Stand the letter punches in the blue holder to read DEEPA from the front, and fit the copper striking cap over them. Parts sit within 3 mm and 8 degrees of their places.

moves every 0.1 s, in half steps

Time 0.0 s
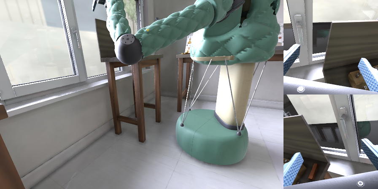C517 R521434660404528496499510599110e699405657 L435426504443540572580505560110e491495383

R501496498 L502498497
L507498504498498499500
L512500514498496496500
R504496498 L527504532492494493500
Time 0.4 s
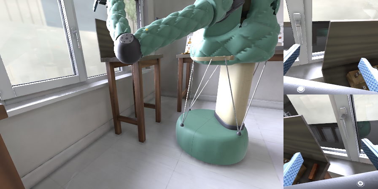C517 R520434660404528496499510599110e699404657 L437426507443542570579504562110e491494384

L542512550486488487500
L556516570482484483500
L563516579482482480500
L567516583481482477500
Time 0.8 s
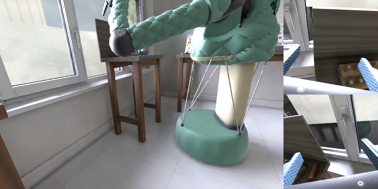C517 R521434660404528496499510599110e699405657 L449430522442558557571503570110e484487397

L569518584479482476500
L567518583481482477500e462416580
R502496497 L568518582482482475500e464382558
L567516579483482474500e469362553
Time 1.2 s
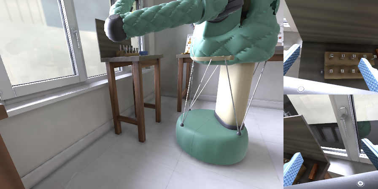C517 R521434660404528496499510599110e699404657 L462435539446574541562502578110e476470414

L566518581485482475500e477366559
L564516581486482476500e485366565
L559514574486484476500e493370559
Re490508508 L547512555492488479500e500394547
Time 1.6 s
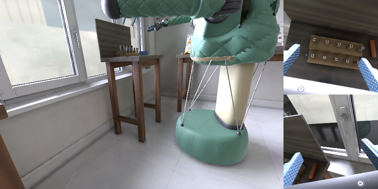C517 R521434660404528496499510599110e699405657 L475439556455586526552501586110e473442426

L533502538495492485500e503416530
L519502516498496492500e503454518
Le502482508
hold
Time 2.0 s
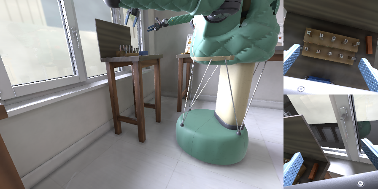C517 R521434660404528496499510599110e699404657 L478440559459588523549500587110e473429429

hold
hold
L503496499
hold
L504494498
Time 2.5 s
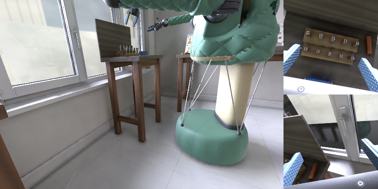C517 R521434660404528496499510599110e699404657 L478440559459588523549500587110e473429429

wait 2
L502496497
hold
L501498498500500500460
L501504505500500500460
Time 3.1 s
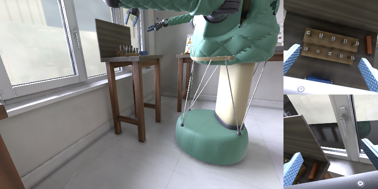C517 R521434660404528496499510599110e699404657 L478440559459588523549500587110e473429429

L501510514500500500460
L501524531501500498460
L499540548499500497460
L498554566499500497462
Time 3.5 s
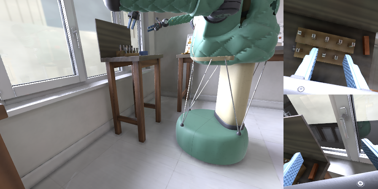C517 R521434660404528496499510599110e699404657 L478446568460589523549500587037e473431435

L498562578499500497500
L499566581499500497500
L497564577498498499500
L498564566498498499500
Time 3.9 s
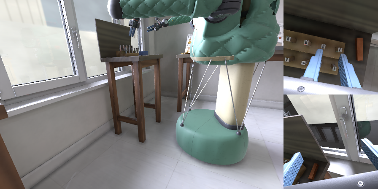C517 R521434660404528496499510599110e699404657 L477461585462590521549500587030e474437450

L501566554499500497500
L500558532
L499550518
L501534505
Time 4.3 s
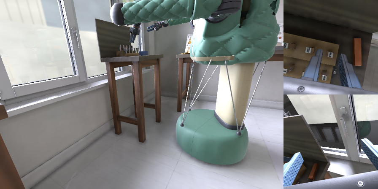C517 R521434660404528496499510599110e699404657 L477473591463591520549500587030e475444457

L503522499
hold
hold
hold
L501506498
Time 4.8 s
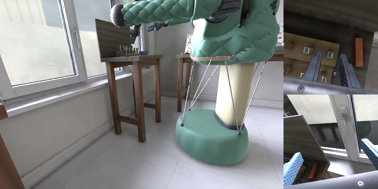C517 R521434660404528496499510599110e699404657 L477475591463591521549500587030e475445457

L500516500
L501528498
L503532499
L503530499
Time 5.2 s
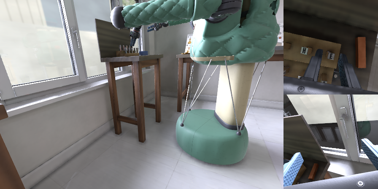C517 R521434660404528496499510599110e699404657 L477481591463591521549500587030e475449457

L501520498
L502510497
hold
hold
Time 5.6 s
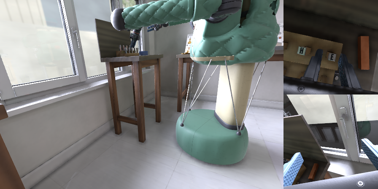C517 R521434660404528496499510599110e699404657 L477484591463591521549500587030e475450457

L501496498500500500469
hold
hold
hold
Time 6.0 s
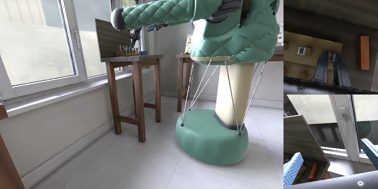C517 R521434660404528496499510599110e699404657 L477484591463591521549500587011e475450457

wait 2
L501484498
L501470498
L504448498
L505434496
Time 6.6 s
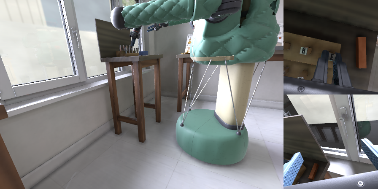C517 R521434660404528496499510599110e699404657 L477479591463591521549500587011e475447457

L508438486
L515456474
L528478452
L540490431
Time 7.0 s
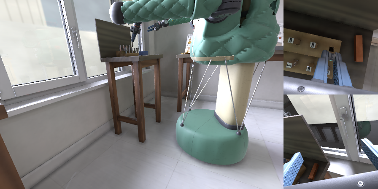C517 R521434660404528496499510599110e699404657 L480470587463591521549500587011e475443453

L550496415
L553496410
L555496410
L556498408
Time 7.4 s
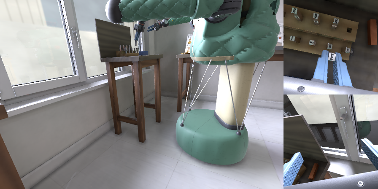C517 R521434660404528496499510599110e699404657 L490469569463590521549500587011e473444439

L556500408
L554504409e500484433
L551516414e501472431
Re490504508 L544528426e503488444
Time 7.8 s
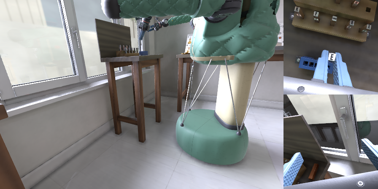C517 R521434660404528496499510599110e699403657 L501471551463590521549500587011e473441425

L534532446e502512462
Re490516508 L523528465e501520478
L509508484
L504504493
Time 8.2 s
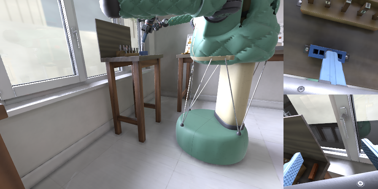C517 R521434660404528496499510599110e699404657 L505477543463591521549500587000e473443418

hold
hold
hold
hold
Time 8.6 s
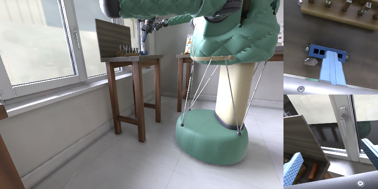C517 R521434660404528496499510599110e699404657 L505477542463591521549500587000e473443418

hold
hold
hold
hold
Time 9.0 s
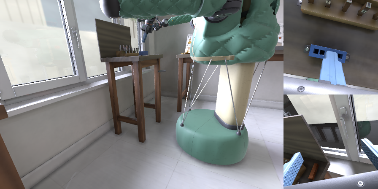C517 R521434660404528496499510599110e699404657 L505477542463591521549500587000e473443418

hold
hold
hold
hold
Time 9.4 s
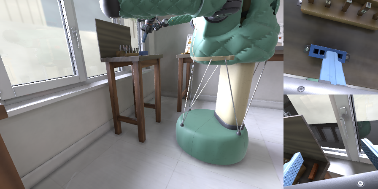C517 R521434660404528496499510599110e699404657 L505477542463591521549500587000e473443418

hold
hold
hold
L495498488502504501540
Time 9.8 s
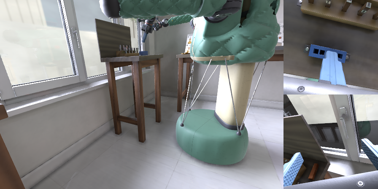C517 R521434660404528496499510599110e699404657 L505477542463591521549500587000e473443418

L486502476502510504540
L471506455504518505540
L457508435505526507540
L449510421507532509540
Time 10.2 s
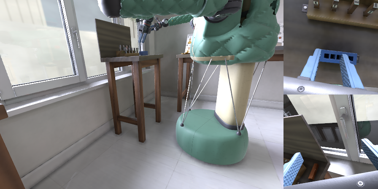C517 R521434660404528496499510599110e699404657 L500478534463589527559500581044e475446403

L445512417507536509540
L445514417507536509525e552528356
L443514416509536508500e563526354
L443514416510536506500e571528359
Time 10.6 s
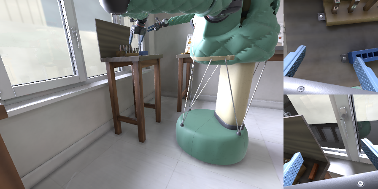C517 R521434660404528496499510599110e699405657 L487481518467585541578500563090e485451372

L445514417510536506500e576530371
L443512416510536506500e577522388
L443514416510536506500e578520399
L443512416510536506500e575516412
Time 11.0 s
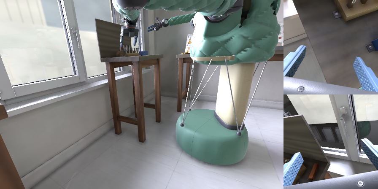C517 R521434660404528496499510599110e699405657 L475485500476580554591500540090e502456346

L445514417511536504500e571514423
L449512421510534503500
L452510428510532503500
L464506447508524502500
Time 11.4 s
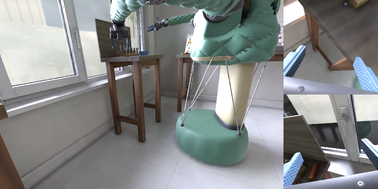C517 R521434660404528496499510599110e699405657 L464487484489576564599500517090e515459332

L478506466504514500500
L490500485502506501500
hold
hold
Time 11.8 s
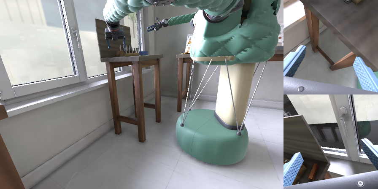C517 R521434660404528496499510599110e699405658 L460488480493574567599500510090e517460330

hold
hold
hold
L501500498
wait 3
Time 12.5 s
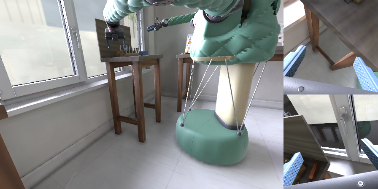C517 R521434660404528496499510599110e699405657 L460489480493574567599500511090e517460330

L504508493498498499520
L504522489494494499500
L507546481489488498500
L511566474483480497500
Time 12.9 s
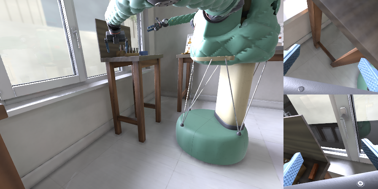C517 R521434660404528496499510599110e699405657 L461496478490578562599500517110e518461329

L513586466480476495500e505508499
L515596462475472495500e502510501
L513600461476472493500e500518504
L515604462476470490500e494524510
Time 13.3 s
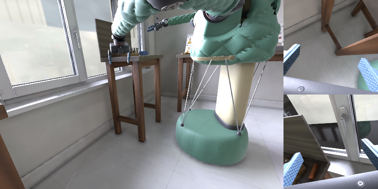C517 R521434660404528496499510599110e699405657 L464516470483588545593499536110e520463328

L516604461477470489500e493524512
L516602461477470489500e491524511
L514600460477472489500
L516604461478472487500
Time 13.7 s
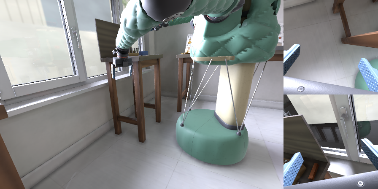C517 R521434660404528496499510599110e699405657 L467538462483595526584500555110e519468330

L515600462479472485500
L515604462480470483500
L513600461480470483500e486534524
L514602460481470482500e486532524
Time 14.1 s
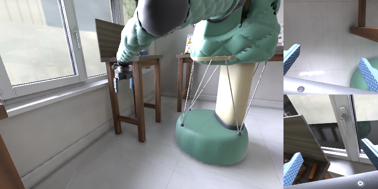C517 R521434660404528496499510599110e699405657 L469560454491599509570500571110e517476334

L515600462483472481500
L515600462483472481500
L515600462486472480500
L515602462487472479500
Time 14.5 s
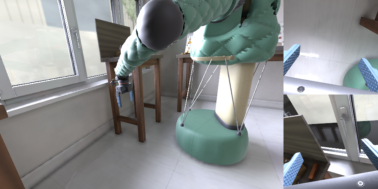C517 R521434660404528496499510599110e699405657 L472582447505600497554499584110e516484338

L513602461487472479500e494542526
L512600463487472479500e490538529
L513602461488470477500
L515604462491470476500
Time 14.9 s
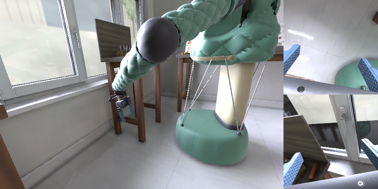C517 R521434660404528496499510599110e699405657 L475603439523597492535500594110e515492343

L516604461494470475500
L513602461495472476500
L513600461495472476500
L512598463495472476500
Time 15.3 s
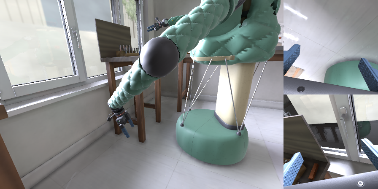C517 R521434660404528496499510599110e699405657 L478625431542591494514499599110e517504349

L515600462498472476500
L515602462500472477500
L513592466499474478500
L509578473501478482500
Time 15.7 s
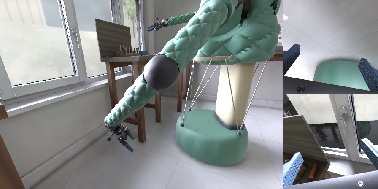C517 R521434660404528496499510599110e699405657 L480645424557582503495500600110e519516357

L508556479501484487500
L506532485500490493500
L503514495
L499504497500498500500
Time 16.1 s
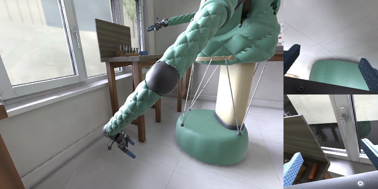C517 R521434660404528496499510599110e699405657 L481652421561579507488500599110e520522362

hold
hold
hold
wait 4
B498501500
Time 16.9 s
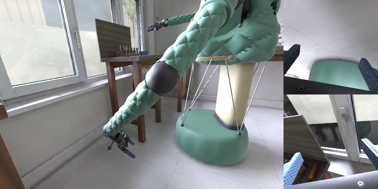C517 R521434660404528496499510599110e699405657 L481652421561579507488500599110e520522362

L500498500 B491503500
B481507500
B470511500
B461514500
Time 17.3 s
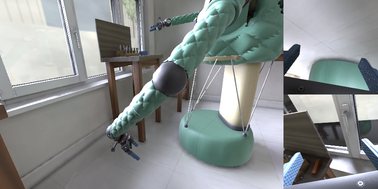C517 R529434655404528496499510599110e706405653 L489652417561579507488500599110e527522358

B452517500
B445520500
L500498500 B440521500
B436523500
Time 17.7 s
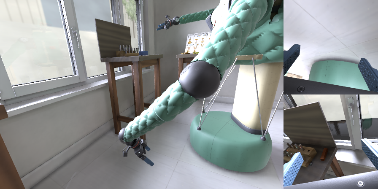C517 R551434643404528496499510599110e726405642 L511652405561579507488500599110e547522347

B434524500
B434523500
B436522500
B439522500
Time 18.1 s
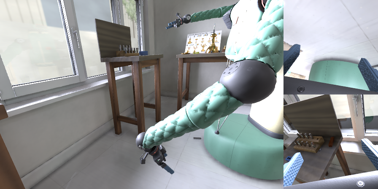C517 R576434629404528496499510599110e751405629 L536652391561579507488500599110e572522333

B444520500
B451518500
B460514501
B469511500
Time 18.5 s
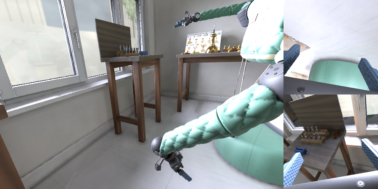C517 R593434619404528496499510599110e770405618 L554652381561579508488500599110e592522322

B479508500
B490504500
hold
hold
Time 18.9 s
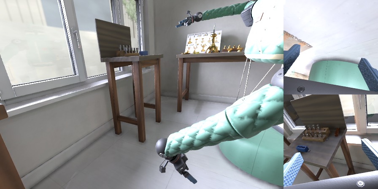C517 R597434617404529496499510599110e775405615 L557652379561579507488500599110e597522320

hold
hold
hold
hold
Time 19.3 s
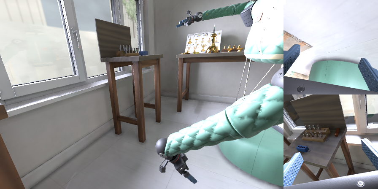C517 R597434617404528496499510599110e775405615 L557652379561579507488500599110e597522319

hold
hold
hold
hold
L504500509500500500460
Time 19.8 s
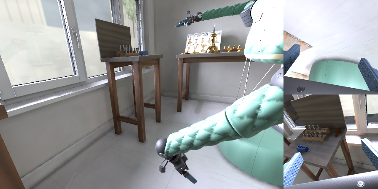C517 R597434617404528496499510599110e775405615 L557652379561579507488500599110e597522319

L510504522500502500460
L518508545500502500460
L525512564502504501460
L533518582501506503462
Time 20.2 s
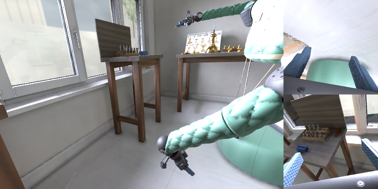C517 R597434617404528496499510599110e775405615 L561654387561579507489500599070e596525323

L538520589499506502500
L540522598499506502500
L540522598
L539520599502506501500
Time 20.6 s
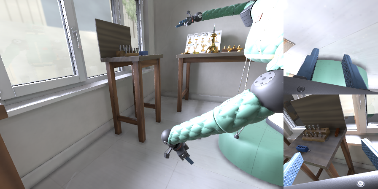C517 R597434617404528496499510599110e775405615 L569659407560580504493500600044e595530333

L539520599502506501500
L537520596501506503500
L539522595499506502500
L540520598
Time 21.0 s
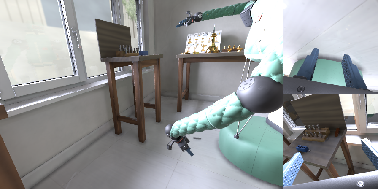C517 R597434617404528496499510599110e775404615 L577664427560580501498500600044e594537346

L541522600502506501500
L537520596501506503500
L539520599501506503500
L539520599501506503500
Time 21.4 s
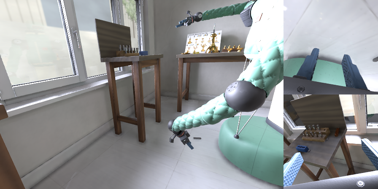C517 R597434617404528496499510599110e775404615 L586669448559581499502500600044e595543362

L538520594
L539520599502506501500
L539520595499506502500
L539520599501506503500
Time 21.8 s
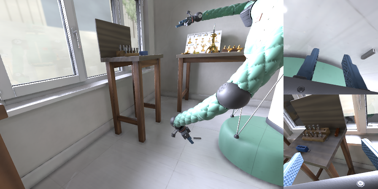C517 R597434617404528496499510599110e775404615 L594673468559581497506500600044e598548380

L539520599501506503500
L540520598501506503500
L538520597
L534518585501504503500
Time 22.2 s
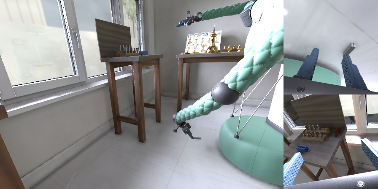C517 R597434617404528496499510599110e775404615 L602678488558581495510500600044e603552401

L529514573501504503500
L521510554501504503500
L513504533
L506500513
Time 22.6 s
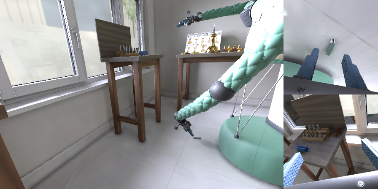C517 R597434617404528496499510599110e775403615 L607681500557582493512500599044e608553414

L502498504500500500500
hold
hold
L503502499
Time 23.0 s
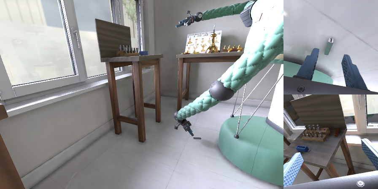C517 R597434617404528496499510599110e775403615 L607681500557582493512500599044e609553415

L508508498501502498500
L514514496500502496500
L516520496499502495500
L518524497499502495500
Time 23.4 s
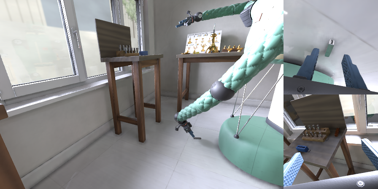C517 R597434617404528496499510599110e775403615 L610684500559580492513500599044e612554419

L519524495500502496500
L521524496
L521524496
L515518497500500500500
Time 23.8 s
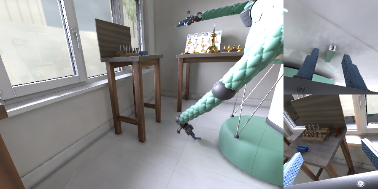C517 R597434617404528496499510599110e775403615 L614690499561579492514500599044e618556424

L510510499
hold
hold
L501496498
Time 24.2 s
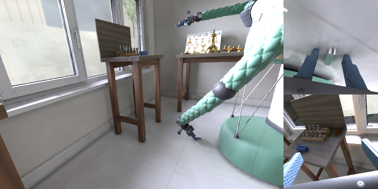C517 R597434617404528496499510599110e775403615 L615692499561579492514500599044e619556426

L501496498500500500460
L501496498500500500460
L500496500500500500460
L500498500500500500473
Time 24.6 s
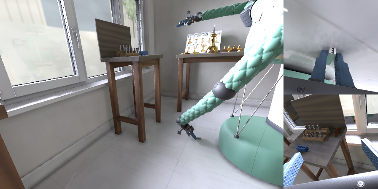C517 R597434617404528496499510599110e775403615 L615692499561579491514500599011e619556426

hold
hold
hold
hold
L500486500
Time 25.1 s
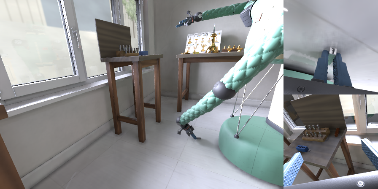C517 R597434617404528496499510599110e775403615 L615692499561579491514500599011e619556427

L500472500
L499448497
L498426499502502501500
L490408497501508505500
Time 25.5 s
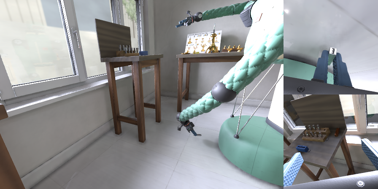C517 R597434617404528496499510599110e775403615 L615680499560580491515500599011e611555414

L489400496501516510500
L483396493503524515500
L479394492505530519500
L477396491508534518500
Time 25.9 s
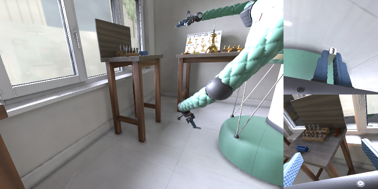C517 R597434617404528496499510599110e775404615 L611660497547587484533500594011e596546401

L476396490508534518500
L476398490508532518500
L476398493509532519500
L476400490510532518500
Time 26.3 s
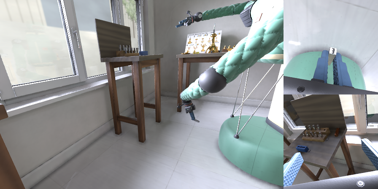C517 R597434617404528496499510599110e775404615 L606639496530594481554500584011e583534394

L476398490512532519500
L476400490513530517500
L477400491514532515500
L478402490514532515500
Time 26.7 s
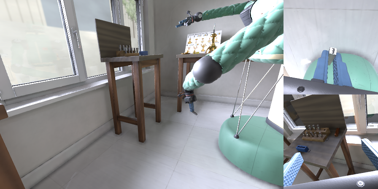C517 R597434617404528496499510599110e775404615 L601618494514598486572500569011e572520387

L478400490515532514500
L477400489516530512500e461432468
L476398490518532513500e463428464
L477400491518532513500e469432461
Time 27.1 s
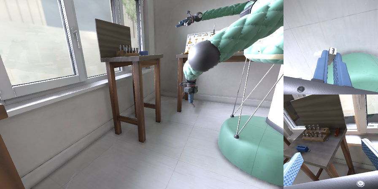C517 R597434617404528496499510599110e775404615 L596598492502600497586500551011e564506379

L477398491519532511500e472432456
L476400490520532509500e476434454
L476398490521532508500e479434448
L476400493520532505500e484436451
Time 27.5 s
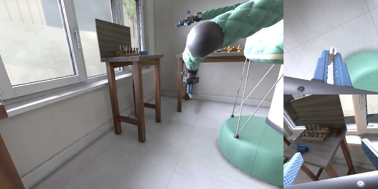C517 R597434617404528496499510599110e775404615 L591577490496599512595500530011e559492368

L477398496520532505500e488436453
L475396499520532505500e490434454
L475398499520534502500e492436454
L475398499520534502500e495438453
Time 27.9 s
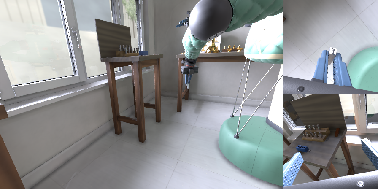C517 R597434617404528496499510599110e775404615 L585556490498597526600500506011e556478358

L474396501521534500500e498438452
L474394501519534499500
L475396499520534498500
L475398499521532496500
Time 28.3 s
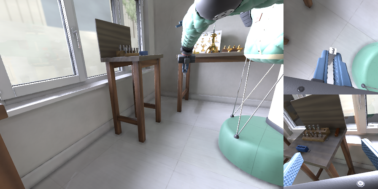C517 R597434617404528496499510599110e775404615 L580535490507592539598500481011e557465347

L475396499519532495500
L476396502519534495500e506464471
L476398502520534493500e506474474
L474394501518534492500e505482484
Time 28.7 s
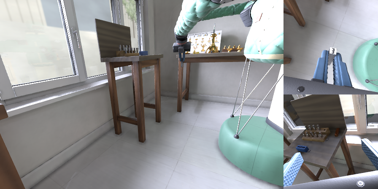C517 R597434617404528496499510599110e775404615 L575514491522585548591500458011e558457340

L475394499517534491500e503490488
L475396499518534490500
L477398500518534490500
L477398500516534489500
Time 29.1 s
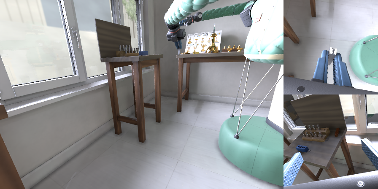C517 R597434617404528496499510599110e775405615 L569492491540577550578500438011e559456338

L477396500515534486500
L477398500515534486500e487498534
L475400499514532485500e485496542
L479406500511530485500e483498548
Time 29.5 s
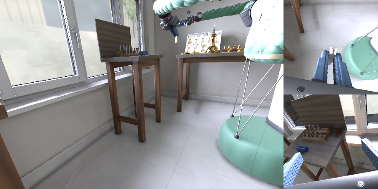C517 R597434617404528496499510599110e775404615 L564471491559567545561500421011e557455343

L482420499510526487500e484498546
L487442499507518492500
L494464499503512495500
L498482499
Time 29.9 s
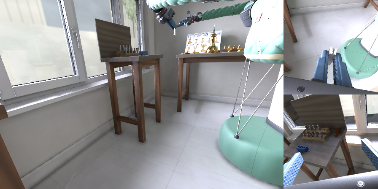C517 R597434617404528496499510599110e776404615 L561461492568562540551500414011e555454350

hold
hold
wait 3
L504496498
hold
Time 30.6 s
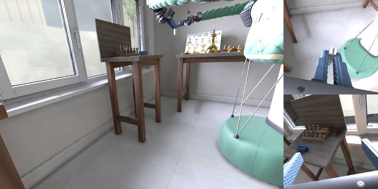C517 R597434617404528496499510599110e776404615 L561461492568562540551500414011e554454350

hold
L502498497
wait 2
B503499500
B508497500
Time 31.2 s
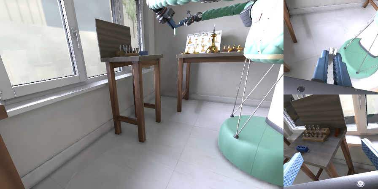C517 R596434617404528496499510599110e775405615 L561461492568562540551500414011e554454350

B514495500
B520493500
B525491500
B530489500
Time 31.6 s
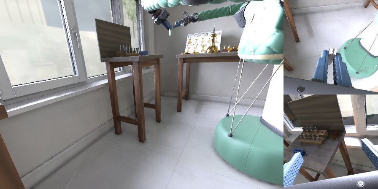C517 R588434622404528496499510599110e768404619 L552461497568562540551500414011e547454355

B535487500
B538486501
B542485501
B545484500
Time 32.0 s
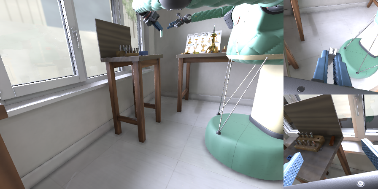C517 R572434631404528496499510599110e753404627 L537461505568562540551500414011e532454362

B546483500
B547483500
B548483500
B548483500
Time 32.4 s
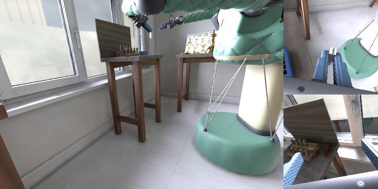C517 R554434641404528496499510599110e735404637 L518461515568562540551500414011e514454372

B545483501
B544484501
B541485500
B538486500
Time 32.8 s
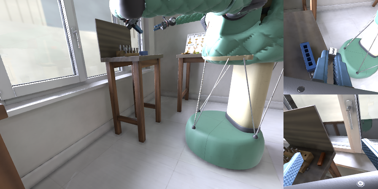C517 R537434650404528496498510599110e718405647 L502461524568562540551500414011e497454382

B532488500
B529490500
B523492500
B518494501
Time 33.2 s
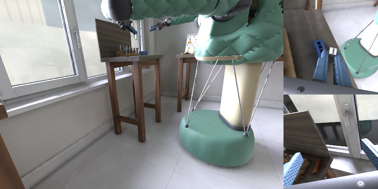C517 R527434656404528495498510599110e707404653 L491461530568562540551500414011e486454388

B512496500
hold
hold
hold
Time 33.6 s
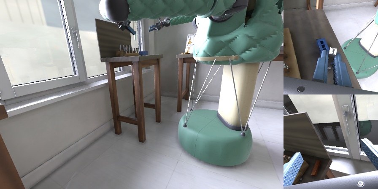C517 R525434656404528495498510599110e704405654 L490461531568562540551500414011e483454389

hold
hold
hold
hold
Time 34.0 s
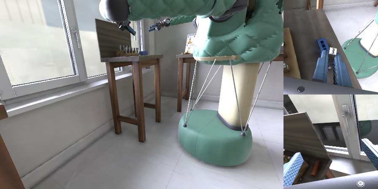C517 R525434657404528495498510599110e703405655 L489461531568562540551500414011e483454389

hold
L504496500500506500500
L508498502500512500500
L512498507500522500500
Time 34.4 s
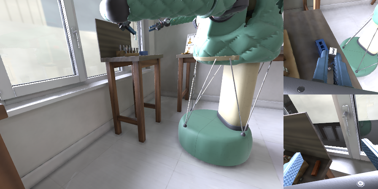C517 R525434657404528496498510599110e704404655 L490461531570562536546500411011e483454392

L516498509500530500500
L520496514500536500500
L522496513500538500500
L522496513500538500500
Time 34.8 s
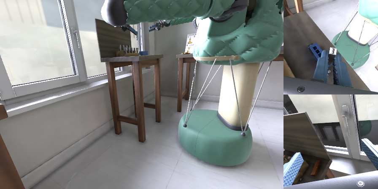C517 R525434657404528495498510599110e704404655 L494461534577562517522500402011e480455403

L522498513500540500500e488494576
L522498513502540501500
L521496512502538501500
L521500512500538500500e492478572
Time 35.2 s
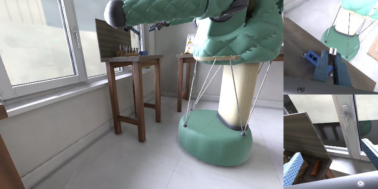C517 R525434657404528495498510599110e704404654 L498461538578562496494500400011e478454417

L520508514500538500500e494456566
L522526513500538500500e496450562
Re488502509 L522542513500536500500e500450560
L521558512500536500500e500452563
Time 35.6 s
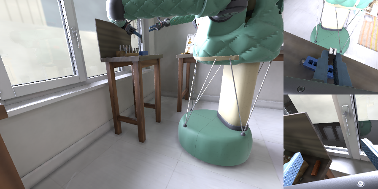C517 R525434657404528495498510599110e704404654 L503468541575561474468500405011e478444428

Re488506509 L519566511502536501500e502454564
L514552508501528503500e504468553
L510532503501516503500e503486539
L506510501e502488524
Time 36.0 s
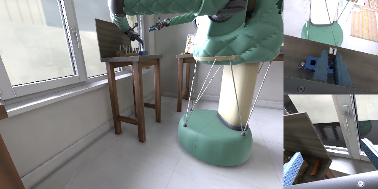C517 R525434657404528495498510599110e704404654 L505478543569562462452500412011e478437437

L504502498500502500500e501500514
Le500508512
hold
R501498498
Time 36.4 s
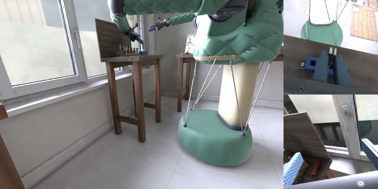C517 R525434657404528495498510599110e704403654 L505478543569562462451500413011e478436437

L500500500e502492513
L500504500e503482511
L501508498502500501500e503480511
L501508498e502486513
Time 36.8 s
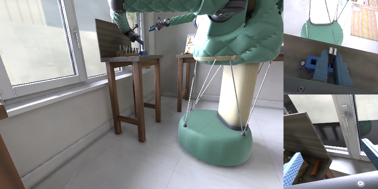C517 R525434657404528495498510599110e704404654 L505480543569562462451500413011e479433438

L501508498e501498514
L501508498e500508512
L501510498e500510512
L501510498
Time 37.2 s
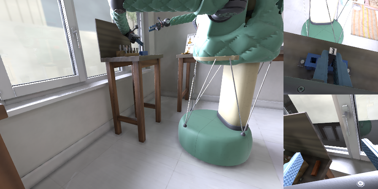C517 R525434657404528495498510599110e704404654 L505483543569562462451500413011e479432438

L501508498
L501508498
L501508498
L501510498
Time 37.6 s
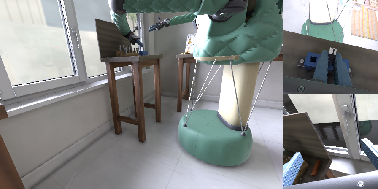C517 R525434657404528495498510599110e704404654 L505485543569562462451500413011e479433439

L498510499
L498510499
L500510500
L500508500
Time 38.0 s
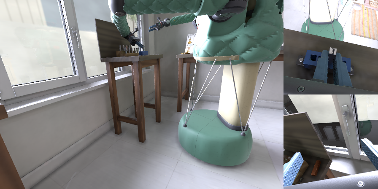C517 R525434657404528495498510599110e703404654 L505488543569562462451500413011e478435439

L500508500
L498508499
hold
hold
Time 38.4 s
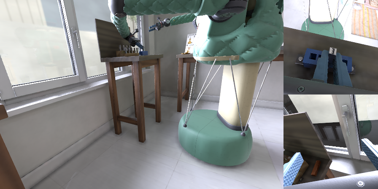C517 R525434657404528495498510599110e703404654 L505489543569561462451500413011e478437439

hold
L501496498500500500500
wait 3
L501498498502500501519
hold
L501498498500500500500
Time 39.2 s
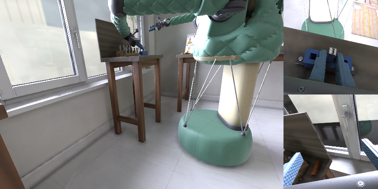C517 R525434657404528495498510599110e704404654 L505489543569562462451501413027e478437438

hold
L501496498
L501486498501498503500
L498470499501496503500
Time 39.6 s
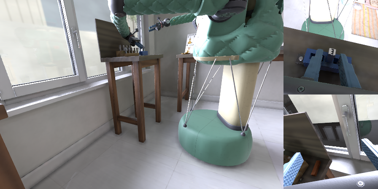C517 R525434657404528495498510599110e704404654 L505488543569562462452500412030e478436438

L494450499501490503500
L488432500503480502500e501468482
L484438500502470504500e502464469
L482458499501464505500
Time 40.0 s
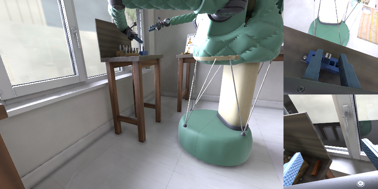C517 R525434657404528495498510599110e703404654 L502476543572564475467500406030e479429433

L481480501501462505500
L480490502501460505500
L478496501501460505500
L479496500501460505500e503492460
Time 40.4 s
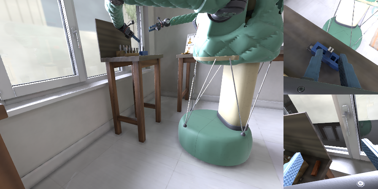C517 R525434657404528495498510599110e704404654 L497475544574567496495500400030e479427423

L481496501501462505500e503490463
L479496500500460507500e504490461
L478498501499460506500e505492459
L479498500499460506500e506490462
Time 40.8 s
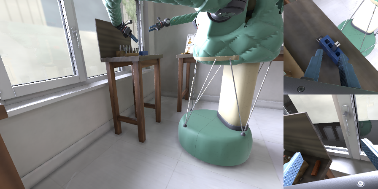C517 R525434657404528495498510599110e704404655 L493475544569570516523500403030e480424413

L481498501499462506500e506490466
L479496500499460506500e508484467
L478496501499460506500e508482470
L478496501499460506500e509480473
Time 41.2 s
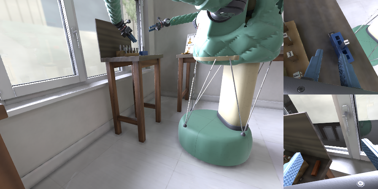C517 R525434657404528495498510599110e704405655 L488475545559574533549500413030e482420404

L479498500497460505500e510476476
L479496500497462505500e510472478
L481498501497462505500e510470483
L479496500497460505500e511466485
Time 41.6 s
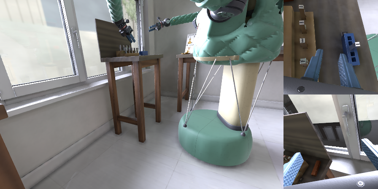C517 R525434657404528495498510599110e704405655 L484475546545577546572500430030e484414398

L479498500495460504500e512462491
L478496501495462504500e513456498
L480496502496462502500e514452504
L481496501496460502500e516446509
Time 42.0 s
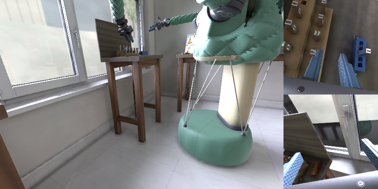C517 R525434657404528495498510599110e704404655 L479475546529579554588500453030e488404396

L479498500495460504500
L479496500495460504500
L479496500494460503500
L481496501495462501500
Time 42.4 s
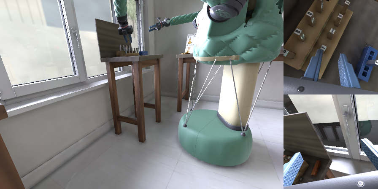C517 R525434657404528495498510599110e704405655 L475475547511582557598500480030e493389398

L479496500495462501500
L479498500493460500500
L478496501493460500500e542406571
L480496502493460500500e546410580
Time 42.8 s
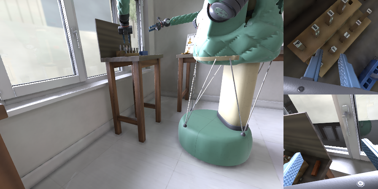C517 R525434657404528495498510599110e703404655 L470475547496584554600500508030e500372407

L481496501493460500500e549414587
L482498499494462499500e550424589
L479496500496460500500e553428599
L478498501496460500500e552438600
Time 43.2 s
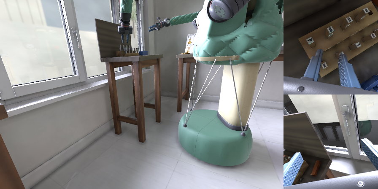C517 R525434657404528495498510599110e703404655 L465475548482586548593500536030e512354424

L478496501494460499500e554446606
L479496500492462498500
L479496500495462497500
L479498500495460497500
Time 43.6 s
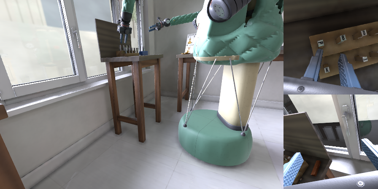C517 R525434657404528495498510599110e703404655 L461475548472588538580500561030e524344443

L479498500495460497500
L481496501495460497500e532492584
L481496501495462497500e515504562
L479496500497464498500e502512548
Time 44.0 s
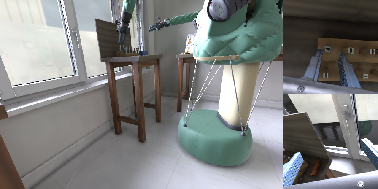C517 R525434657404528495498510599110e703403655 L456475549465590525560500580030e532340458

L485500498498472496500e494516534
L491500499499480497500e492514525
L498500499498490499500e492512518
L501498498
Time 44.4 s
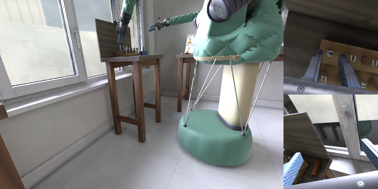C517 R525434657404528495498510599110e703403654 L454476549464591520549500587030e532341461

hold
hold
L501504498502500501500e487514506
L501514498e482518508
L501528498e476524509
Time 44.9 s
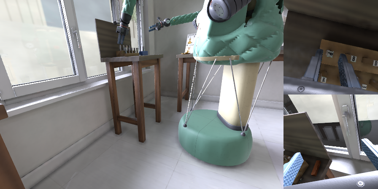C517 R525434657404528495498510599110e703404655 L454477549464591520549500587030e531342461

L501534498e471528511
L502532497e473528510
L502520497e479520508
Le484516507
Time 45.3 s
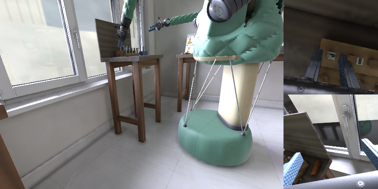C517 R525434657404528495498510599110e703404655 L454484549464591520549500587030e527346462

L503500499
hold
L501498498500500500470
hold
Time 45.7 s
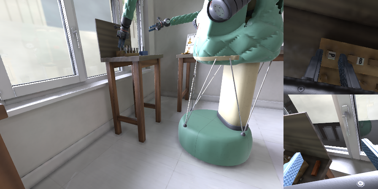C517 R525434657404528495498510599110e703404654 L454484549464591520549500587030e527346463

hold
hold
hold
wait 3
L502482497e484508484
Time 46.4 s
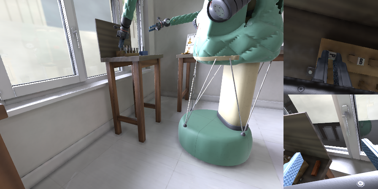C517 R525434657404528495498510599110e703404654 L454484549464591520549500587011e527346462

L504466498e477508461
L502444497502498501500e471508439
L505432499502496501500e471510432
L514436496500488500500e484504451
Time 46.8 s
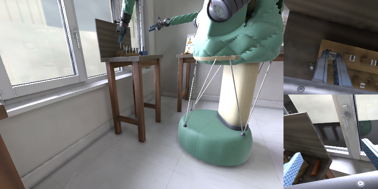C517 R525434657404528495498510599110e703404654 L455473549463591520547500588011e523346450

L527458497500478500500e496500486
L539478500500470500500e504498509
L545492499500464500500e500502516
L549498496500460500500e494510515
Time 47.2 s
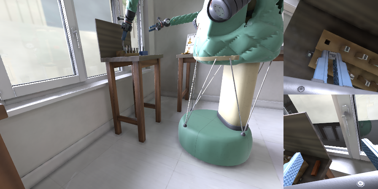C517 R525434657404528495498510599110e703404655 L463469549460591511526500597011e525344448

L548498493500460500500e485516510
L550498494500460500500e489514515
L548496498500462500500
L549496499500462500500
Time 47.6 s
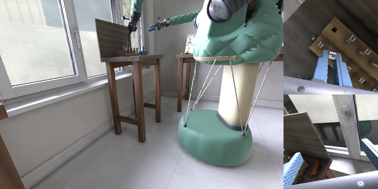C517 R525434657404528495498510599110e703404655 L472469548458591499498500600011e525344450

L548496498500462500500
L549498496500460500500
L547496495500460500500
L549498496501460498500e499508530
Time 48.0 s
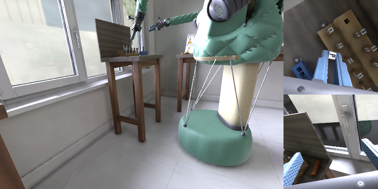C517 R525434657404528495498510599110e703404655 L482469548460591487469500595011e533340459

L549496496499460497500e488514521
L547498495498460499500e499510530
L549496496500460500500e497512528
L549496496500460500500e485518517
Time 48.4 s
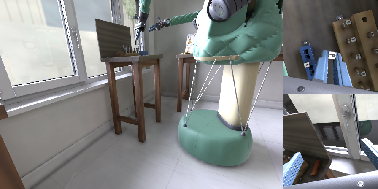C517 R525434657404528495498510599110e703403655 L492469547466591477444500583011e533341462

L546496497500462500500e492514521
L547498495500462500500
L548498498500462500500
L548498498500462500500
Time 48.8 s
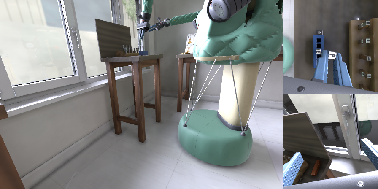C517 R525434657404528495498510599110e703403655 L502470547473591468423500564011e535341466

L543498498500464500500
L533502496501472498500
L521506496501482498500
L511506497
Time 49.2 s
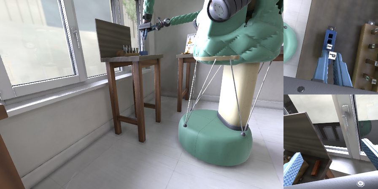C517 R525434657404528495498510599110e703403655 L507471547480591464413500549011e538340469

L504500498500498500500
hold
hold
L502508497
L502522497
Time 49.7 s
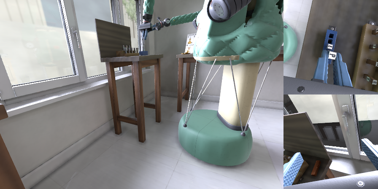C517 R525434657404528495498510599110e703403654 L508471547480591464413500549011e538340470

L501542498
L501552498
L502550497
L502538497
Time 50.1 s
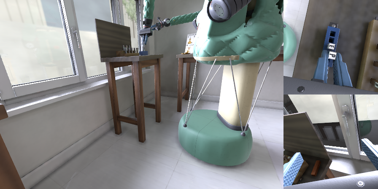C517 R525434657404528495498510599110e703403655 L507482546480591464413500549011e535345475

L504528498
L504526498
L501526498
L501522498
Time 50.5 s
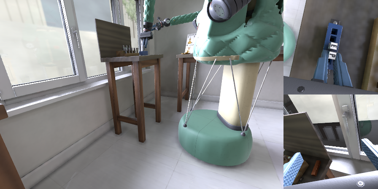C517 R525434657404528495498510599110e703403654 L508488547480591464413500549011e534347478

hold
L502500497
hold
hold
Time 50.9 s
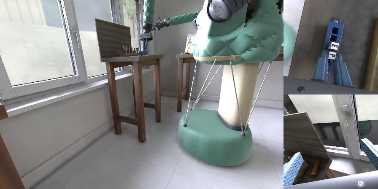C517 R525434657404528495498510599110e703403654 L508490546480591464413500549011e533348479

L501498498500500500519
hold
hold
hold
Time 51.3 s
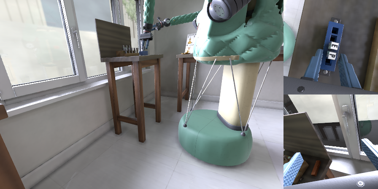C517 R525434657404528495498510599110e703403654 L508490546480591464413500549030e533348479

L501494498
L501482498
L501470498
L501456498
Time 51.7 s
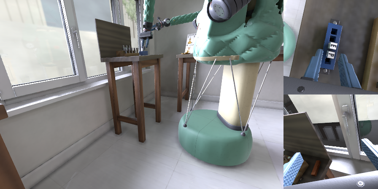C517 R525434657404528495498510599110e703403654 L508486547480591464413500549030e534347478

L499452497500504500500
L495464501500512500500
L488482505500522500500
L482496510500530500500
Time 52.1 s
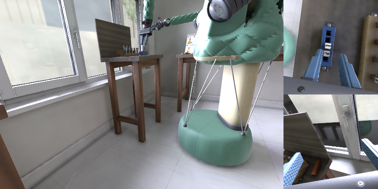C517 R525434657404528495498510599110e703403654 L506480548476591466419500558030e535344474

L477498512500536500500
L477498512500538500500e471518490
L478496510502538501500e451530473
L478498510502540501500e449532472
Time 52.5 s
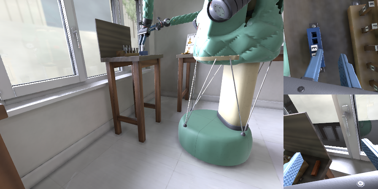C517 R525434657404528495498510599110e703403654 L501481551468591474438500578030e529347469

L475498511500540500500e464524481
L477496512499538502500e477518491
L478496515502540501500e479516488
L479496513502538501500
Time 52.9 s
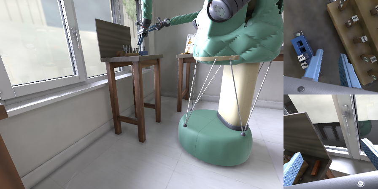C517 R525434657404528495498510599110e703404654 L495481554462591484463500593030e524350464

L475496511500538500500
L475498511500540500500
L475498511502540501500
L477496512502538501500
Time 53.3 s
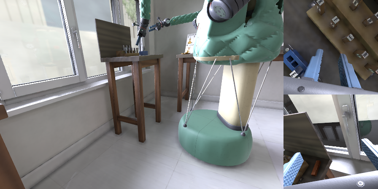C517 R525434657404528495498510599110e703403655 L490481556459591496490500599030e519352459

L477496512500540500500
L477498512500540500500
L477498512502538501500
L477498512502538501500
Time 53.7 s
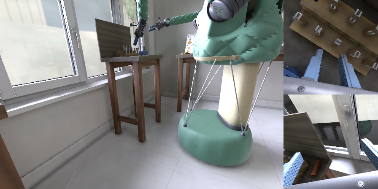C517 R525434657404528495498510599110e703404655 L485481560460591507518500598030e514356453

L477496512500540500500e471528478
L475496511500538500500
L479498508502536501500
L484502507503528499500
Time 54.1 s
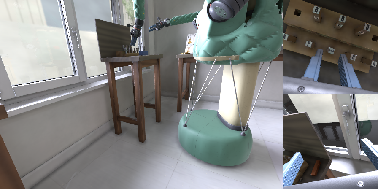C517 R525434657404528495498510599110e703404655 L480481562463591518544500590030e508361447

L491502504500518500500
L496502502500508500500
hold
hold
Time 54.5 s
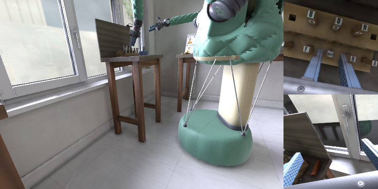C517 R525434657404528495498510599110e703404655 L479482563464591520549500587030e506363445

L502496497
hold
hold
L501506498
L503514499
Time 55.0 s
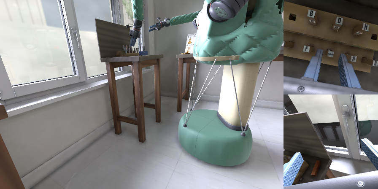C517 R525434657404528495498510599110e703404654 L479483563464591520548500588030e506363445

L504528498
L502534497
L502532497e489520523
L501520498e493514519
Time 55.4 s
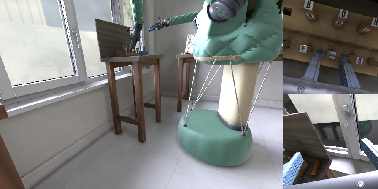C517 R525434657404528495498510599110e703404655 L479489563464591520548500588030e504366447

L503508499e495512516
Le496510511
hold
L502498497500500500470
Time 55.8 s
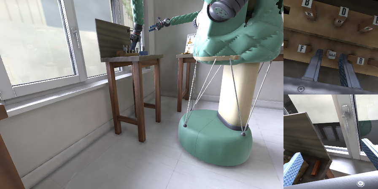C517 R525434657404528495498510599110e703404654 L479490563464591520548500588030e504366448

L501498498
hold
L501496498
hold
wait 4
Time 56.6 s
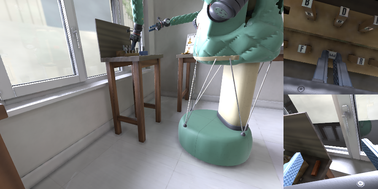C517 R525434657404528495498510599110e703404654 L479490563464591520548500587011e504367448

L501484498
L502466497
L502442497500504500500
L506426494500508500500
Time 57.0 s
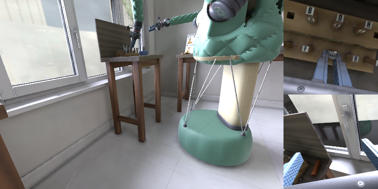C517 R525434657404528495498510599110e703404654 L479483563465591520550500587011e505364445

L511420490500516500500e508482458
L515424483500524500500e504486449
L519446479502532501500e493502445
L520472477500538500500e483518446
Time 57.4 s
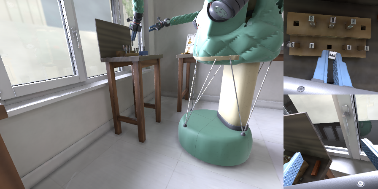C517 R525434657404528495498510599110e703404655 L482470559468591527565500576011e507361434

L522490478501540498500e477530452
L522496478501538498500e474534453
L523496476500538500500
L523496476500538500500
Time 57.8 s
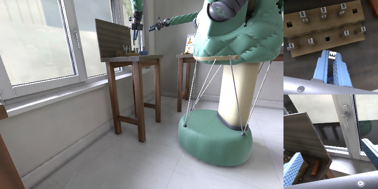C517 R525434657404528495498510599110e703404655 L487469555478591534584500554011e503366422

L521498475500538500500
L520498477500538500500
L522498478500538500500
L522496478501538498500
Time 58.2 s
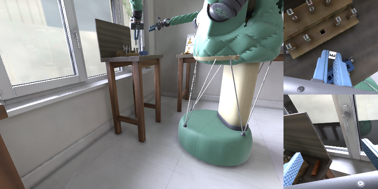C517 R525434657404528495498510599110e703404655 L491469551488591539595500530011e498374412

L523496476501538498500e480546463
L523498476500540500500
L522498478500538500500
L522496478500538500500
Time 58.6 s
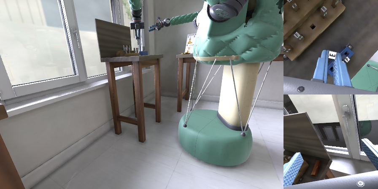C517 R525434657404528495498510599110e703404655 L495469546499591541600500502011e495382403

L520496477502538501500
L520498477500538500500
L522498478501538498500
L522498478500540500500e485542486
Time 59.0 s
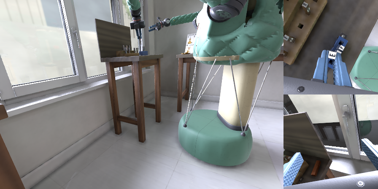C517 R525434657404528495498510599110e703404655 L499469542511591540597500474011e492392397

L522496478500538500500
L521498480500534500500
L516504484500526500500
L511508490500518500500
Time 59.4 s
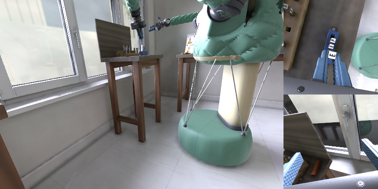C517 R525434657404528495498510599110e703404655 L503470538519591536589500454011e490398394

L506504494
hold
hold
hold
L501508498
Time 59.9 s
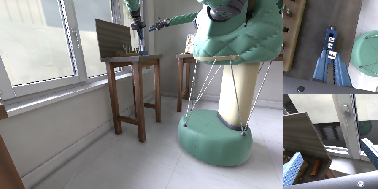C517 R525434657404528495498510599110e703404655 L503471538520591536588500452011e489400393

L501522498
L501542498
L501552498e487526514
L503550499e489522515
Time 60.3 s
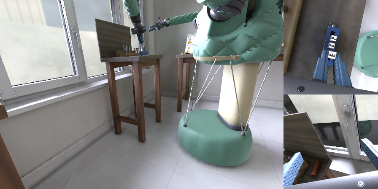C517 R525434657404528495498510599110e703404655 L503480538520591536588500452011e488403394

L503538499e490520513
L502530497e491520511
L502528497e492518509
L501526498e492518509
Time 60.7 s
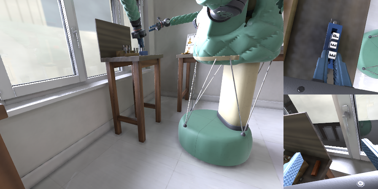C517 R525434657404528495498510599110e703404655 L503487538520591536588500452011e487406396

L501522498e493516512
hold
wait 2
L501498498
L501498498500500500519
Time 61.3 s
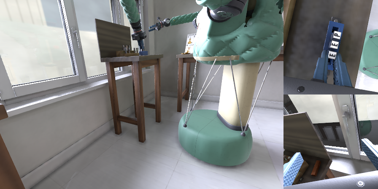C517 R525434657404528495498510599110e703404655 L503490538520591536588500452011e486408396

hold
hold
hold
L504496498
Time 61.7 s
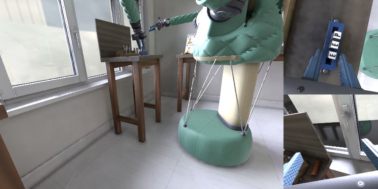C517 R525434657404528495498510599110e703404655 L503490538520591536588500452030e486408396

L504486498
L501470498
L497448501
L491432507
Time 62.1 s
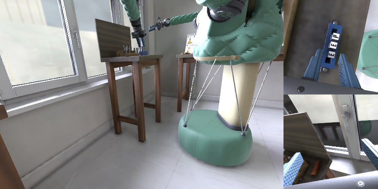C517 R525434657404528495498510599110e703404655 L503484538520591536588500452030e487406395

L475438518e501484519
L457454533e494492538
L441474549e485510554
L428490560503502499500e480522562
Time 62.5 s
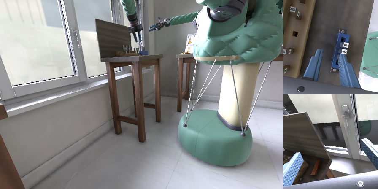C517 R525434657404528496498510599110e703404655 L494475545520591535588500452030e486403401

L421498563
L419496564
L424496562
L424496562
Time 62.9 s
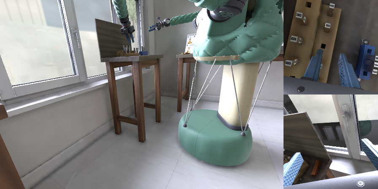C517 R525434657404528495498510599110e703404655 L478475559521591536587499451030e483409415

L434498554e490522568
L443498546e493518563
L463498527502498501500e494516545
L482500515e495516527
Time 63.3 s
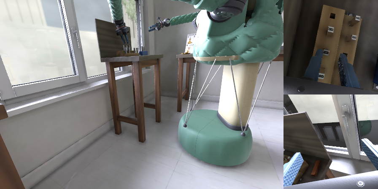C517 R525434657404528495498510599110e704404654 L466475569521591536587499451030e482412425

L494500503e497510517
hold
hold
hold
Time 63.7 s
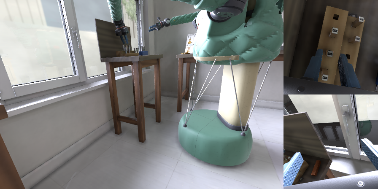C517 R525434657404528495498510599110e704404654 L465475570521591537587500451030e482412426

L501504498
L501514498
L501528498
L501536498
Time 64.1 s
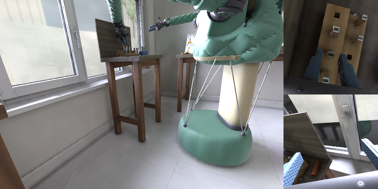C517 R525434657404528495498510599110e704404654 L465480570521591537587500451030e481414426

L502530497
L502520497
hold
L503500499
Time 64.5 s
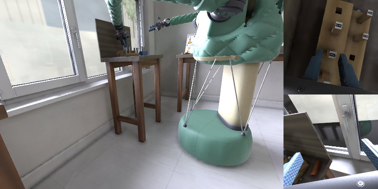C517 R525434657404528495498510599110e704404654 L465484570521591537587500451030e480417426

hold
L501498498500500500470
hold
hold
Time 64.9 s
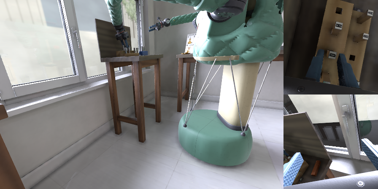C517 R525434657404528495498510599110e704404654 L465484570521591537587500451015e480417427

hold
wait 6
L503494499
hold
hold
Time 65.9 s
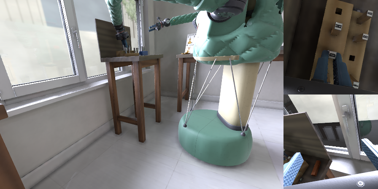C517 R525434657404528495498510599110e704404654 L465484570521591537587500451011e480417427

hold
L502484497
L502468497
L502444497
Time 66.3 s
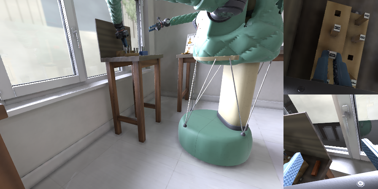C517 R525434657404528495498510599110e704404654 L465480570521591537587500452011e481415426

L506432494e507472504
L518438481e507468495
L534454466
L551476449
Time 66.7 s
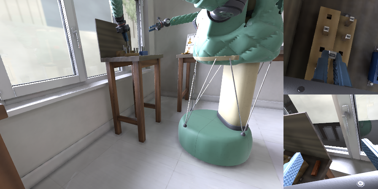C517 R525434657404528495498510599110e704404654 L470469565520591537588500452011e483408422

L566488435
L575496428
L578496425e512488435
L577496427e516484437
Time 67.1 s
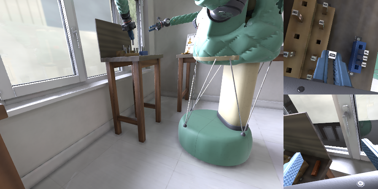C517 R525434657404528495498510599110e704404655 L485469551520591537588500452011e485405407

L578498425e517486436
L571498430e516494442
L564498438e515494451
L548504454
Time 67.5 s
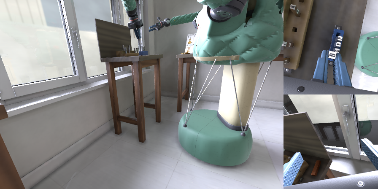C517 R525434657404528495498510599110e704404655 L499469537520591537588500452011e489401393

L531508472
L514506488
hold
hold
hold
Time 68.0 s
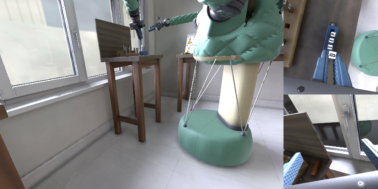C517 R525434657404528495498510599110e703404655 L501471535521591537587500452011e490401389

L502508497
L502522497
L502542497
L501552498e487526514
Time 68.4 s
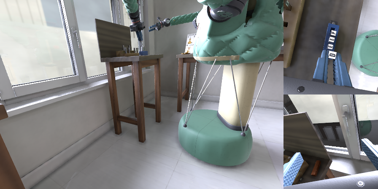C517 R525434657404528495498510599110e703404655 L501475535521591537587500452011e489404390

L501550498e489522515
L501538498
L502530497
L502528497
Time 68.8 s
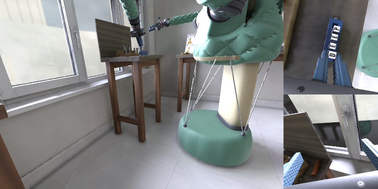C517 R525434657404528495498510599110e703404655 L501485535521591537587500451011e488407391

L501524498
L501520498
L501510498
hold
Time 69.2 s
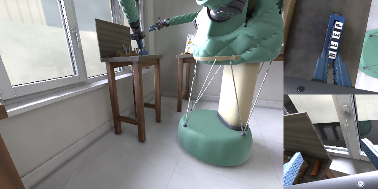C517 R525434657404528495498510599110e703404655 L501490535521591537587500451011e487410391

hold
L501498498500500500519
hold
hold
hold
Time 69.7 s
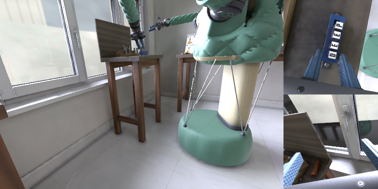C517 R525434657404528495498510599110e703404655 L501490535521591537587500451030e487410392

L504494498
L504482498
L501468498
L501454498
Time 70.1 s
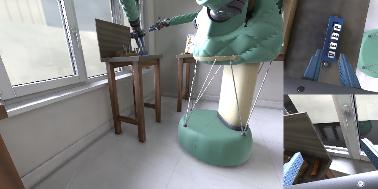C517 R525434657404528495498510599110e703404655 L501486535521591537587500452030e487409391

L500452500e504480505
L499468513e498486520
L496488530e490496541
L490498561e481504568
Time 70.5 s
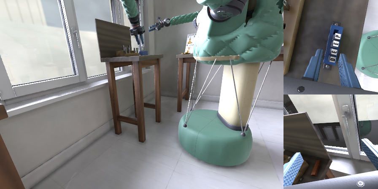C517 R525434657404528496498510599110e703404655 L500481539521591537587500451030e487405394

L483496585e478506594
L482496601e477508610
L482496610e481510616
L481498612e484514618
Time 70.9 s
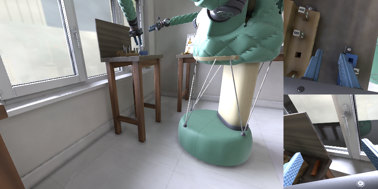C517 R525434657404528495498510599110e703404655 L496480561521591536587499451030e484406414

L479498611501500503500
L479496603
L482498594
L487500569
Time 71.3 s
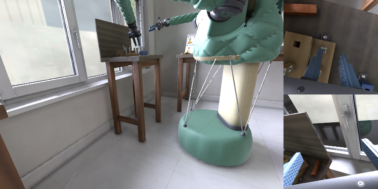C517 R525434657404528495498510599110e703404654 L492481583521591536587500451030e483409436

L494504543
L496500519
L500498504
hold
hold
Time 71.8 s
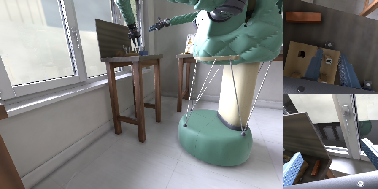C517 R525434657404528495498510599110e704403654 L491481587520591536587500451030e483410441

L501504498
L501514498
L502524497e497516512
L502530497e497518512
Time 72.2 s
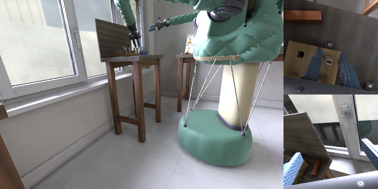C517 R525434657404528495498510599110e703404654 L491485587520591536587500451030e483411442

L503526499e496522514
L503520499e496520514
L501508498e498512511
hold
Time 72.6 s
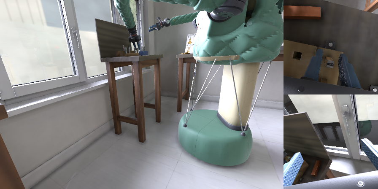C517 R525434657404528495498510599110e703404654 L491489587520591536587500451030e482413442

hold
L502494497500500500470
L502496497
hold
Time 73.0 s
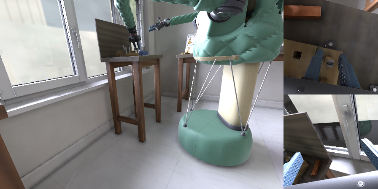C517 R525434657404528495498510599110e703404654 L491489587520591536587500451019e482413442

hold
hold
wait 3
L501484498
L501468498
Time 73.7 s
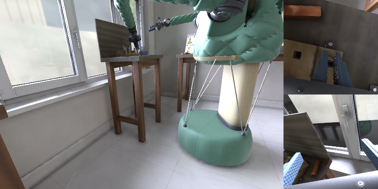C517 R525434657404528495498510599110e703404654 L491489587520591536587500451011e482413442

L502444497
L505428491
L513420478
L524424459e508462470
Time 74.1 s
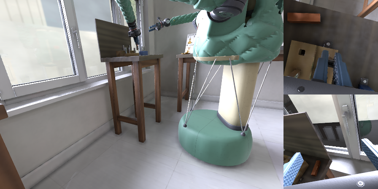C517 R525434657404528495498510599110e704404654 L492476585520591536587500451011e484407439

L537446436e507466448
L548466419e506474434
L553486410e506484427
L551494409e508488428
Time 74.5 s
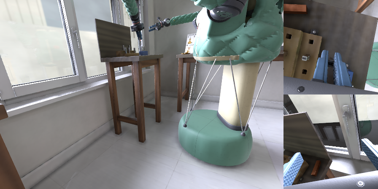C517 R525434657404528495498510599110e703404654 L501468570520591537587501452011e485399424

L549498413e507494432
L546498422e507496437
L532502445e504500461
L521508464
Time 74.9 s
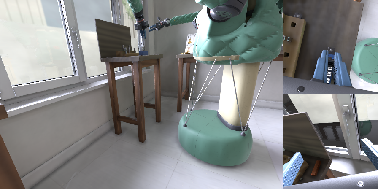C517 R525434657404528495498510599110e703404655 L509468554520591537587501451011e487397410

L510508483
hold
hold
hold
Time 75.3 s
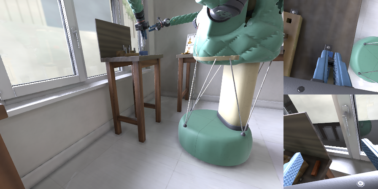C517 R525434657404528495498510599110e703404655 L510470552520591536587500451011e487397408

L504508498
L504522498
L502540497
L501550498
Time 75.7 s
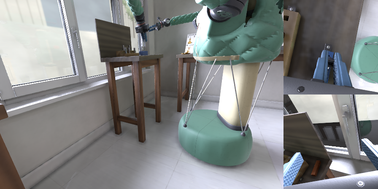C517 R525434657404528495498510599110e703404655 L511476552520591536587500451011e487399409

L501548498
L502538497e492518514
L502530497e495514513
L503528499e493516512
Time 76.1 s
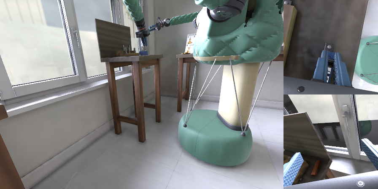C517 R525434657404528495498510599110e703404655 L511485552520591536587500451011e485403410

L501526498e493520512
L501518498e494514510
L501510498
hold
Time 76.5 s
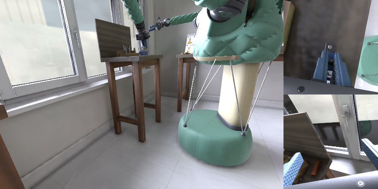C517 R525434657404528495498510599110e703404655 L511489552520591536587500451011e484405411

L502498497
hold
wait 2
L501498498500500500519
hold
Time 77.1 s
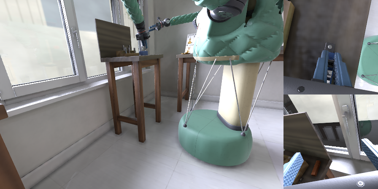C517 R525434657404528495498510599110e703404655 L511489552520591536587500451011e484405411

hold
hold
hold
hold
L502488497
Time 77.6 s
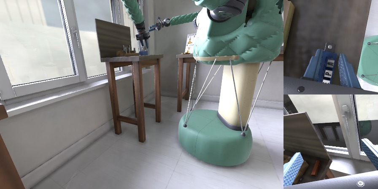C517 R525434657404528495498510599110e703404655 L511489552520591536587500451030e484405411

L502476497
L501464498
L502456501
L498462508
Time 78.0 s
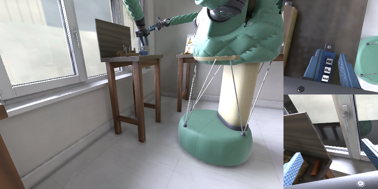C517 R525434657404528495498510599110e703404655 L511482552520591536587500451030e485403410

L491480523500498500500
L480494546500496500540
L469498572500492500540e490508573
L464498590503492499540e491508590
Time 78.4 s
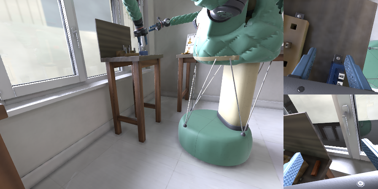C517 R525434657404528496498510599110e703404655 L506481564519591537589500455064e484403419

L459496597503490499540
L457496598502490501532
L458496599502490501500
L458498599502490501500
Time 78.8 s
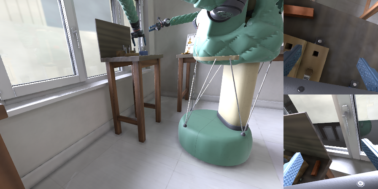C517 R525434657404528495498510599110e703404654 L497481585517591539592499461103e484405437

L456498599502490501500
L457500598502490501500e510522601
L457504600503488502500
L461516591503490502500
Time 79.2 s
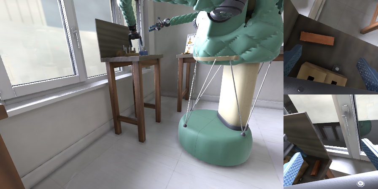C517 R525434657404528495498510599110e703404654 L488482606514590541595500468103e486409457

L469536572502492501500
L477542547502494501500
L489538523
L496520507
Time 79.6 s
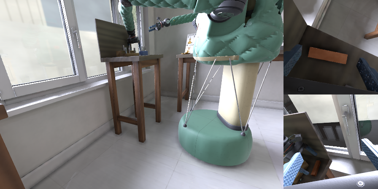C517 R525434657404528495498510599110e703404654 L484490615513590541596500470103e487416468

hold
hold
hold
hold
L499508497
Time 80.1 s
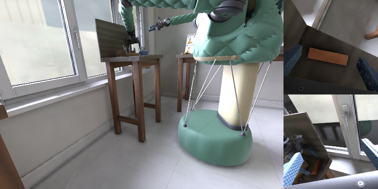C517 R525434657404528495498510599110e704404654 L484491616513590542596500470103e487416468

L499520497
L499536497
L501544498
L502542497
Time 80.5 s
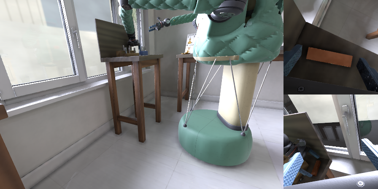C517 R525434657404528495498510599110e703404654 L484498616513590542596500470103e487420469

L504528498
hold
L501500498
hold
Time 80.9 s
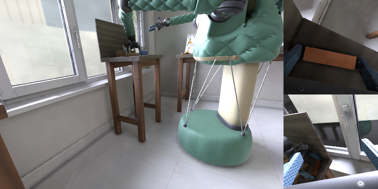C517 R525434657404528495498510599110e704404654 L484502615513590542596500470103e486422469

L501496498500498500460
L501496498500498500460
L501496498500500500460
L502496497500500500460
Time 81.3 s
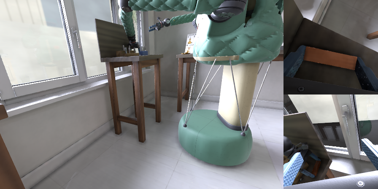C517 R525434657404528495498510599110e704404654 L484502616513590542596500471088e486422469

L502496497502500501490
L501496498500500500490
L501496498500500500490
hold
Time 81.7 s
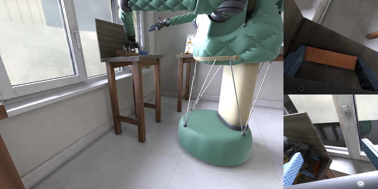C517 R525434657404528495498510599110e704404654 L484502615512590542596500471088e486422469

hold
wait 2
L501484498
L501466498e505490512
L502438497e507472504
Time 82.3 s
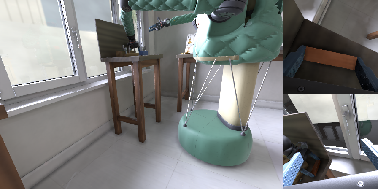C517 R525434657404528495498510599110e704404654 L483500616512590542596500471088e487421469

L506418490500496500500
L511410474500488500500
L514416457500480500500
L517436440500470500500
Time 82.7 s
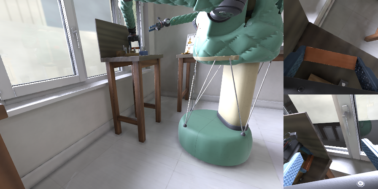C517 R525434657404528495498510599110e704404654 L485483611509590543598500479088e488408463

L521460429500464500500
L523480425501460498500
L523490425500460500500
L526496425500460500500e531418472
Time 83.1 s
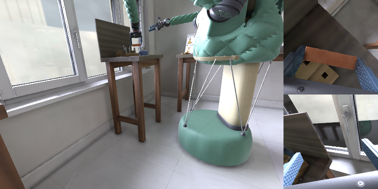C517 R525434657404528495498510599110e704404654 L489479596497590544600500507088e492390451

L525496426500462500500e537418480
L524496424500462500500
L524496424498462499500
L523494425498460499500
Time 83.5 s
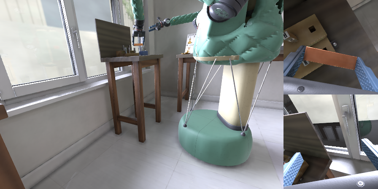C517 R525434657404528495498510599110e703404654 L494479581485590541594500534088e501371445

L523496425500460500500
L523496425500460500500
L524496424500460500500e552438503
L526496425498460499500e551442504
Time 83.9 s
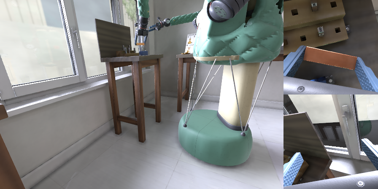C517 R525434657404528495498510599110e703404655 L498479566474590536581500559088e512356442

L526496425498462499500
L525496426500462500500
L522496427499462502500
L521498433499466502500e532470505
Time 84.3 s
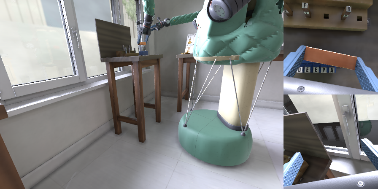C517 R525434657404528495498510599110e703404655 L503479550465590527561500579088e522345440

L517500447500472500500e524480507
L511508465500482500500e509494512
L507514483498492499500e497506517
hold
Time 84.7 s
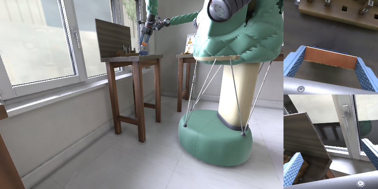C517 R525434657404528495498510599110e703404655 L505481543462590521549500587088e525342441

L501500498
hold
hold
hold
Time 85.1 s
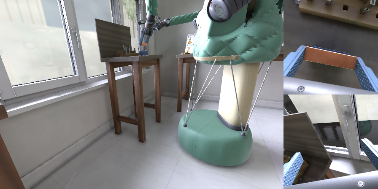C517 R525434657404528495498510599110e703404655 L505481543462590521549500587088e525342441

L501500498
L501504498502498501500
L502506497
L504506498
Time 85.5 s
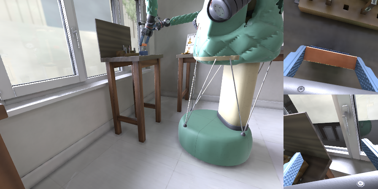C517 R525434657404528495498510599110e703404655 L505483543462590521548500588088e524343442

L504504498
L501504498
L501504498
L501504498
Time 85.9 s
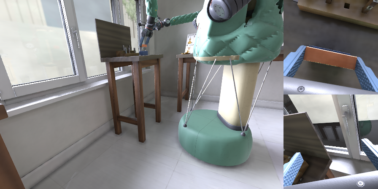C517 R525434657404528495498510599110e703404655 L505484543462590521548500588088e524344443

L502502497
hold
L501496498
L501496498
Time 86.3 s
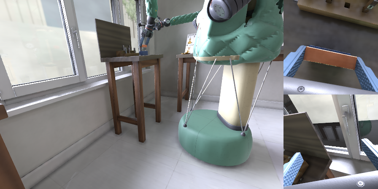C517 R525434657404528495498510599110e703404655 L505485543461590521548500588088e523344443

hold
hold
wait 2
L501498498500500500516
hold
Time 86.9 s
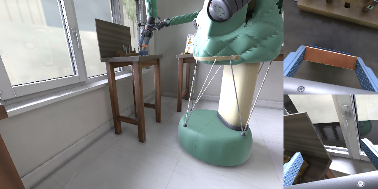C517 R525434657404528495498510599110e703404655 L505485543462590521548500588092e523344443

hold
hold
L504492498
L504482498
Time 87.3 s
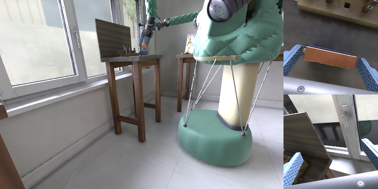C517 R525434657404528495498510599110e703404655 L505484543462590521548500588104e523344443

L505464496
L509444493
L521430487500500500506e528472463
L541422478e540464456
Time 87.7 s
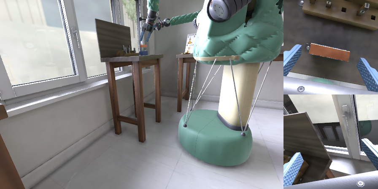C517 R525434657404528495498510599110e703404655 L508473541462590521548500588108e528340436

L551424472e540466452
L552426470e538470451
L542440476e529478459
L525456485e518488473
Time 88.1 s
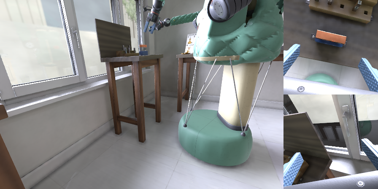C517 R525434657404528495498510599110e703404655 L517459536461590521548500588110e537332425

L511476493e503496490
L505488496
hold
hold
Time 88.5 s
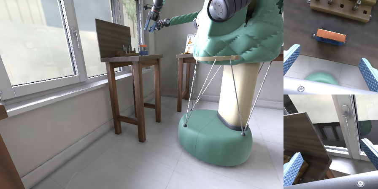C517 R525434657404528495498510599110e703404655 L518457535462590521548500588110e538332422

hold
hold
hold
hold
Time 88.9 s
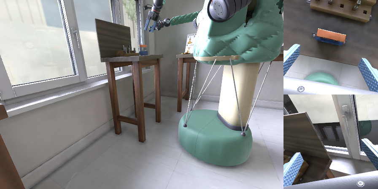C517 R525434657404528495498510599110e703404655 L518457535462590521548500588110e538331422

hold
hold
hold
hold
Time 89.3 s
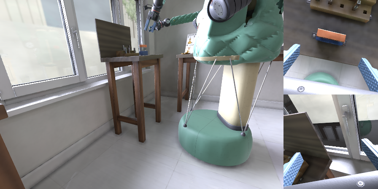C517 R525434657404528495498510599110e703404655 L518457535462590521548500588110e538332422

done
